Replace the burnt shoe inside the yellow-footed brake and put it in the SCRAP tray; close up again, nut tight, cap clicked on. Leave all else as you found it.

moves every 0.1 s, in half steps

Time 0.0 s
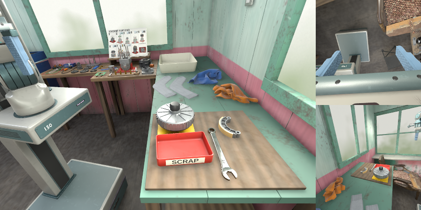C531 R424522313499600500476500403110e369444379

hold
B505500500
B518500500
B534500500
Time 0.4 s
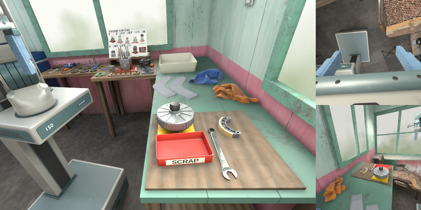C531 R428522312500600500476500403110e371444379

B548500500
B555500500
B555500500
B547500500
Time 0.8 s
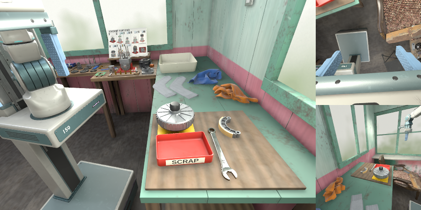C531 R450522307499600500476500403110e391444374

B532500500
B514500500
hold
hold
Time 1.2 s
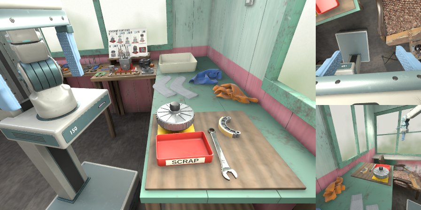C531 R455522306499600500476500403110e400444372

hold
hold
hold
hold
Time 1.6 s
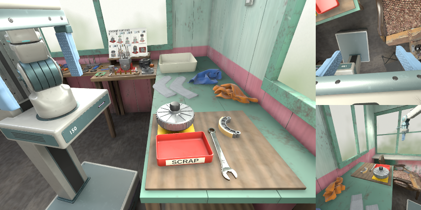C531 R455522306499600500476500403110e399444372

R511510515500504500486
R522522534501510499500
R542538565500516497500
R558552585499520499500
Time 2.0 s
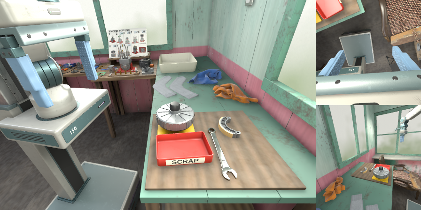C531 R461528314500600500469500405096e399444373

R567562601500522500500
R569566604501522501500
R571566606500522500500
R571564606500522500500
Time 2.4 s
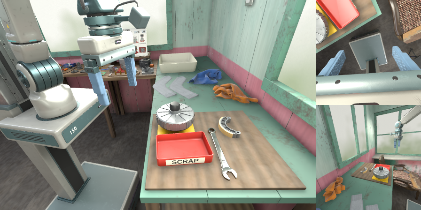C531 R475541336500600499454499411096e404445375

R571564609501522499500
R571564609501522499500
R572564607501522499500
R572564607500522500500
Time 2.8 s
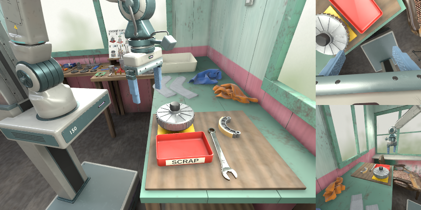C531 R489554358500600500441500419096e415447375

R572562607500522500500
R571560609501522499500
R571558606501522499500
R565554600501522499500
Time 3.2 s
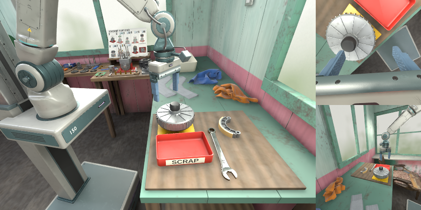C531 R504566379499600500429500429096e431454379

R551540578500518500500
R533526551499514499500
R514512522
R505504506501502499500
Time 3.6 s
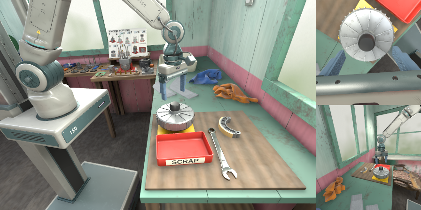C531 R510571389500600499424499435096e440459384

hold
hold
hold
hold
R501514501500500500472
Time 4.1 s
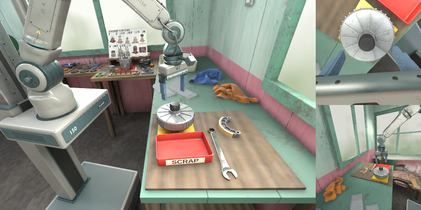C531 R510571389500600500424500435096e440459384

R503532503
R504558504
R504570504
R501560501
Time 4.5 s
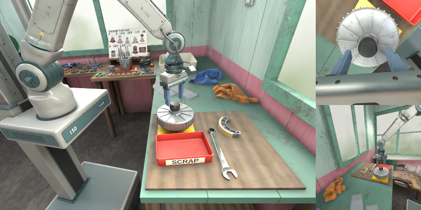C531 R510581389500600500424500435068e445463384

R501540501
R499518501
hold
hold
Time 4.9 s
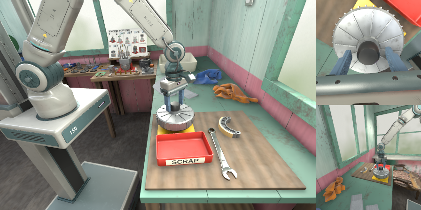C531 R510587390500600500424500435068e448465385

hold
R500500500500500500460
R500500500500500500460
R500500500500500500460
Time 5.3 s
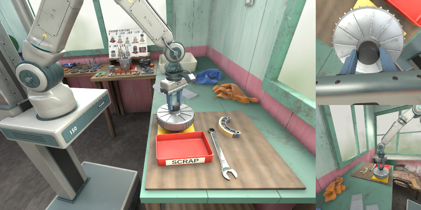C531 R510587390500600500424500435043e448465385

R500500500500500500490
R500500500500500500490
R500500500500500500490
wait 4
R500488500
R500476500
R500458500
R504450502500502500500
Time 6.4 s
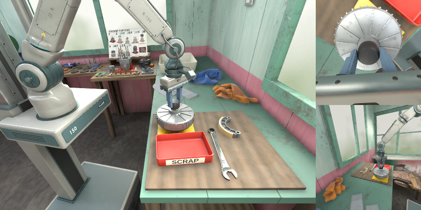C531 R510582390500600500424500435043e446463385

R525452510500510500500
R551466521500520500500
R583494536500530500500
R607518547500536500500
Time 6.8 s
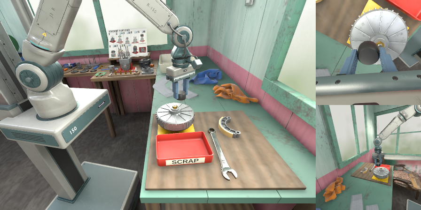C531 R520575393500600500416500445043e448465388

R611550548500540500500
R601578544500542500500
R579604534500542497500
R557616524500540497500
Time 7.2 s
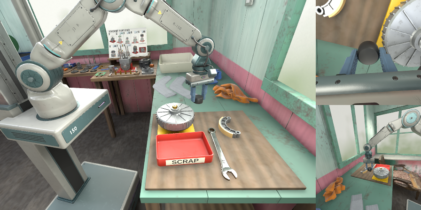C531 R540590402499600500404499471043e465485395

R532606512500536497500
R515586505501530499500
R506556500501518499500
R501532499
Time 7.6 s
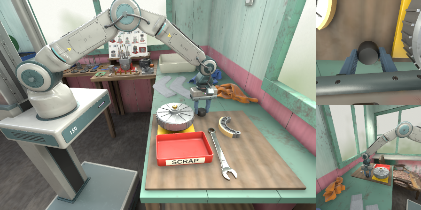C531 R544608404500600500400500492043e472498398

R500512500499502499500
hold
hold
hold
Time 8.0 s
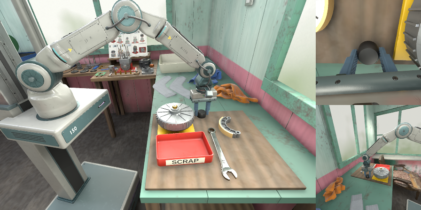C531 R544609404500600500400500493043e472499399

R500500500500500500517
hold
hold
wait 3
R499482499
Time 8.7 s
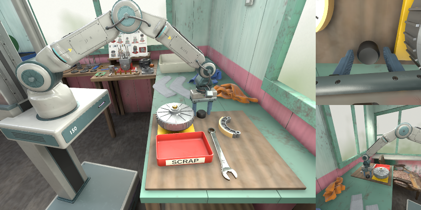C531 R544609404500600500400500493060e472499399

R499460499
R497426497500502500500
R490402495500506500500
R467390487500520500500e452418489
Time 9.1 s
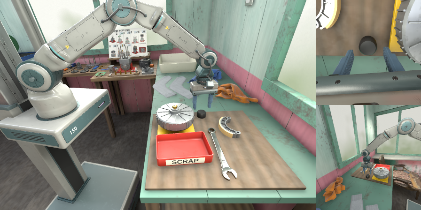C531 R544596404500600500400500494060e468491399

R440396476501534501474
R414420461501546501500
R396448453500552500500
R388476453500554500500
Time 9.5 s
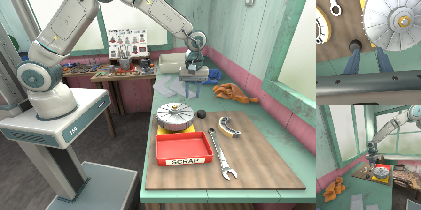C531 R528580397501600500403501523034e454472396

R393492453501552501500
R421506463500544503500
R450512477500532503500
R478510490499516501500
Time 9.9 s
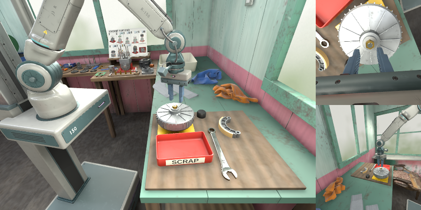C531 R511579390500600500414500552034e444463396

R493504495500506500500
hold
hold
R500516500500498500500
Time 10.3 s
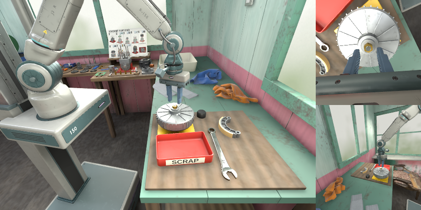C531 R510580389500600500416500554034e444463396

R500530500500496500500
R500536500
R500528500
R500516500
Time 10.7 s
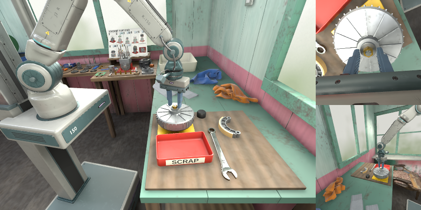C531 R510586390500600500415500553034e447465396

hold
hold
hold
R500500500500500500466
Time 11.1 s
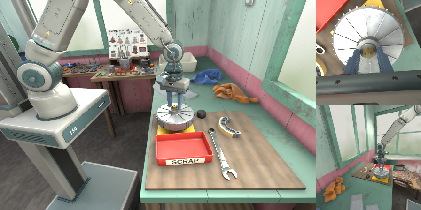C531 R510587390500600500415500553031e448466396

hold
hold
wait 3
R500500500499476501500
R500500500499450501500
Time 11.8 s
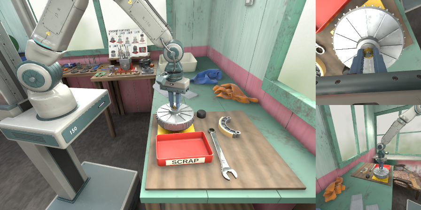C531 R510587390500600500413500549018e448466395

R500500500500416500500
R500500500500392500500
R500500500500380500500
R500500500500380500500
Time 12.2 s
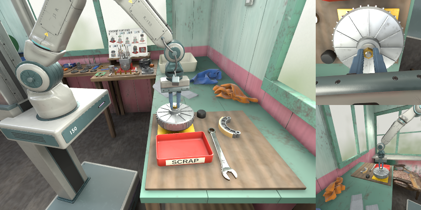C531 R510587390500600500401500484018e448465389

R500500500500382500500
R500500500500382500500
R501500499500382500500
R501500499500382500500e503504452
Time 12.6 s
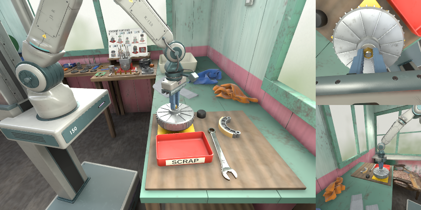C531 R510587390500600500446500416018e448465382

R501500499500382500500
R500500500500382500500
R500500500499382499500
R500500500500382500500
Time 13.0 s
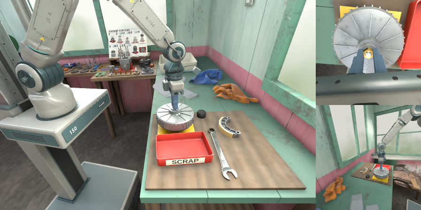C531 R510586390500600500525500403018e448466373

R500502500500382500500
R500502500500382500500
R499502499500382500500
R499502499500382500500
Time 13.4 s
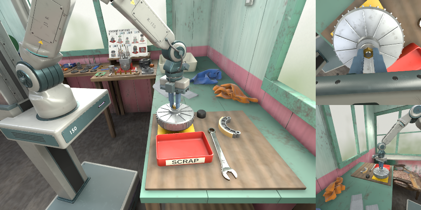C531 R510586390500600500588500453018e449469364

R499502499500382500500e504522451
R499502499500382500500
R499502499500382500500
R499502499499382501500
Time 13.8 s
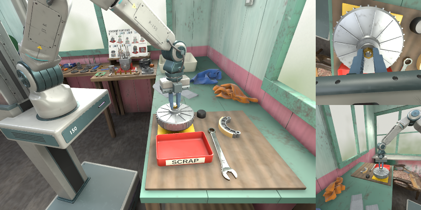C531 R511586390500600501594500534018e449473355

R499502499499382501500
R497502500500390500500
R499502499500428500500
hold
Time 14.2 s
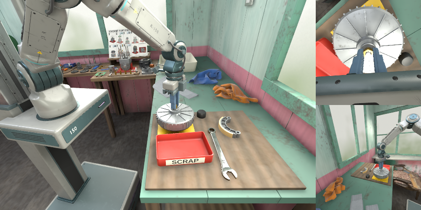C531 R511586390500600500549500587018e450478348

hold
hold
R499502499500500500510
hold
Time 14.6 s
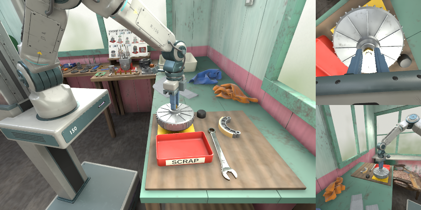C531 R511586390500600500547500588028e450478348

hold
R499500501
R499500501500526500500
R500500500500572500500e499486523
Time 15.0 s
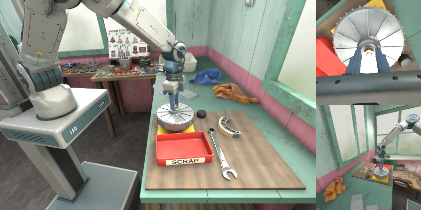C531 R510586389500600500552500585028e450477348

R500500500500610500500
R501498501500624500500
R500498500500624500500
R500498500500624500500
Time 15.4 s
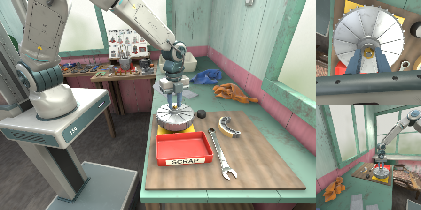C531 R510586390500600500598500521028e449472357

R500500500500624500500
R501500501500624500500
R500500500500624500500
R500498500500624500500e498486540
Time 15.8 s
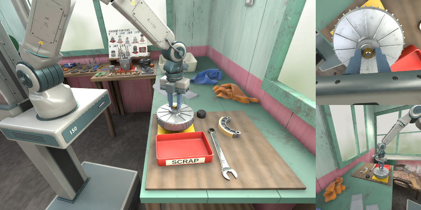C531 R511587390500600500579500439028e449468366

R500498500500624500500
R500500500500624500500
R500500500500626500500
R500500500500624500500
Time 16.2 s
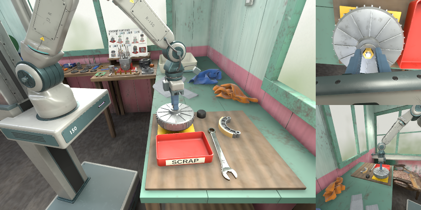C531 R510587390500600500504500400028e448466375

R500498500501624499500
R500500500500624500500
R500500500500624500500
R500500500500624500500
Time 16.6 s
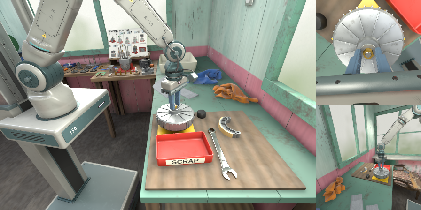C531 R510586389500600500426500433028e448465384

R499500501500624500500
R500500500500624500500
R500500500501624499500e498502534
R500500500501624499500
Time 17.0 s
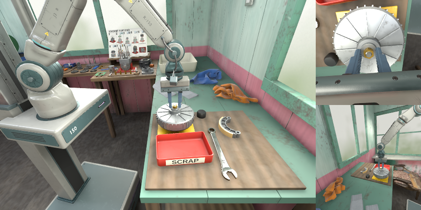C531 R510587390500600500401500513028e448465392

R499500499500624500500
R501500501501624501500
R501500501501598501500
R500498500500552500500
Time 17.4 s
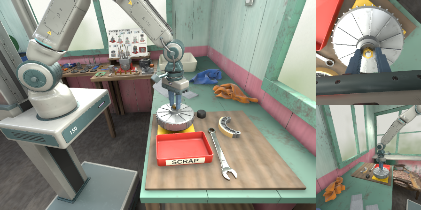C531 R510587390500600500437500578028e448466400

hold
hold
hold
R500500500500500500486
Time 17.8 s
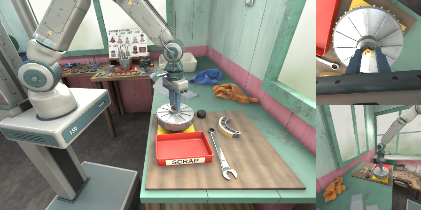C531 R510586390500600500448500585028e448466401

hold
hold
hold
R500500500500472500500
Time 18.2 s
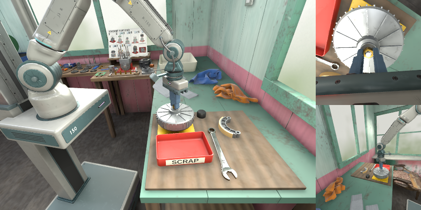C531 R510586390500600500448500585018e448466401

R499500499500426500495
R499500499500390500500
R499500499500378500500
R499500499500376500500
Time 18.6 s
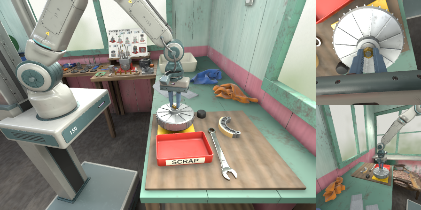C531 R510586390500600500407500536018e448465394

R499500499499376499500
R499500499499376499500e501498453
R500500497500376500500
R500500497500376500500
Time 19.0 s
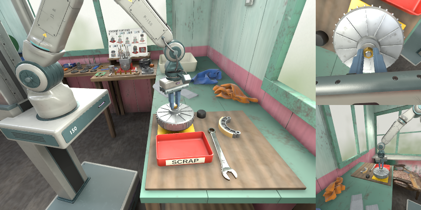C531 R510586390500600500418500443018e448465385

R501500499500376500500
R501502499500376500500
R501502499499376499500
R501502499499376499500
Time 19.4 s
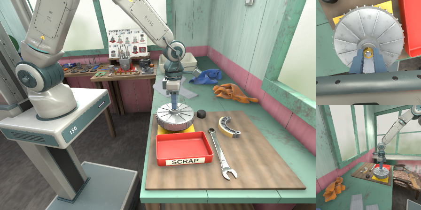C531 R510586390500600500491500400018e448465377

R501502499500376500500
R501502499500376500500
R500502500499376499500e503514452
R500502500499376499500
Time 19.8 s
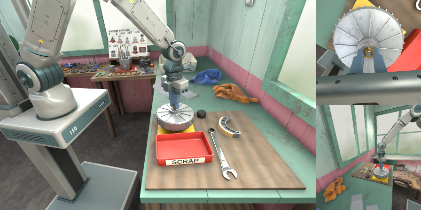C531 R510586390500600500570500429018e448467368

R500502500500376500500
R500502500499376501500
R500502500499376501500
R500502500500376500500
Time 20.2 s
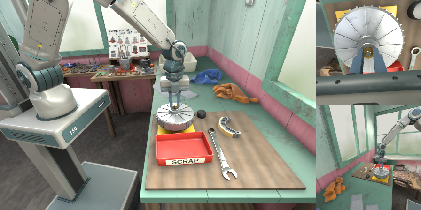C531 R511586390500600500600500508018e449471359

R499502499500376500500
R497502500500376500500
R497504500500376500500
R497504500499400501500e506528459
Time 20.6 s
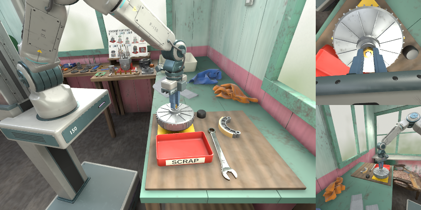C531 R511586390501600500559500581018e449476350

R497504500499448501500
hold
hold
R497504500501500501510
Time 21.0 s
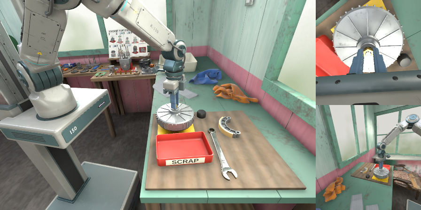C531 R511586390501600500547500588018e450478347

hold
hold
hold
hold
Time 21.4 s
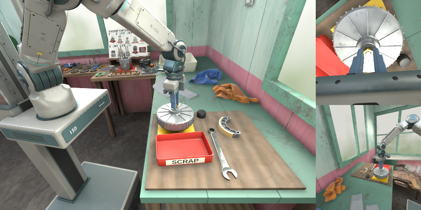C531 R511586390501600500547499588018e450478347

hold
R499500501499510501500
R500500500500550500500
R500500500500594500500
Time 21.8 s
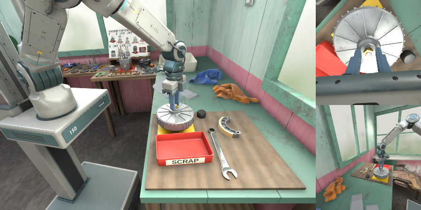C531 R510586390500600500558500582028e450477348

R500500500500618500500
R500498500500624500500
R500498500500624500500
R500498500500624500500
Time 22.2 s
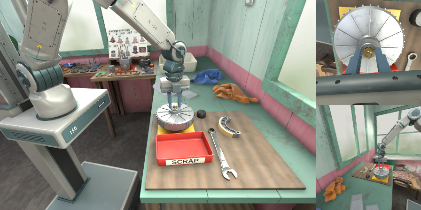C531 R510586389500600500600500500028e449472357

R500498500500624500500
R500500500500626500500
R500500500500626500500
R500500500500624500500
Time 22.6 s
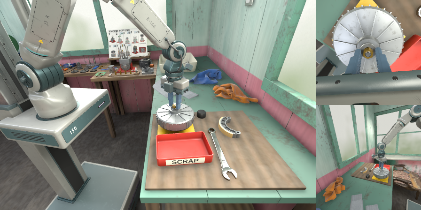C531 R510586389500600500572500430028e449468367

R500498500500624500500e497488538
R500498500500624500500
R500500500500624500500
R501500501500624500500
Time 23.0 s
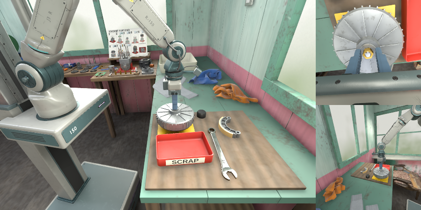C531 R510586389500600500482500402028e448466376

R499500501500624500500
R500500500500624500500
R500500500500624500500
R500500500500624500500
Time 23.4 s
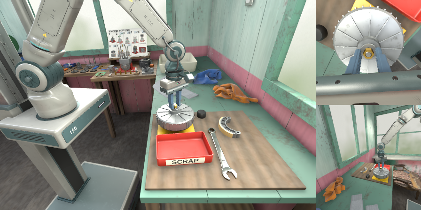C531 R510586390500600500413500451028e448465385

R500500500500624500500
R500500500501624499500
R500500500501624499500
R500500500500624500500e497504535
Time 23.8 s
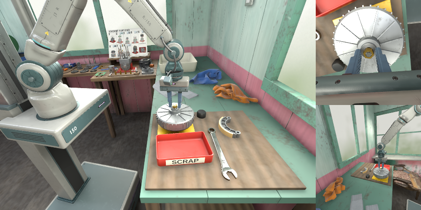C531 R510586389500600500403500524028e448465393

R499500501501624501500
R500500500501616501500
R500498500500576500500
hold
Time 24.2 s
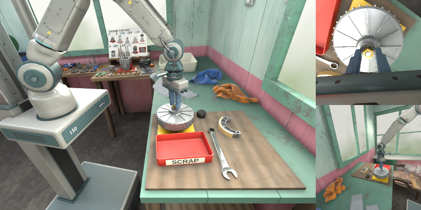C531 R510586390500600500448500585028e447466400

hold
hold
hold
R500500500500500500486
hold
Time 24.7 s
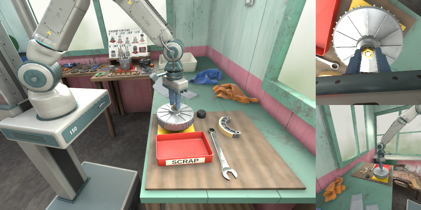C531 R510586390500600500448500585022e447466400

hold
hold
R500500500500492500500
R499500499500452500495
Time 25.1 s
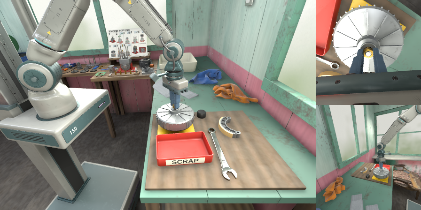C531 R510586390500600500446500584018e447466400

R499500499500406500500
R499500499500380500500
R499500499499376499500
R499500499499376499500
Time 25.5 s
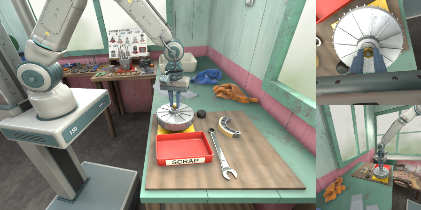C531 R510586390500600500407500536018e447465393

R499500499499376499500
R500500497499376501500
R500500497499376501500
R500500497499376499500e504502453
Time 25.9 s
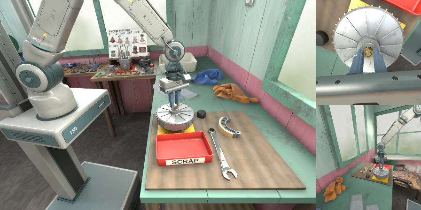C531 R510586390500600500418500443018e448465385

R501500499499376499500
R501500499500376500500
R501502499500376500500
R501502499500376500500
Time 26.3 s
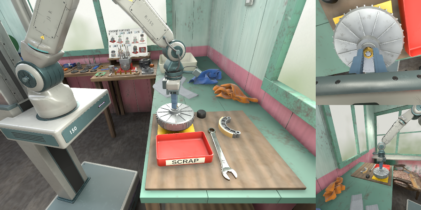C531 R510586390500600500491500400018e448465376

R501502499499376499500
R501502499499376499500
R500502500500376500500
R500502500499376501500
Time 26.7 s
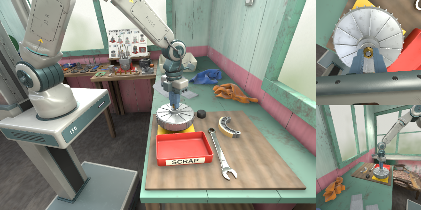C531 R510586390500600500570500429018e448468367

R500502500499376501500e504520451
R500502500500374500500
R500502500500374500500
R500502500500376500500
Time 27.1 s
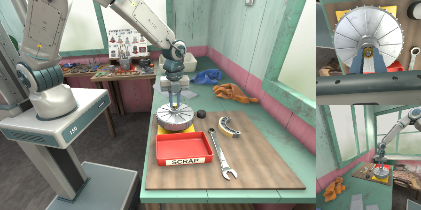C531 R511585389500600500600500509018e449472358

R497502500500376500500
R497502500500376500500
R497502500499384501500
R497502500499424501500
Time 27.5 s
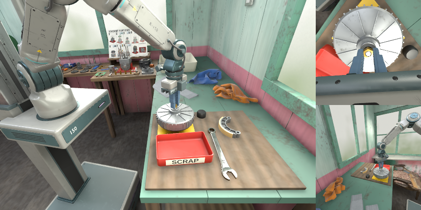C531 R511585390500600500559500581018e450476349

R497504500501468501500
hold
hold
R500500500500500500500
hold
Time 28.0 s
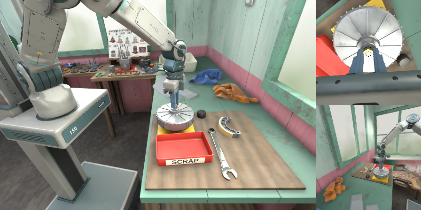C531 R511585390500600500546499589018e450478348

hold
hold
R500500500500502500510
hold
R500500500500504500500
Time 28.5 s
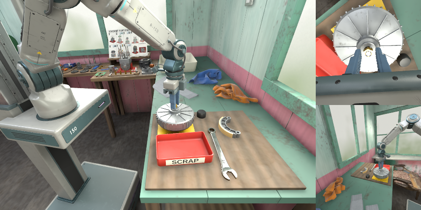C531 R511585390500600500547499588028e450478348

R497500500500538500500
R497502500500582500500
R497502500500612500500
R499502501500620500500
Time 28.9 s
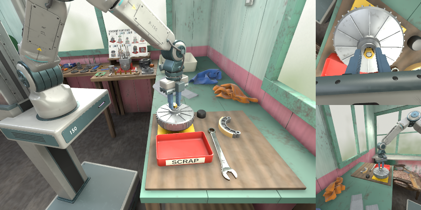C531 R510586389500600500582500557028e449474353

R500500500500620500500
R500498500500618500500
R500498500500620500500
R500498500500620500500
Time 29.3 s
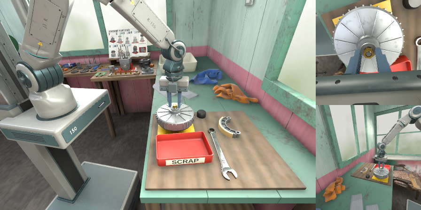C531 R510586389500600500594500467028e449469362

R500500500500620500500e498486537
R500500500500618500500
R500500500500618500500
R501498501501618499500
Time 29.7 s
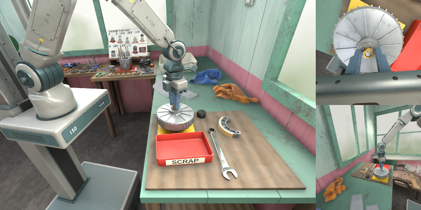C531 R510586389500600500548500412028e448467370

R500498500501620499500
R499500499500620500500
R500500500500620500500
R501500501500618500500
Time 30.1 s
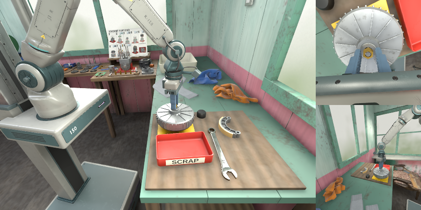C531 R510586390500600500457500410028e448465379

R500500500500618500500
R500500500500620500500
R500500500501620499500
R500498500501616499500
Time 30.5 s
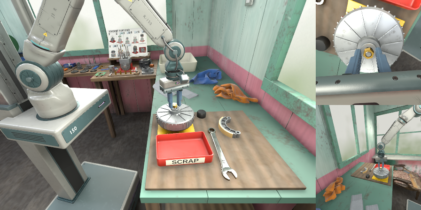C531 R510586390500600500404500472028e448465388

R500498500500580500500
R500500500500536500500
hold
R499500499
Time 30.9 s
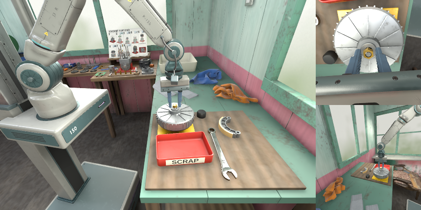C531 R510586389500600500400500497028e447465391

R500498500500500500486
hold
R500500500
hold
R500500500500496500500
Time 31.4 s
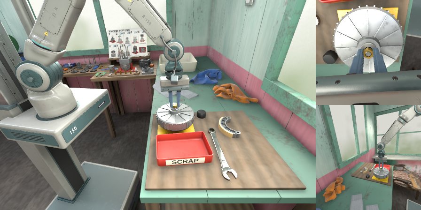C531 R510586390500600500400500498018e447464391

R500500500500460500494
R500500500500416500500e500500465
R500500500500386500500
R499500499500380500500
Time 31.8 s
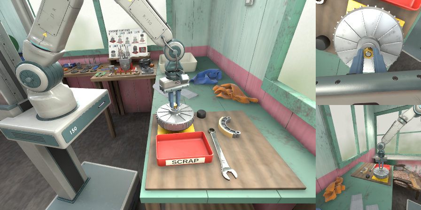C531 R510586390500600500413500451018e447464386

R499500499500378500500
R499500499499378501500
R499500499499378501500
R499500499500378500500
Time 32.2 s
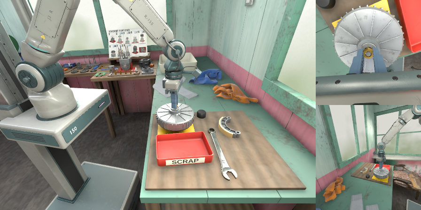C531 R510585390500600500480500402018e448465378

R499500499500378500500
R499502499500378500500
R499502499500378500500e503512452
R499502499500378500500
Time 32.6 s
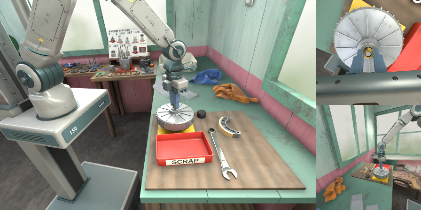C531 R510585390500600500561500421018e448467369

R499502499500378500500
R499502499497378500500
R499502499500378500500
R499502499500378500500
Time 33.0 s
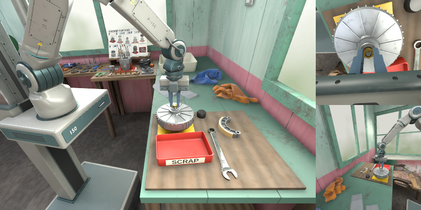C531 R510585390500600500600500494018e449470360

R497500500500378500500e504526451
R497500500499382501500
R497500500500416500500
R499500499500462500500
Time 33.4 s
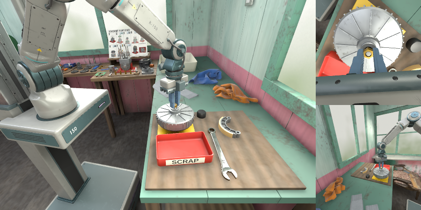C531 R510585390500600500576500565018e449475352

hold
hold
R499486499
R497470494
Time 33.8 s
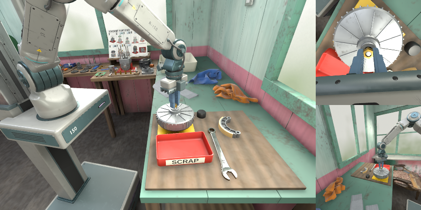C531 R510585390500600500574500568018e449475351

R500456476500508500500
R501456450500518500500
R505470415500526500500
R505490388500530500500
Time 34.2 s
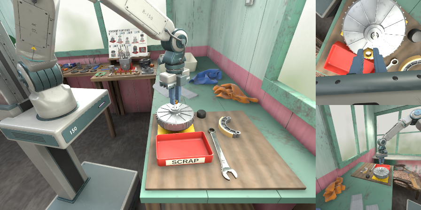C531 R511576380500600500580500560018e443471348

R505512371500532500500
R504528370500532500500
R505540374500534500500
R504550378500534500500e499538448
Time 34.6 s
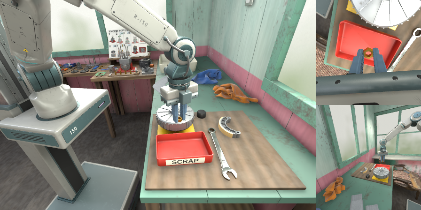C531 R512581354500600501592500540018e439474339

R505560383500532500500
R505570388500532500500
R505580401499532499500
R505588415497532500500
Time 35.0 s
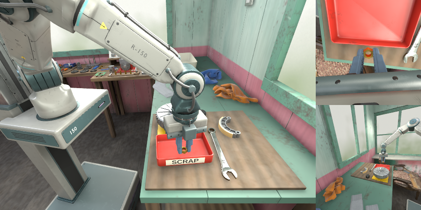C531 R512595332500600501598500518018e441484329

R503584441497528500500
R502570466500522500500
R501546489499514499500
R500526497
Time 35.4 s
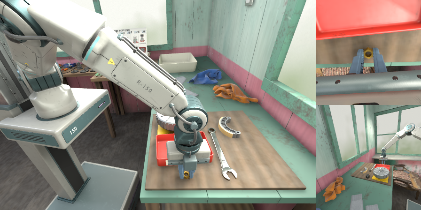C531 R513610323500600500600500502018e445493325

R500510500
hold
R500502500
hold
R500502500500500500514
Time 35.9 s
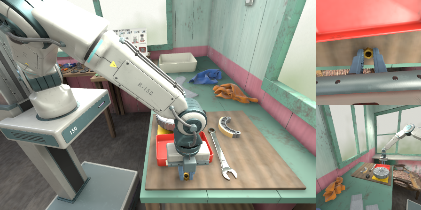C531 R513611323500600500600500501018e446494326

hold
R500500500
hold
hold
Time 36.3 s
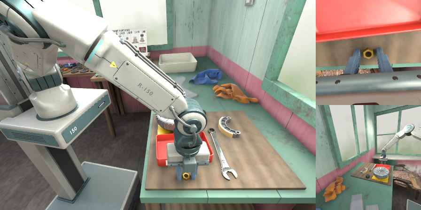C531 R513611323500600500600500501032e446494326

hold
R500480503
R500458508500502500500
R500428533500508500500
R497414562500518500536
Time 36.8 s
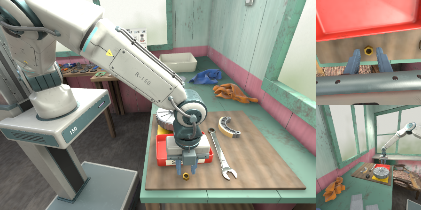C531 R513603325500600500600500499032e444489328

R496414595500526500500
R494426616501530501500e491434562
R496442627501532501500
R494450631500532500500
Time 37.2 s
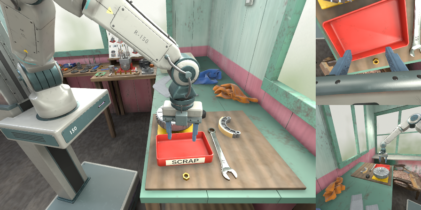C531 R512588347500600500598500479068e442475341

R494460637500532500500
R494466637501532499500
R494478634503532500500
R495486626501530501500
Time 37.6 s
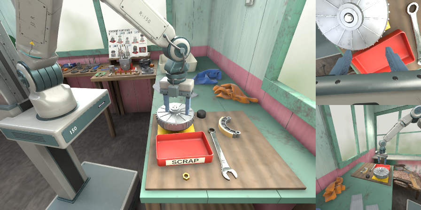C531 R511581375501600500591499458068e443467357

R496496598501526501500
R498502564500520500500
R498504528
hold
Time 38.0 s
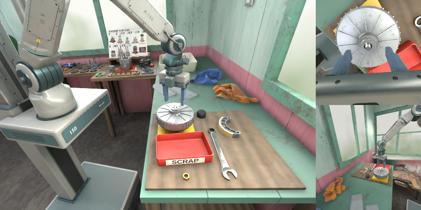C531 R510580390500600500584500445068e446466366

hold
hold
hold
R500512500
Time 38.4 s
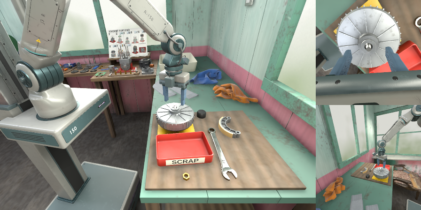C531 R510581390500600500584500445068e446466365

R500524500
R501540501
R501548501
R501544499500502500500
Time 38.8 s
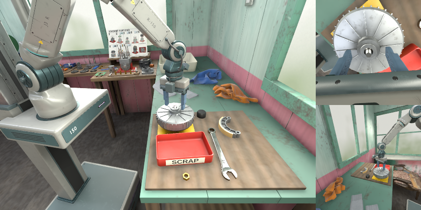C531 R510588390500600500584500445068e450469366

R499530499
hold
R500504500
hold
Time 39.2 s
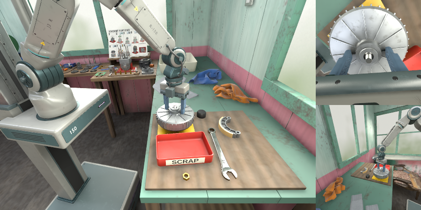C531 R510591390500600500583500445068e451471366

R500500500
R500498500500500500460
R500498500500500500460
R500500500500500500460
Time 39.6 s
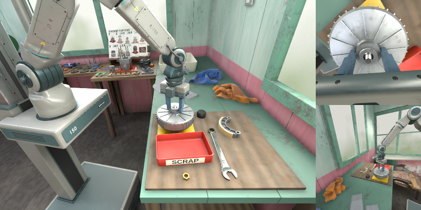C531 R510591390500600500583500445049e452471366

R500500500500500500490
R500500500500500500490
R500500500500500500490
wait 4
R500488500
R500474500
R500454500
R499438499
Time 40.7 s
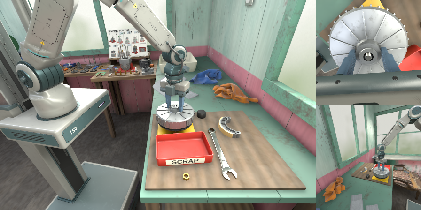C531 R510588390500600500583500445050e450469366

R500414500e459468494
R500398503e453464496
R501394513e456464508
R503406530e466470519
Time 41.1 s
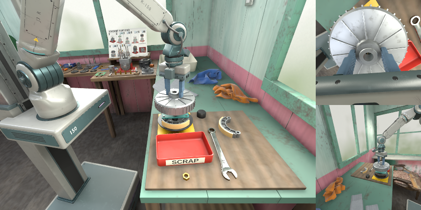C531 R510570390500600500583500445050e441462366

R507430558
R511456581
R513486601
R514512608
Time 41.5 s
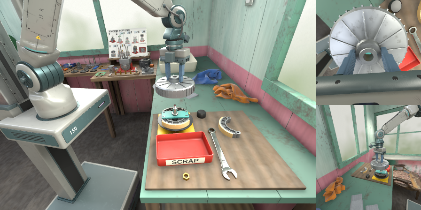C531 R512561405500600500583500445050e441461372

R513534604
R512546597
R511560587
R510568583
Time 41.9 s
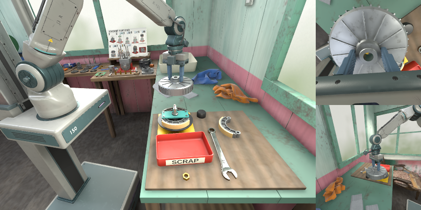C531 R515571426500600500583500445050e452468382

R509580570
R508586560
R506592543
R503590530
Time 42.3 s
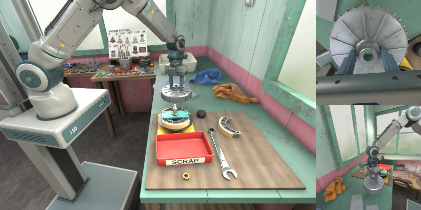C531 R517587437500600500583500445050e462480392

R501574516
R500552506
R500528500
R499514499
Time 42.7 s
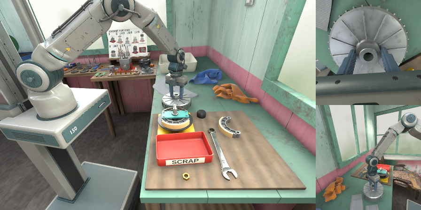C531 R517602441500600500583500445050e467487395

R499502499
hold
hold
R499502499500500500516
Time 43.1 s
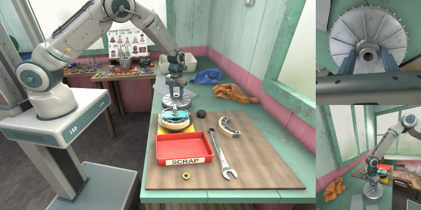C531 R517604441500600500583500445053e467487395

R499500499
hold
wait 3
R500480500
R499458496500502500500
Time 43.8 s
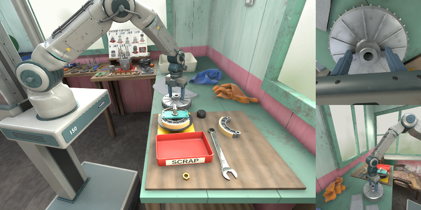C531 R517603441500600500583500445066e466487395

R496426477500512500500
R494410452500528500500
R490412415501548499500e448430448
R485432387500564500494e444434440
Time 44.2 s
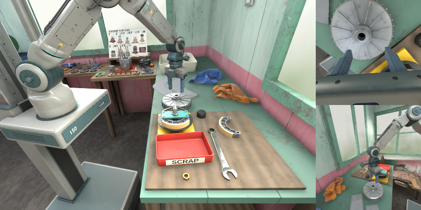C531 R516587432501600500572500430066e458475389

R482452369501572501500
R483468365501574501500
R483484365500574500500
R484494372499570501500
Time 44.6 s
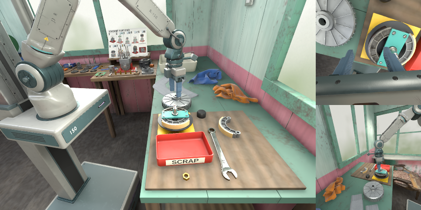C531 R512579404500600500528500404060e448465378

R487502402500558500500
R492506434500544500500
R496506469500524500500
hold
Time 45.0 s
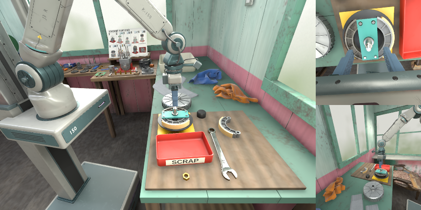C531 R510580389501600500496500400060e445463374

hold
hold
hold
hold
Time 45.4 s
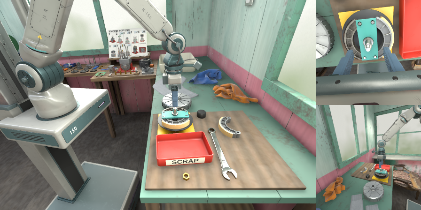C531 R510580389500600500496500400060e445463374

R499516501
R499536501499498501500
R500564500
R503578500500498500500
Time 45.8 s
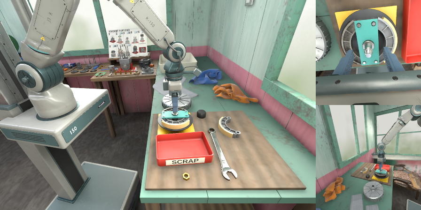C531 R510589390500600500497500400060e449466375

R500568500
R500542500
R500518500
hold
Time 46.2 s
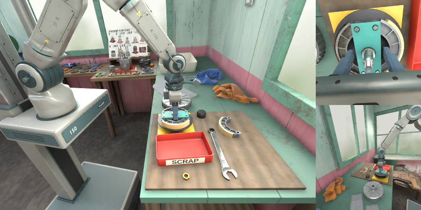C531 R510597390500600500497500400060e454471375

R500500500
hold
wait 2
R500500500500500500460
R500500500500500500460
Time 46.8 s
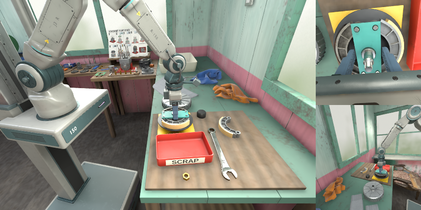C531 R510597390500600500497500400049e454471375

R500500500500500500490
R500500500500500500490
R500500500500500500490
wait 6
R499486499
R499468499
R500440500
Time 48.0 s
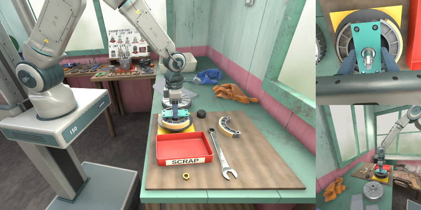C531 R510594390500600500497500400049e452470375

R500420500
R501418501
R504430507500496500500
R523456525500486500500
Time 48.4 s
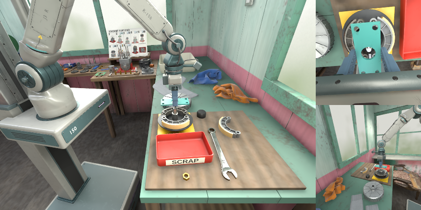C531 R511579390500600500498500400049e445463375

R546478545500474500500
R571500570499462501500
R586512587500456500500
R591524596500454500500
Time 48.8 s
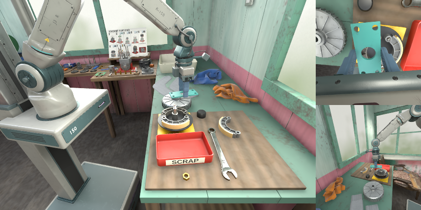C531 R523577403500600500522500402049e453470379

R594532596501454499500e579590534
R593542594501452499500
R589552590500452497500
R580566584500456497500
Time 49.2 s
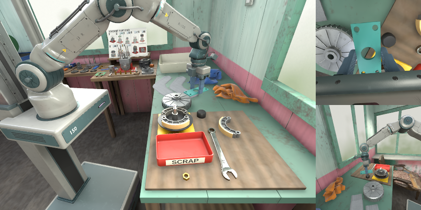C531 R542585422499600500552500415049e469490388

R568578570499462499500
R546594545500474500500
R522600521
R507588505500496497500
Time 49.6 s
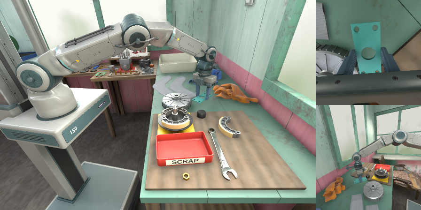C531 R552603432499600500567500426049e478512397

R501568499
R501542499
R500524497
hold
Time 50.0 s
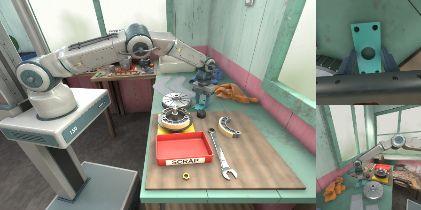C531 R552613432500600500568500427049e479518398

hold
hold
R500500500500500500511
hold
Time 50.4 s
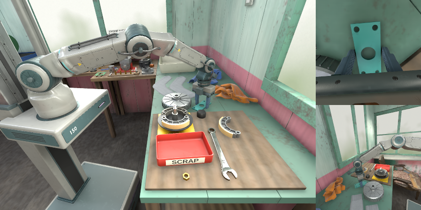C531 R552614432500600500568500427060e479518398

hold
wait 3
R499480501
R496454498500502500500
R484422488500510500500
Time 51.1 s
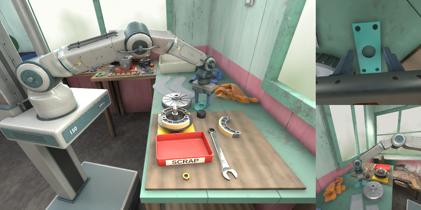C531 R552610432500600500568500426060e478515398

R463404474500518500484
R436400455500534500500
R411412440501548501500e439364444
R395430428501556501500
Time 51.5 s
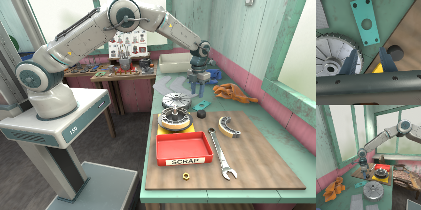C531 R540591424501600500550499414044e470491390

R389442425501556501500
R387454424499556501500
R392464428499554501500
R417480443500546503500
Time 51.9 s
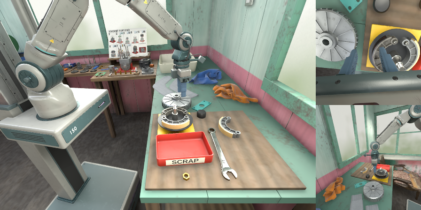C531 R518581409501600499514499401044e452469382

R445494463501536501500
R474502480501520501500
hold
hold
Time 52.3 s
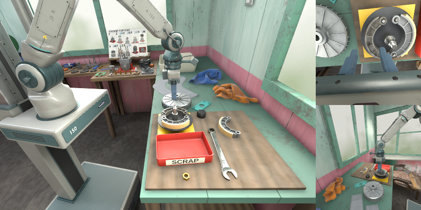C531 R511580404500600500497500400044e447464381

hold
hold
hold
R500520500
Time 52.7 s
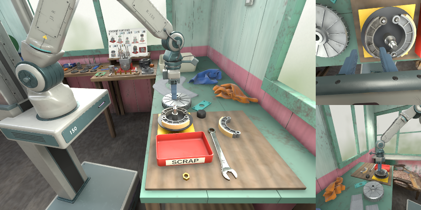C531 R511581404500600500498500400044e447464381

R500546500
R500578500
R500594500
R500582500
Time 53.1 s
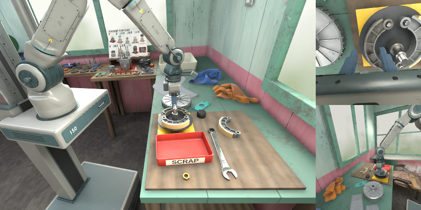C531 R511597404500600500498500400044e454471382

R500552500
R501522499499500499500
hold
hold
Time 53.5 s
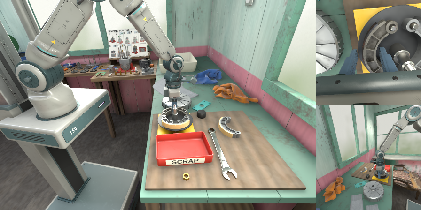C531 R511601404500600500498500400044e458475383

hold
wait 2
R500500500500500500460
R500500500500500500460
R500500500500500500471
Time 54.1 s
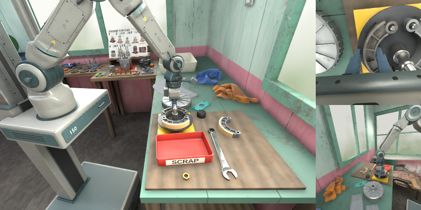C531 R511601404500600500498500400028e458474383

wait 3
R500486500
R500470500
R500450500
R499434499
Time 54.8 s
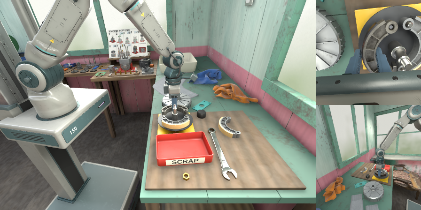C531 R511596404500600500497500400028e455472383

R499414484
R499402466e449456470
R502418434500498500500
R504448405
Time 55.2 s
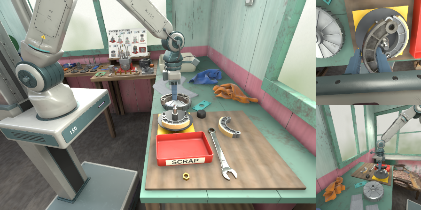C531 R511578397501600500498500400028e445463378

R505490383501496501500
R505520371
R505546371500498500500
R505558377497498500500
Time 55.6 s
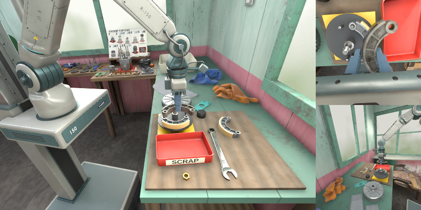C531 R512581373500600501500501400028e444465366

R505566388
R504568402500496500500
R502558434
R502540463
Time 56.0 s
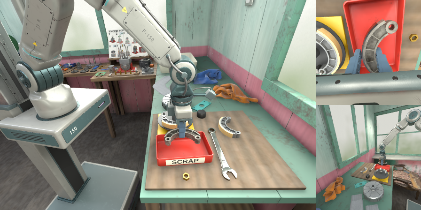C531 R513594353500600501502501400028e449473355

R502520487
hold
hold
hold
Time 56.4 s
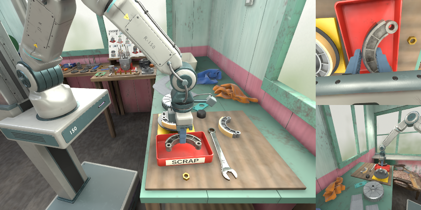C531 R513597351500600500502500400028e451475354

hold
hold
R499516499
R499534499499500499500
R500550500
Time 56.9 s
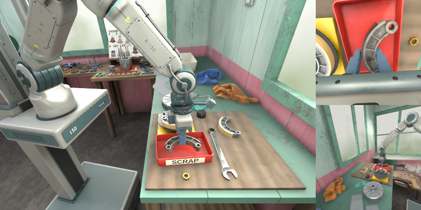C531 R513600351500600500502500400028e452476354

R501554501
R500542500
R499524499
R500508500
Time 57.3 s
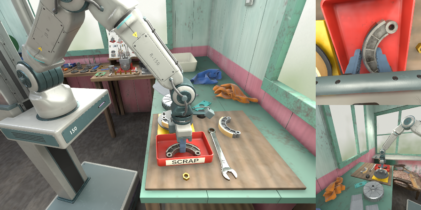C531 R513608351500600500502500400028e456481354

hold
hold
R500500500500500500514
hold
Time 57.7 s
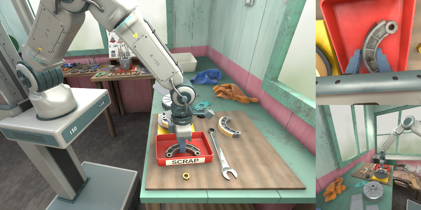C531 R513609351500600500502500400028e456482353

hold
hold
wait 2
R500482500
R500462500
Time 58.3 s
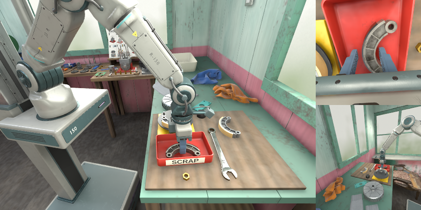C531 R513606351500600500502500400042e456481354

R501440501500496500500
R508432506500490500500
R538438522500466500500e489488499
R570454539500440500504e513518496
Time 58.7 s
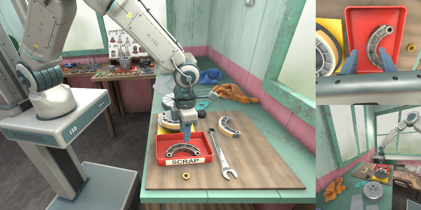C531 R518594354501600500518500402042e451475354

R598476555499418501500e541548498
R611488564499408501500e558568505
R617498567500402500500e567584512
R617504564500402500500
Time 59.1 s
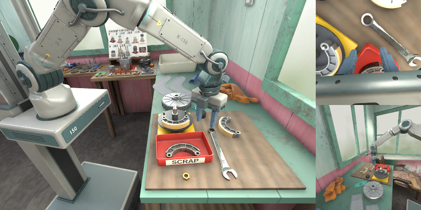C531 R537592365500600500568500426046e462488355

R613510563500402500500
R606512558500404500500
R580512544500420497500
R552510528500442497500
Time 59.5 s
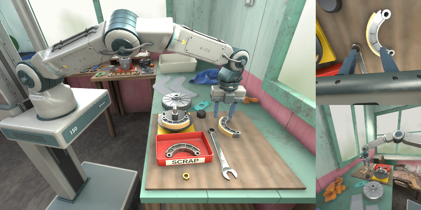C531 R559594377500600500599500487046e474509363

R525504513500468497500
hold
hold
hold
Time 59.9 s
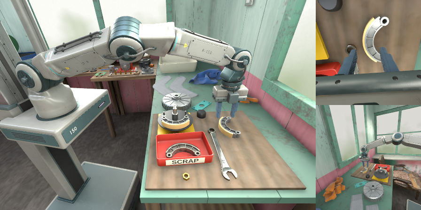C531 R561594378501600500600500496046e476513365

hold
R501514501
R501532501499498501500
R500558503
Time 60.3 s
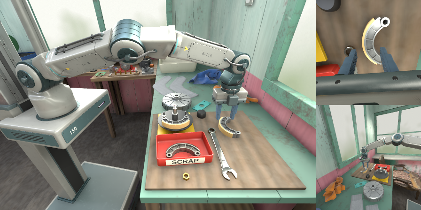C531 R561599378500600500600500497046e477515366

R500570503
R500560500
R501538499
R501516499
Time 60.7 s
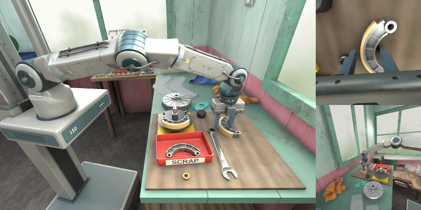C531 R561609378500600500600500497046e478522367

hold
hold
R499500501500500500460
R500500500500500500460
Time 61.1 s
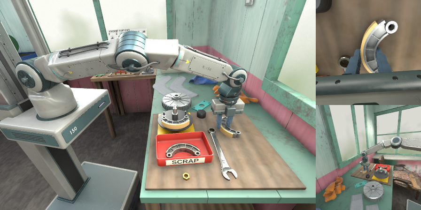C531 R561610378500600500600500497028e478522367

R500500500500500500472
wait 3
R497482500
R493460504500506500500
R474426513501522499500
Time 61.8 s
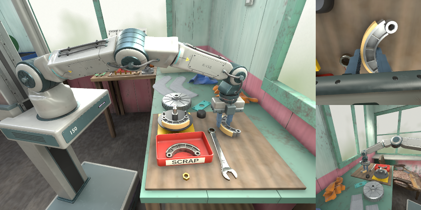C531 R561606379500600500600500495028e478519366

R449406524500540500500
R427392536500556500500
R413394543500566500500e439366498
R403402547501570501500e430370506
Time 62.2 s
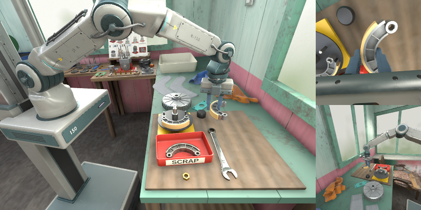C531 R548586385501600499592499461028e468494365

R395410551501572501500e424378520
R389428556501572501500
R385450560501572501500
R394490555501570501500
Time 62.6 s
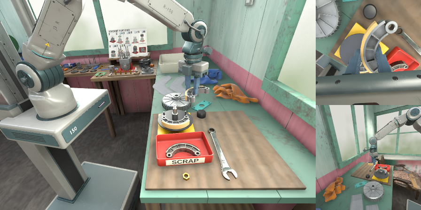C531 R529573395501600500567499426028e452471370

R408530547501570501500
R434576535501572501500
R459598520500570500500
R481590509499558501500
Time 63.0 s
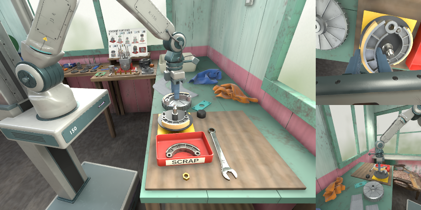C531 R512584403500600500517500402028e450467379

R493560504500542500500
R499528501500524500500
hold
hold
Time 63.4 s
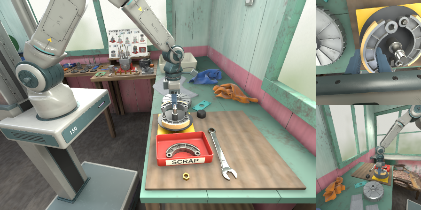C531 R511592404500600500497500400028e453470382

hold
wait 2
R500502500
R500506500
R500510500
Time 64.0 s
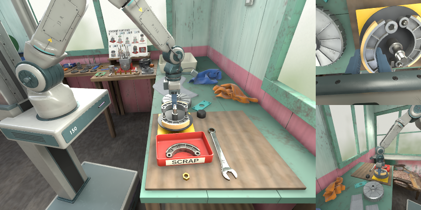C531 R511593404500600500497500400028e454470382

R500510500
R500510500
R500510500
R500510500
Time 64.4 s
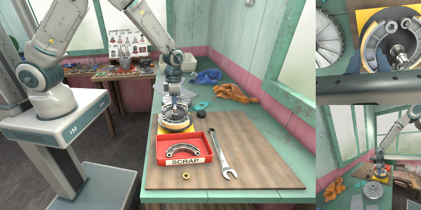C531 R511595404500600500497500400028e455471382

R499510499
R499510499
R500510500
R500510500
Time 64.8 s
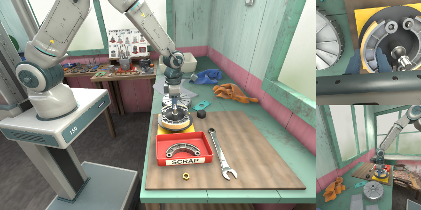C531 R511598404500600500497500400028e456473382

R500510500
R500510500
R500510500
R500510500
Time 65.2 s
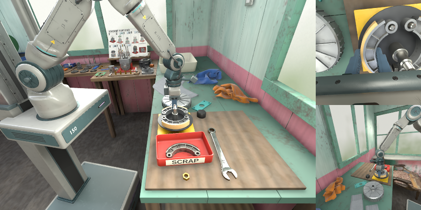C531 R511600404500600500497500400028e457474383

R500510500
R500506500
R500502500
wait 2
R500502500501500499514
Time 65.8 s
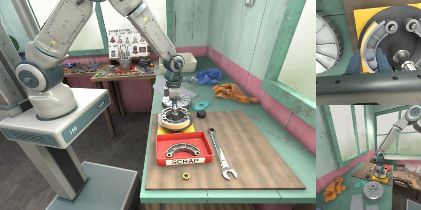C531 R511601404500600500497500400028e458475383

R500500500
hold
hold
hold
hold
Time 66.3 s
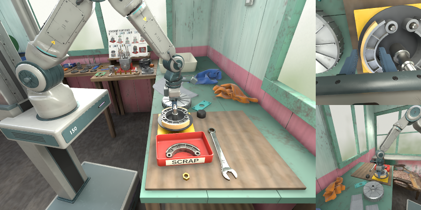C531 R511601404500600500497500400042e458475382

R499482499
R499462499
R500428500
R500406500
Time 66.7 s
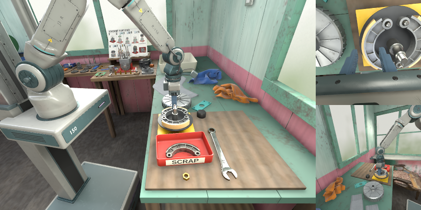C531 R511591404500600500497500400042e454470382

R503406503500498500500
R511428509499492501500
R538466525499478501500
R566498543500466500524
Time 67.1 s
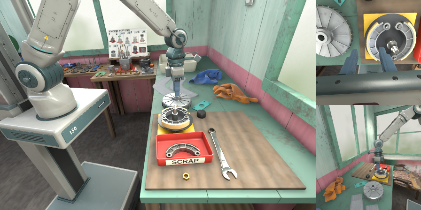C531 R516579407500600500507500400042e448466382

R586526557500458500500
R597542566500452500500e583590517
R600554569500450500500
R600560566500452500500
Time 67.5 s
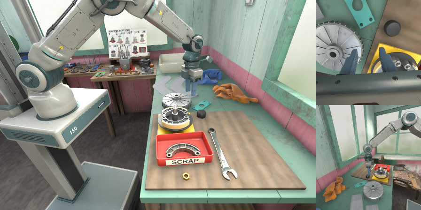C531 R535587420499600500539500408042e464482385

R594560563501452499500
R585556558501452499500
R564546542500460497500
R541532528500470497500
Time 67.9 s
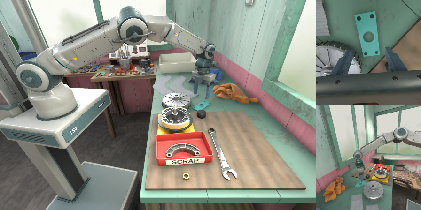C531 R550598430499600500565500424066e476506394

R519514512
R505504503
R500500500500500500500
hold
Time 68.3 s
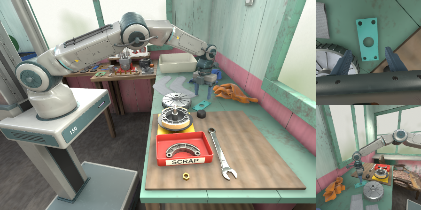C531 R552599431500600500568500427066e477510396

hold
R501514501
R501532501
R501558501
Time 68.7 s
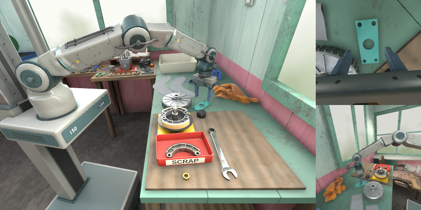C531 R552603432500600500568500427066e477512396

R500568500
R500560500
R501538499
R501516499
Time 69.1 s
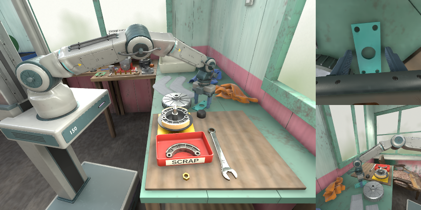C531 R552613432500600500568500427066e479519397

hold
hold
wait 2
R500500500499500499460
R500500500499500499460
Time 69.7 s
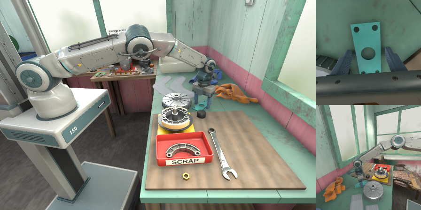C531 R552614432500600500568500426054e479519397

R500500500500500500460
R500500500500500500490
R499500499500500500490
R499500499500500500490
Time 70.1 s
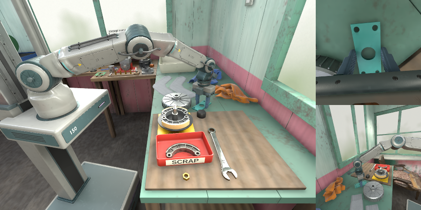C531 R552614432500600500568500427049e479519397

hold
hold
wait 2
R500482500
R500458500500502500500
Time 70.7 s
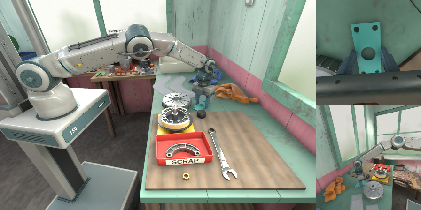C531 R552613431500600500568500426049e479518397

R496420496500510500500
R488394489500520500500
R474376475500530500500
R460374461500536500500
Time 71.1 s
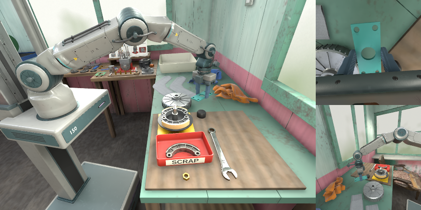C531 R550594429501600500558499419049e475503394

R442388442501540501500e445382447
R426408427501540501500e435384440
R413436412501540501500
R406458404500540500500
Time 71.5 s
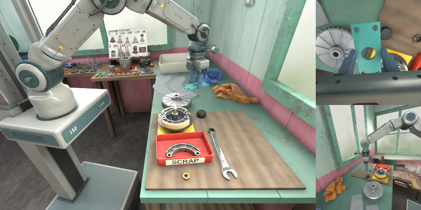C531 R536575415501600500534500406049e462479383

R402488400499540501500
R402510400500540503500
R410534409500536503500
R425552422500530500500
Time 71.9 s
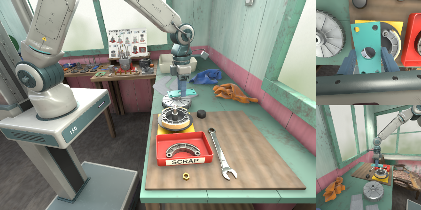C531 R517576396500600500507500400049e448465375

R453570454500520500500
R480578481
R496570496
R500552500
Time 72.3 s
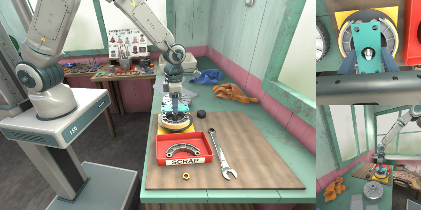C531 R510589390500600500498500400049e450468374

R499526499
R500508500
hold
hold
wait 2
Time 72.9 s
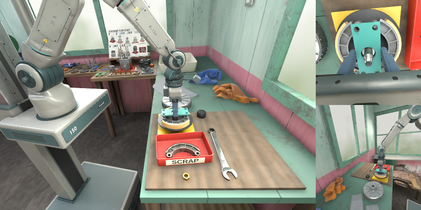C531 R510594390500600500498500400049e452470374

R500504500500502500500
R500508500
R500510500
R500510500
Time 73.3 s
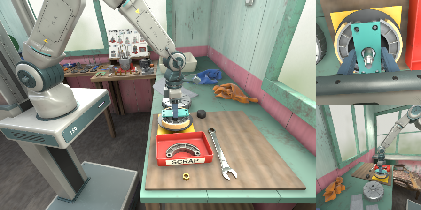C531 R511595390500600500497500400049e453470374

R500510500
R500510500
R500506500
hold
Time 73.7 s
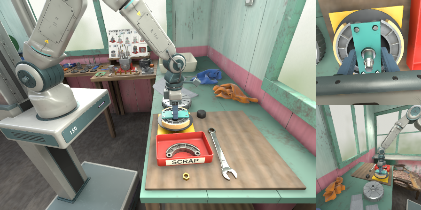C531 R511597390500600500497500400049e454471374

hold
R499500499500500500511
hold
hold
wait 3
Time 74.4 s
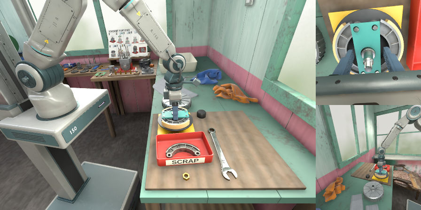C531 R510597390500600500497500400060e454471374

R500482500
R500460503
R501426510500492500500
R503406524500480500508
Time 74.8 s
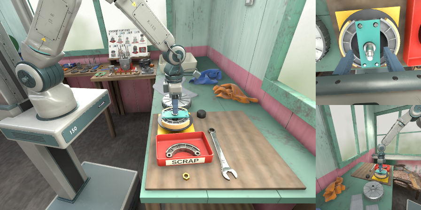C531 R511587391500600500501500400060e450468374

R507412553500466500500e467472505
R510438580501456501500
R515478607500450500500
R516510623500448500500
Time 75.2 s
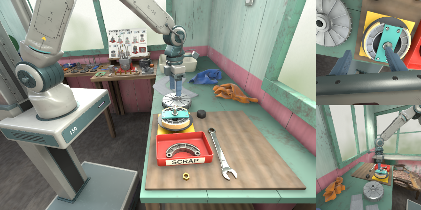C531 R513577408500600500531500405068e447465377

R516538628499448501500
R518552621500450500500
R514562611500450500500
R512562600500452500500
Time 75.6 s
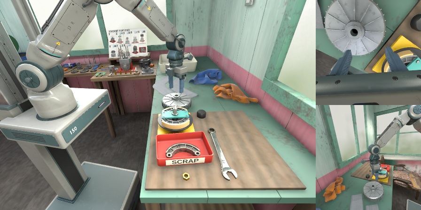C531 R516587432500600499563500422068e458475388

R509550576500460500500
R507534547501470499500
R505516520501484499500
hold
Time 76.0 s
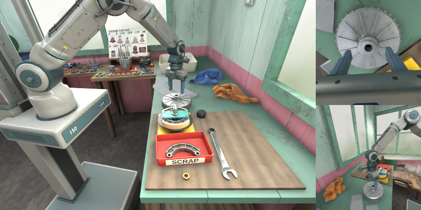C531 R517593441500600500576500435068e464482394

R500502500
R499500499
hold
hold
R499522499
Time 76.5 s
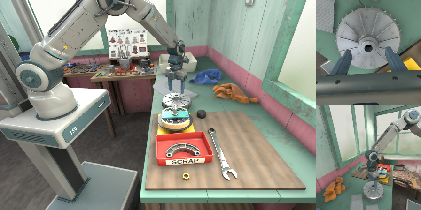C531 R517593441500600500576500435068e464482394

R499542499
R499552499500498500500
R500542500
R499526499
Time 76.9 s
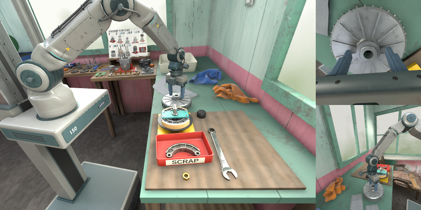C531 R517602441500600500576500435068e466487395

hold
hold
hold
R500500500500500500460
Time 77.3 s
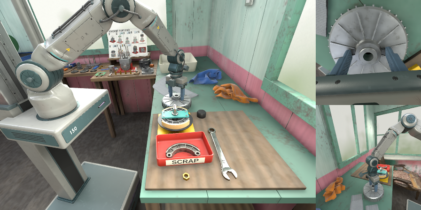C531 R517603441500600500576500435068e467487395

R500500500500500500460
R500500500500500500460
R500500500500500500490
R500500500500500500490
R500500500500500500490
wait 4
R500484500
R499466499
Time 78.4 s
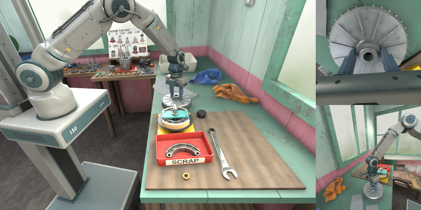C531 R517603441500600500576500435049e467487395

R499432493
R497404484e468450470
R498384467
R494386449
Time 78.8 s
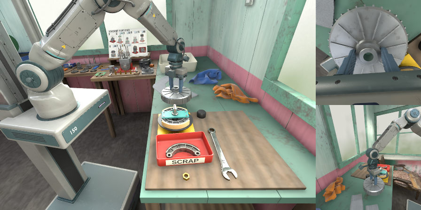C531 R517590439500600500576500435049e461479390

R491398427
R486414413
R487432399
R485446390
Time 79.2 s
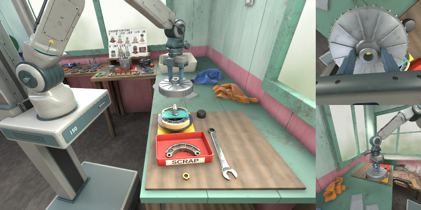C531 R515570421500600500576500435049e450467380

R485464384
R485480384
R486502392
R487520404
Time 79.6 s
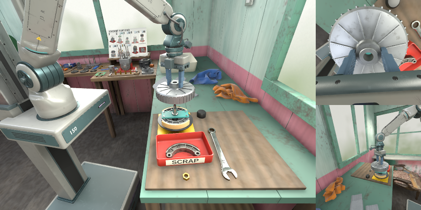C531 R512567398500600500576500435049e441462369

R491540439e506512468
R496552471
R499548493
R500534500
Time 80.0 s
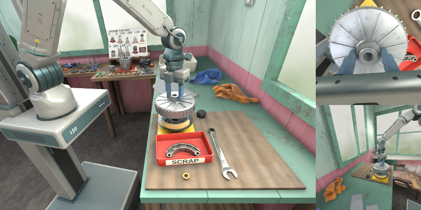C531 R511577389500600500576500435049e444465365

R499516501
R499502501
hold
hold
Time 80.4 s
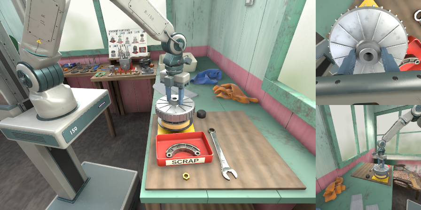C531 R510580390500600500576500435049e446466365

hold
hold
R500498500
R500502500
R499506499
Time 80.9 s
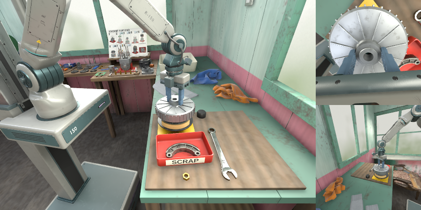C531 R511581390500600500576500435049e446467365

R497506500
R497506500
R499506501
R500506500
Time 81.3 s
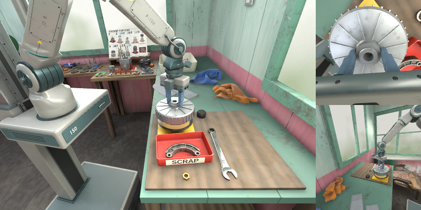C531 R510584390500600500576500435049e447468365

R500504500
R500504500
R499504501
R497506500
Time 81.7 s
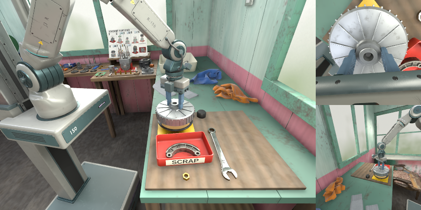C531 R511586390500600500576500435049e448469365

R497506500
R499506499
R500506500
R500504500
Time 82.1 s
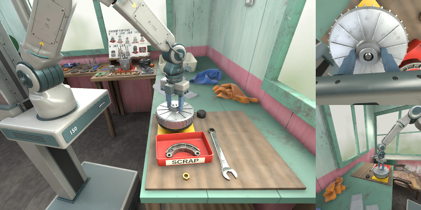C531 R510589390500600500576500435049e450470365

R500504500
R499504499
R499506499500502500500
R497506500
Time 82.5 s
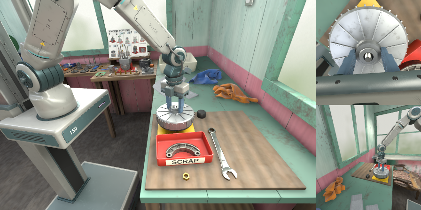C531 R510591390500600500576500435049e451471365

R499504501
R499500501
hold
hold
R500502500500500500517
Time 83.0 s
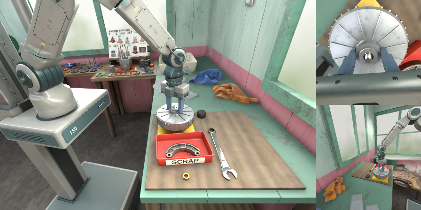C531 R510591390500600500576500435049e451471365

R500500500
hold
hold
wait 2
R500480500
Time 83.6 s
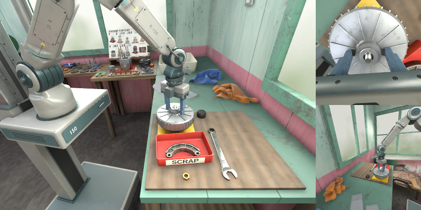C531 R510591390500600500576500435066e451471365

R499460499
R497440497500498500500
R499436487500496500500
R502456458500486500500
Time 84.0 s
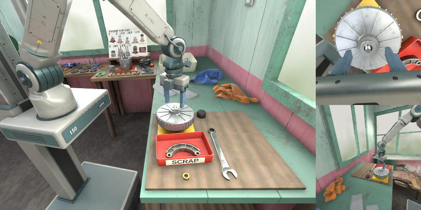C531 R510581389500600500577500436066e446466365

R503486422500476500470
R504516391500468500500
R505532374500464500500
R506544369499462501500e499540415
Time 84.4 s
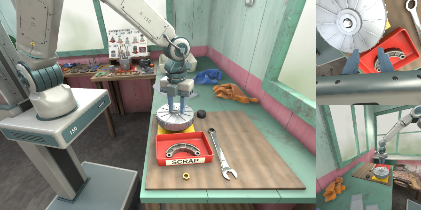C531 R511582369500600500588500452036e443468353

R506550366499462501500
R506554369500462500500
R504556373500462500500
R504556376500462500500
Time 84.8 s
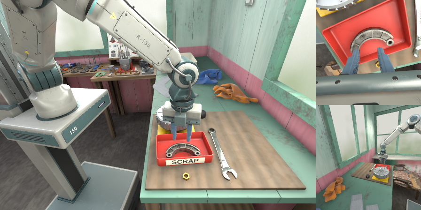C531 R512593343500600500597500478036e443479336

R505552386499464499500
R503542414499470499500
R502528445499478499500
R501514475500486500500
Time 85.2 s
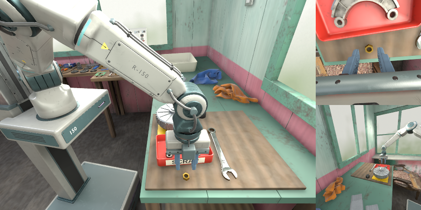C531 R513602324500600500600500499036e442489326

hold
hold
R500498500
hold
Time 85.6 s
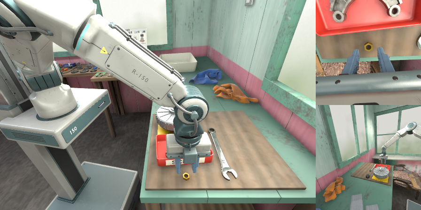C531 R513602323500600500600500502036e442490325

hold
R500518500
R500536500
R501544499
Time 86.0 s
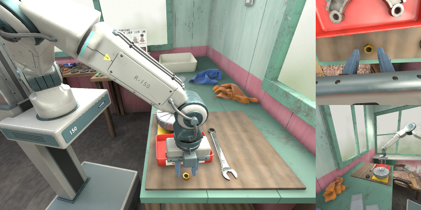C531 R513607323500600500600500501036e443492325

R501536499
R500522500
hold
hold
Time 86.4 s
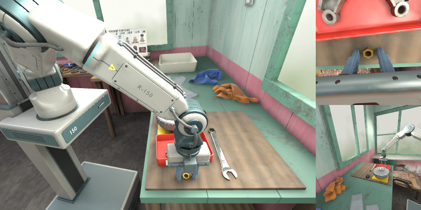C531 R513611323500600500600500501036e445495324

hold
R499500501499500499478
hold
hold
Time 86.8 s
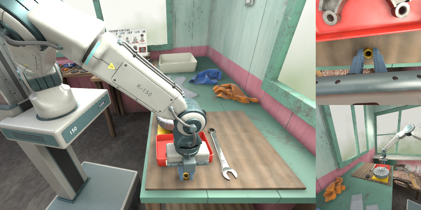C531 R513611323501600500600499501018e445494324

hold
R501498499501500501495
hold
R500500500500500500500
hold
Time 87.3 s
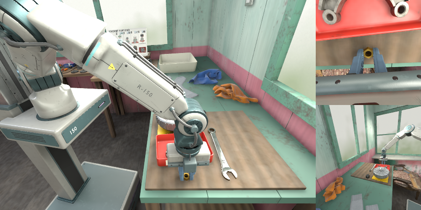C531 R513611323500600500600500501018e445495324

hold
R500482503
R500460508500496500500
R500430533500492500500
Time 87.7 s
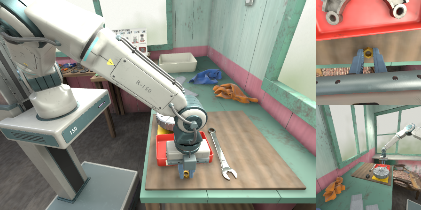C531 R513607324500600500600500502018e444492325

R498412564500486500500
R496410598499482501500e484436542
R495422617499482501500e489442548
R495440629501482501500e498450555
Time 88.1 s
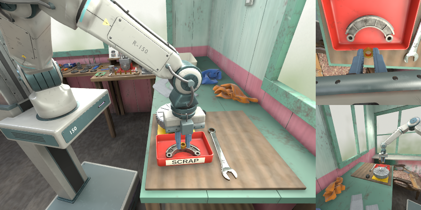C531 R512592338500600499599500512018e441480333

R496452636501482501500e504458558
R494462640501482501500
R495470641500482500500
R494482637500482500500
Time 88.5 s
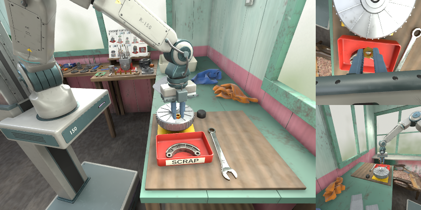C531 R511582369500600499597500526018e443472345

R496492627500482500500
R495504593501484501500
R498510558503488500500
R500510524
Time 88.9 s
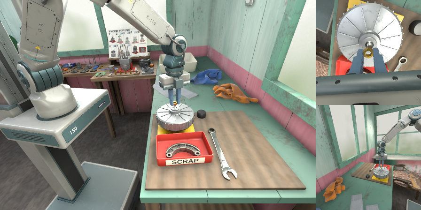C531 R510582389500600500593500536018e447472354

R500504508
hold
hold
hold
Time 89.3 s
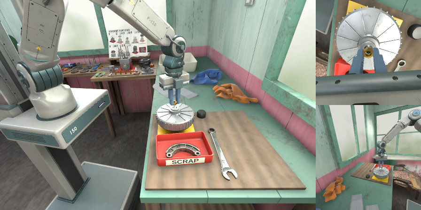C531 R510582390500600500593500537018e448472354

R500500497
R502500496
R502504496
R501508499
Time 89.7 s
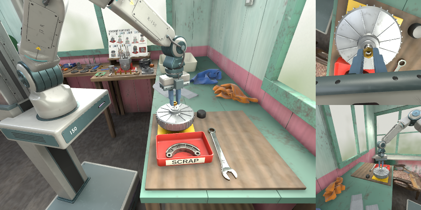C531 R511583389500600500593500537018e448472354

R500512500
R500512500
R500510500
R500510500
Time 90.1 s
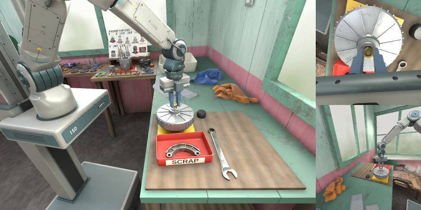C531 R511585389500600500593500537018e449474354

hold
hold
R500504500500546500500
R500504500500592500500
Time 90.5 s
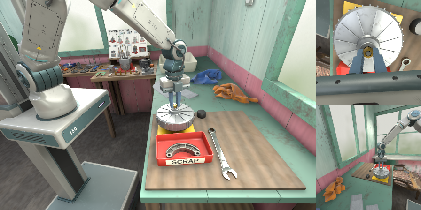C531 R511585389500600500598500518018e449473355

R500504500500616500500e501482540
R500504500500618500500
R501504501500618500500
R503502500500620500500
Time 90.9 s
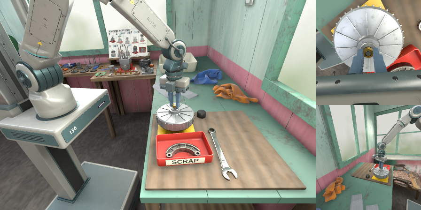C531 R510585389500600500581500441018e449469363

R503502500500620500500
R503502500500620500500
R504502499500618500500
R504502499500618500500
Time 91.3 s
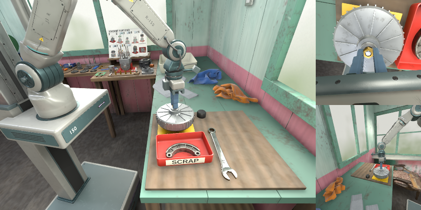C531 R510586390499600500521500402018e448466372

R504502499500620500500e500494535
R504502499500620500500
R504502499499620499500
R506502497499620499500
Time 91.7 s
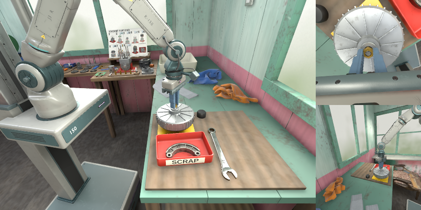C531 R510586390499600500435500424018e448465380

R506502497500620500500
R504502496500620500500
R504502496499620499500
R503502497499620499500
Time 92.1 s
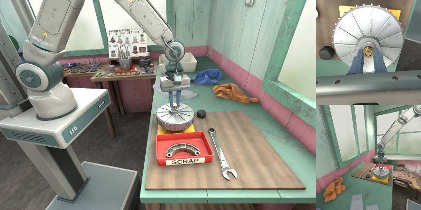C531 R510586390499600501400499497018e448465388

R503502497499618499500
R503502497500618500500
R502502496500620500500e500504533
R502502496500612500500
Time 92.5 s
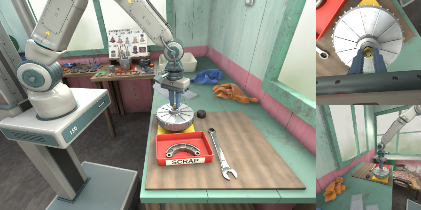C531 R511586390500600501430499571018e448465395

R500502497500574500500
hold
hold
hold
R500502497500500500510
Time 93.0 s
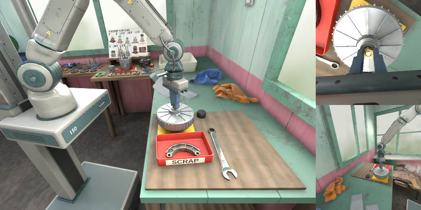C531 R511586390500600501447500585018e447466398

hold
hold
hold
R500498500500474500500
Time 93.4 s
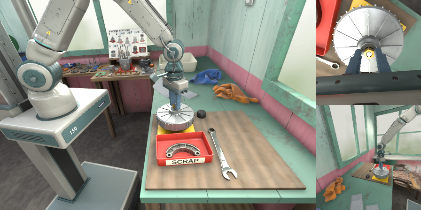C531 R511586389500600501447500585028e448466398

R500498500499428499500
R500500500499392499500
R500500500500378500500
R500500500499376501500
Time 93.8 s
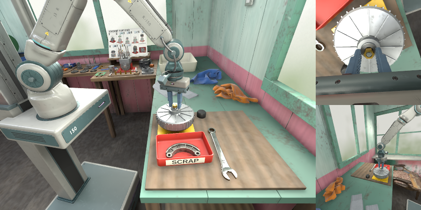C531 R511586389500600500412500547028e448465392

R500500500500376500500
R499500501500376500500
R499500499500376500500
R499500499500374500500e501502453
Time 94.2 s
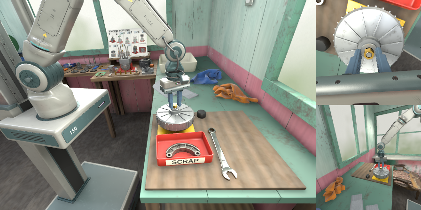C531 R511586389500600500407500462028e448465384

R499500499500376500500
R500500500500376500500
R500500500500376500500
R500500500500376500500
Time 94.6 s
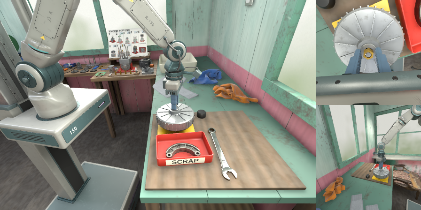C531 R511586390500600500480500402028e448466375

R500500497500376500500
R500500500499376499500e504512453
R500502500499376499500
R500502500500376500500
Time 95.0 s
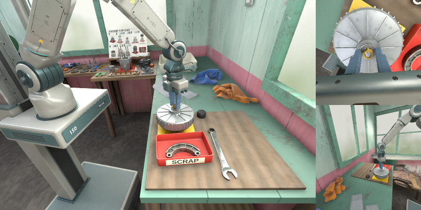C531 R511586389500600500562500422028e449468366

R499500499499376501500
R500500500499376501500
R499500501500376500500
R500502500500376500500
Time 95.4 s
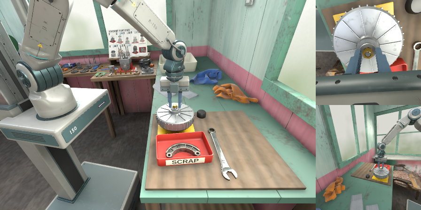C531 R511586390500600500600500498028e449472358

R499500499500376500500
R500500500500376500500e504532451
R500500500499376501500
R500502500500402500500
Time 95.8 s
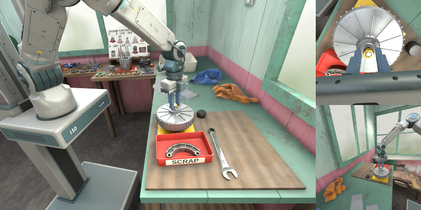C531 R511586389500600500566500575028e450477348

R500500500500448500500
hold
R500500500500498500500
hold
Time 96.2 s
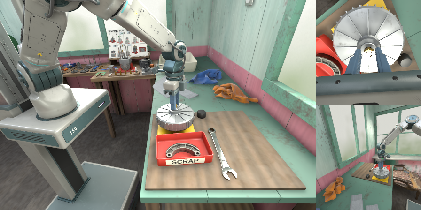C531 R511586389500600500547500588028e450479346

hold
R500498500500502500486
hold
hold
hold
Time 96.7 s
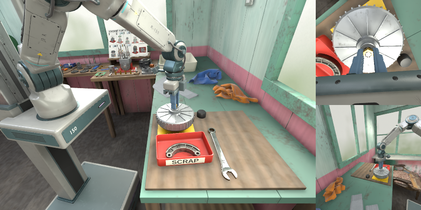C531 R511586390501600500548500588018e450479346

R499500499500526500495
R499500499500572500500
R499500499500608500500
R499498499500622500500
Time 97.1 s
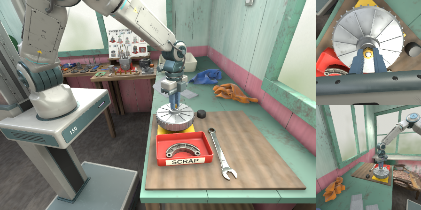C531 R511586389500600500579500561018e450476351

R500498500500624500500
R500498500500626500500e496478541
R500498500500626500500
R500498500500624500500
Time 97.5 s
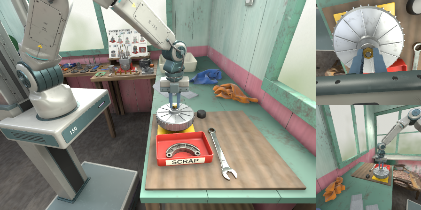C531 R510586389500600500598500478018e449471359

R503498500500624500500
R503498500500624500500
R503498500499624499500
R503498500499624499500
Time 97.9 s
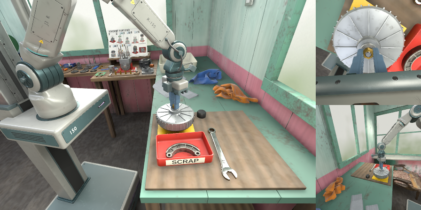C531 R510586389499600500546500411018e449468369

R504498499500624497500
R504498499500624497500
R504498499500624500500
R504498499500626500500e497494535
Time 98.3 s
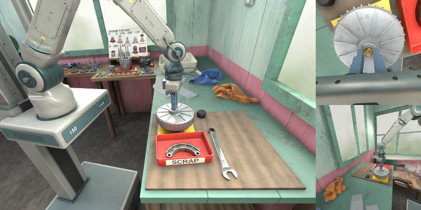C531 R510587390499600500462500408018e448466378

R504498499499626499500
R504498499499624499500
R504498499499624499500
R503496497499624499500
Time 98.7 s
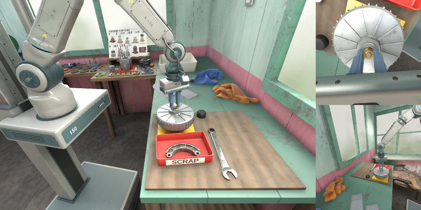C531 R510587390499600500405499470018e448465386

R503496497500624500500
R503496497500624500500
R503496497500624500500
R503496497500624500500
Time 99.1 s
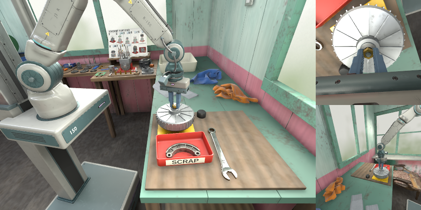C531 R510587390500600501416499554018e448466394

R501496499500598500500
R501496499499552499500
hold
R501496499500502500500
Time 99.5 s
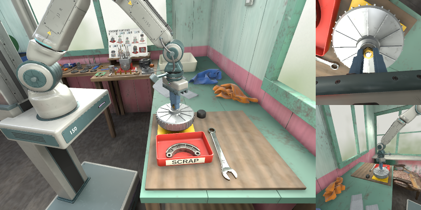C531 R511587390500600500447500585018e448466399

hold
hold
R500500500
hold
hold
hold
R500500500500500500500
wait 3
R500500500500500500510
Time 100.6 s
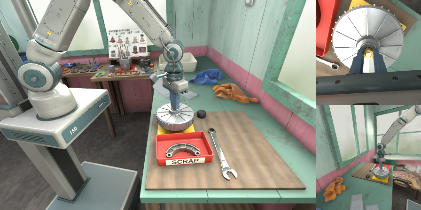C531 R511587390500600500448500585018e448466399

hold
hold
hold
R500500500500488500500
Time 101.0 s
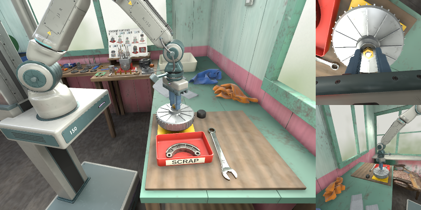C531 R511587390500600500448500585028e448466399

R500498500500446500500
R500496497500402500500
R500496497499380499500
R499500499499376499500
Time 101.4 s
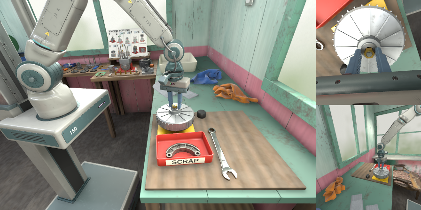C531 R511586389500600500406500535028e448465394

R500500500500376500500
R499500499500376500500
R500500497500376500500
R500500500499376501500
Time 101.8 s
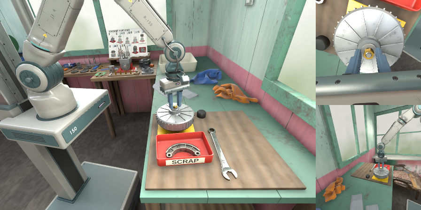C531 R511586389500600501408500460028e448465386

R500500500499376501500e502504455
R500500500500376500500
R499500499500376500500
R500500500500376500500
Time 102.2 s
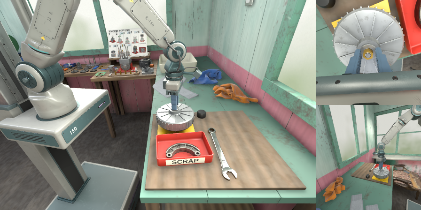C531 R511586389500600500472500404028e448466377

R500500500500376500500
R499500499500376500500
R499500499500376500500
R499502501500376500500
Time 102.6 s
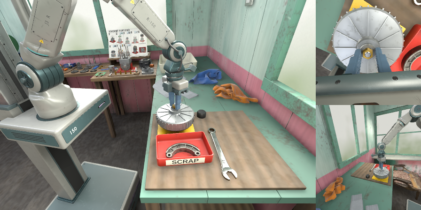C531 R511586389500600500564500423028e449468369

R500502500500376500500e504518451
R499500499499376501500
R501500499500376500500
R500500500500376500500
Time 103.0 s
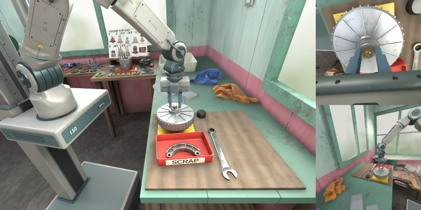C531 R511586389500600500600500500028e449471359

R500500500500376500500
R497500500500376500500
R500500500500376500500
R500502500500386500500e505530455
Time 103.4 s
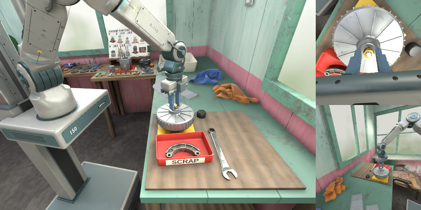C531 R511586389500600500573500569028e450476350

R500500500500428500500
R500500500500472500500
hold
hold
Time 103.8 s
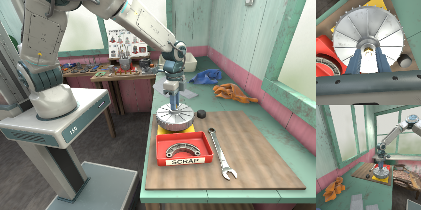C531 R511586389500600500547500588028e450479347

R500500500500502500486
hold
hold
R499500499500500500500
R499500499500510500495
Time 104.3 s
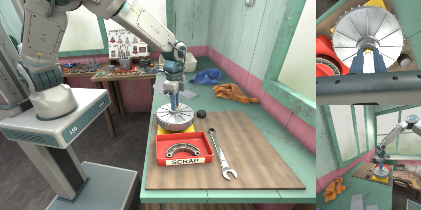C531 R511586390500600500548500588018e450479347

R499500499500552500500
R499500499500596500500
R500500500500620500500
R500500500500626500500
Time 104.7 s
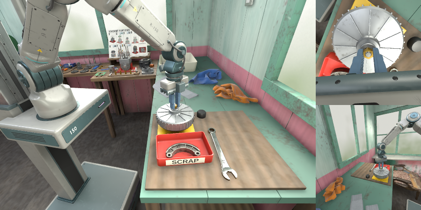C531 R511586389500600500587500550018e450475353

R500500500500626500500
R500500500500624500500
R501500501500624500500e496482541
R501500501500624500500
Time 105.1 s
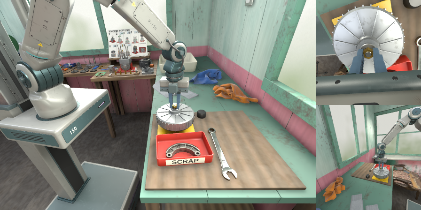C531 R510587389500600500594500466018e449470362

R503500500500624500500
R503498500499624499500
R503498500499624499500
R503498500500624500500
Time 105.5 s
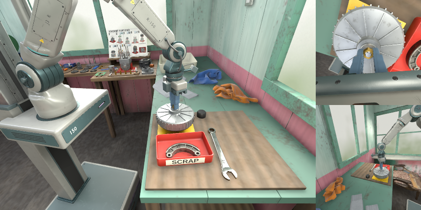C531 R510587389499600500534500406018e449467371

R504498499501624499500
R504498499500626497500
R504498499499626499500
R504498499500624500500e498496537
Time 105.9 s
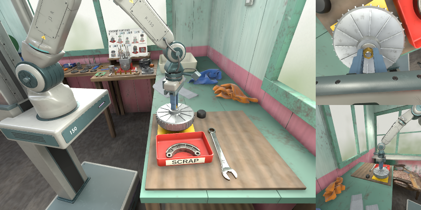C531 R510587390499600500450500414018e448466380

R504498499500624500500
R504498499499624499500
R504498499499624499500
R503498497500624500500
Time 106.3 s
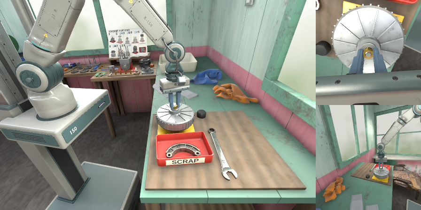C531 R510587390499600500404499472018e448465388

R503498497500624500500
R503498497500624500500
R501498499500624500500
R501498499500614500500
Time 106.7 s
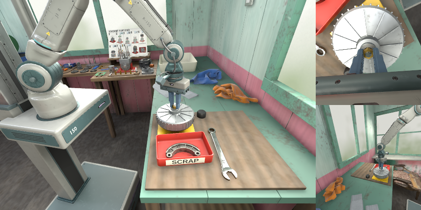C531 R510587390500600501423500564018e448466397

R501498499500572500500
hold
R501498499500504500500
hold
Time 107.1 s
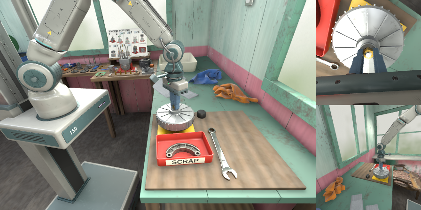C531 R511587390500600500448500585018e448467400

hold
R501498499500498500510
hold
hold
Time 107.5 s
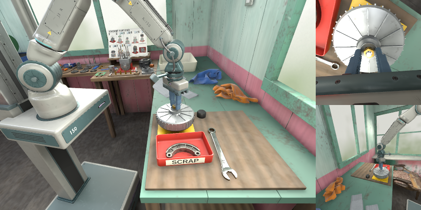C531 R511587389500600500448500585028e448466400

hold
R499500501500490500500e501498489
R500500500500450500500
R499500499499406499500
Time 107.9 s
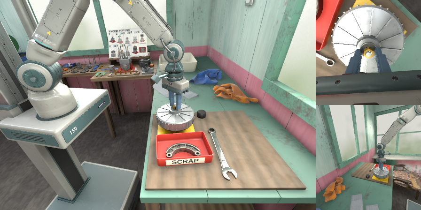C531 R511587389500600500430500572028e448466398

R499500499499384499500
R497500500500380500500
R499500499499380501500
R501500499499382501500
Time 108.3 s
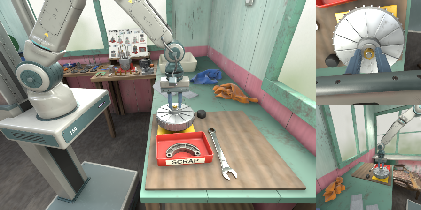C531 R511587389500600500400500496028e448465390

R500500500500382500500
R500500500500382500500
R499500499500380500500
R500500500500380500500e502504455
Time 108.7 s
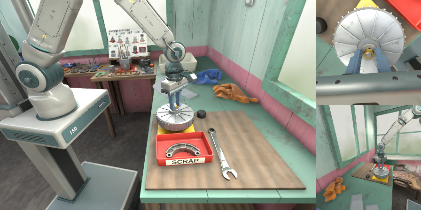C531 R511587389500600500436500423028e448465382

R500500500500380500500
R499500499500382500500
R500500500499382501500
R500500500499380501500
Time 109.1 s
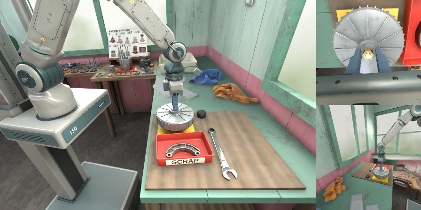C531 R511587389500600500514500401028e449467374

R500500500500380500500
R499500499500382500500e503514452
R499500499500382500500
R500502500500380500500
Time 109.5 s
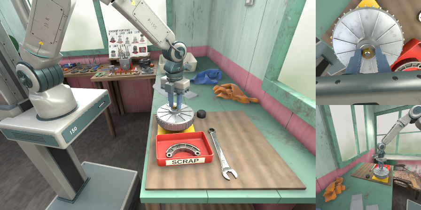C531 R511587389500600500583500445028e449469365

R500502500500380500500
R500500500500392500500
R499500499500432500500
R500500500
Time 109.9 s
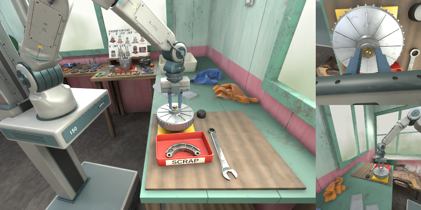C531 R511587389500600500600500501028e449472358

hold
hold
R500500500500500500472
hold
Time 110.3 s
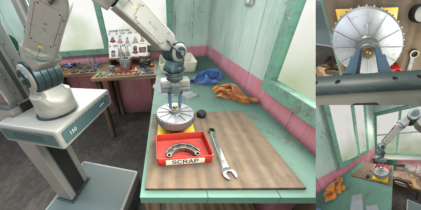C531 R511587389500600500600500503028e450472358

hold
hold
R500500500500512500500
R500500500500552500500
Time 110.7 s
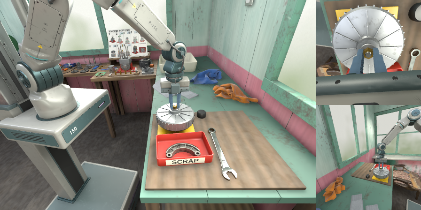C531 R511587389500600500600500501018e450472358

R500500500500594500500
R501500501500616500500
R503500500500620500500
R503500500500620500500
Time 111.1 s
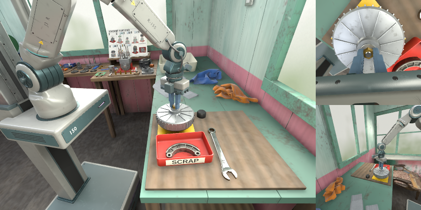C531 R510587389499600500568500427018e449469366

R503498500500622500500e498488537
R503498500500622500500
R503498500500620500500
R504498499499620499500
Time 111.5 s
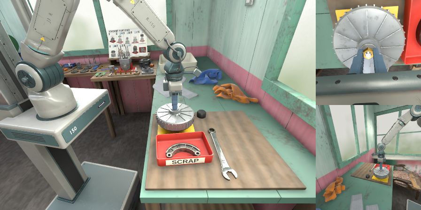C531 R510587390499600500490500400018e449467374

R504498499500620497500
R504498499501620499500
R504498499500622500500
R504498499500622500500
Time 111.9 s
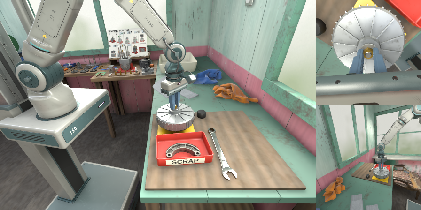C531 R510587390499600500419500442018e449466383

R504498499500622500500
R504498499500620500500
R503498497499618499500
R503498497500606500500e497500530
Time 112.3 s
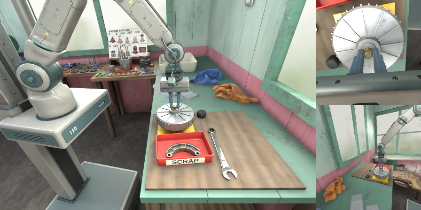C531 R510587390500600500402500520018e448465391

R501498499500590500500
R501498499500574500500
R501498499500560500500
R501498499500548500500
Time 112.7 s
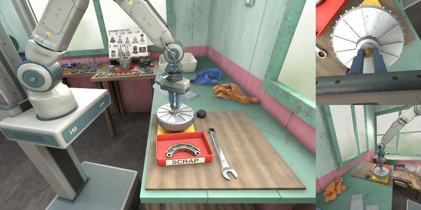C531 R510587390500600500422500563018e448466396

R501498499500536500500
R501498499500522500500
hold
hold
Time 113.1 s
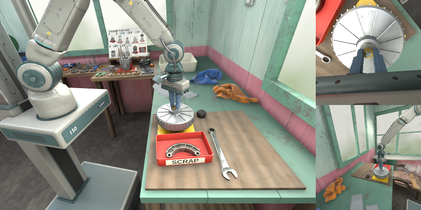C531 R511587390500600500429500570018e448466397

R501498499500506500514
hold
hold
hold
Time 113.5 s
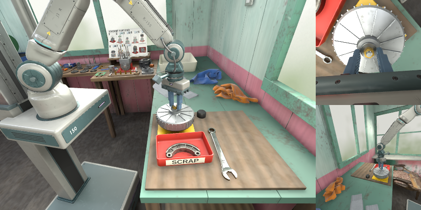C531 R511587389500600500431500572032e448466397

hold
hold
R499486499
R501470501
R518458508500492497500
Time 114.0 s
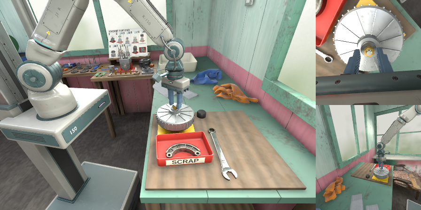C531 R511584389500600500431500572032e447465397

R539462519500482500500
R575476532500468500500
R601496544500456500532
R612522550500450500500
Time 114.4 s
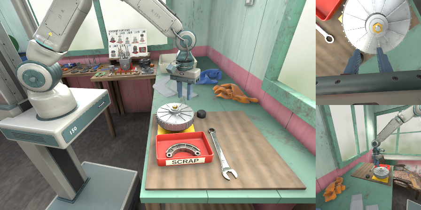C531 R524579395500600500418500557044e452470398

R606544550500448500500
R587572540500450500500
R565588528499452499500
R535578515500460497500
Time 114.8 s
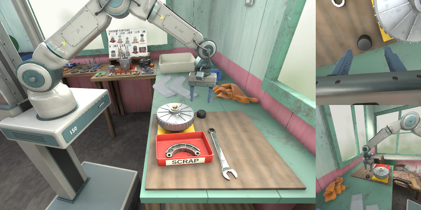C531 R542592404499600500403499525064e466488400

R514554506501470499500
R503526500501484499500
hold
hold
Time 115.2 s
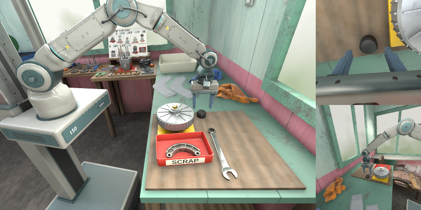C531 R544599404500600500401500511064e470493399

hold
R499522499
R499544499
R499556499
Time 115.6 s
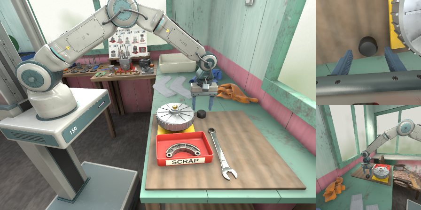C531 R544603404500600500401500511064e471495399

R501544499
R500526500
hold
hold
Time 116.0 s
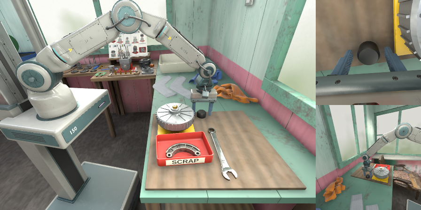C531 R544609404500600500401500511064e472499399

hold
R499500499500498500460
R499500499500498500460
R500500500500500500460
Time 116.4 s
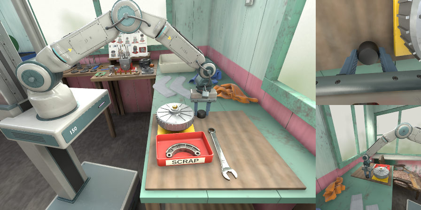C531 R544609404500600501401500511042e472499399

R500500500500500500490
R500500500500500500490
R500500500500500500490
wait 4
R499486499
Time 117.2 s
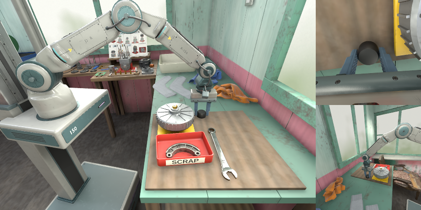C531 R544609404500600500401500511042e472499399

R499466499500496500500
R492434497500484500500
R483410493500472500500
R465394485500464500500e455418473
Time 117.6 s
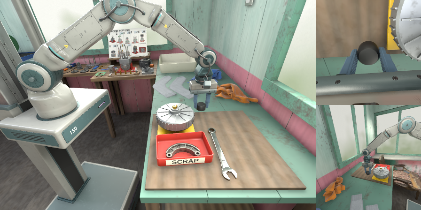C531 R542595403500600501400500497042e468491398

R447392477499462501500e441408467
R423408465499460501500
R406430458499458501500
R393460453500458500500
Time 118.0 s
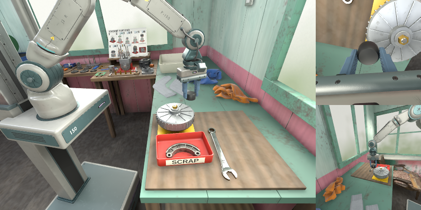C531 R526578396501600500405501469042e455472391

R395484455501462501500
R416512463500470503500
R445528474500480503500
R474538489499490501500
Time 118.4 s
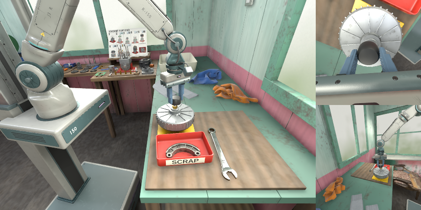C531 R511581390500600500413500451042e445463385

R490534495500496500500
R500522500
hold
hold
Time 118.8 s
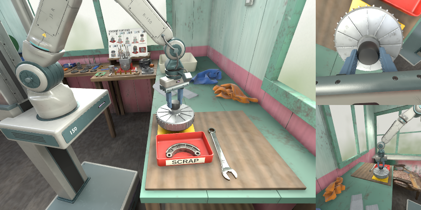C531 R510584390500600500413500450042e447464385

hold
R500500500
R499504499
R499508499
R499512499
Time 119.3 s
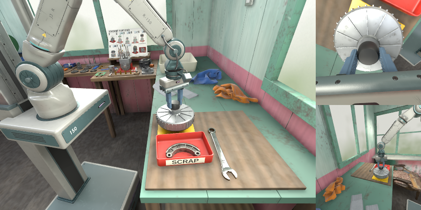C531 R510585389500600500413500450042e447464385

R500514500
R500514500
R500516500
R500520500
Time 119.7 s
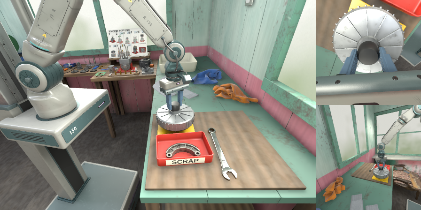C531 R510587389500600500413500450042e448465385

R500520500
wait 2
R500510500
R500500500
R500498500
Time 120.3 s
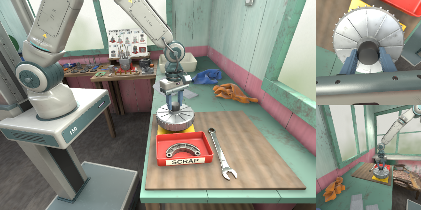C531 R510587389500600500413500451042e448465385

hold
hold
R500498500500500500518
hold
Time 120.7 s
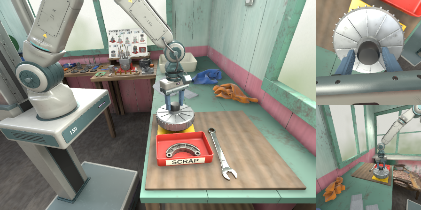C531 R510586389500600500413500451060e448465385

hold
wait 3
R499482499
R499462501500500500540
R499432501499500499540
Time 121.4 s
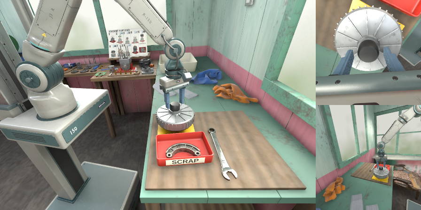C531 R510583389500600500413500451069e446463385

R499412501500500500540
R500398500
R499402499
R500422500
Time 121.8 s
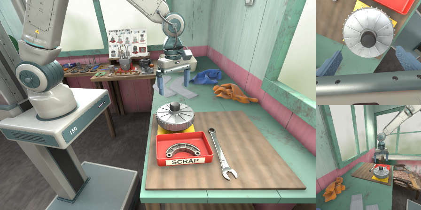C531 R510564389500600500413500451109e436457385

R500444500
R500470500
hold
hold
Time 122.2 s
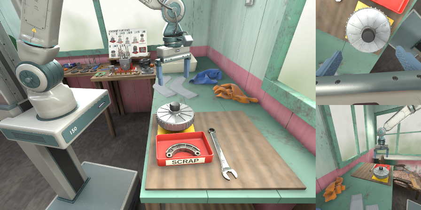C531 R510556389500600500413500451109e433455385

hold
hold
hold
hold
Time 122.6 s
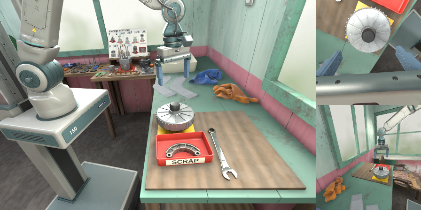C531 R510556389500600500413500451109e433455385

hold
hold
hold
hold
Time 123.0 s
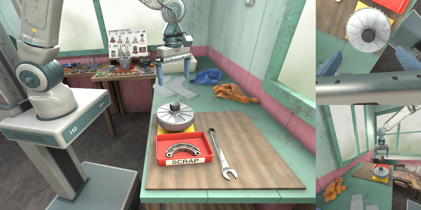C531 R510556389500600500413500451109e433455385

done
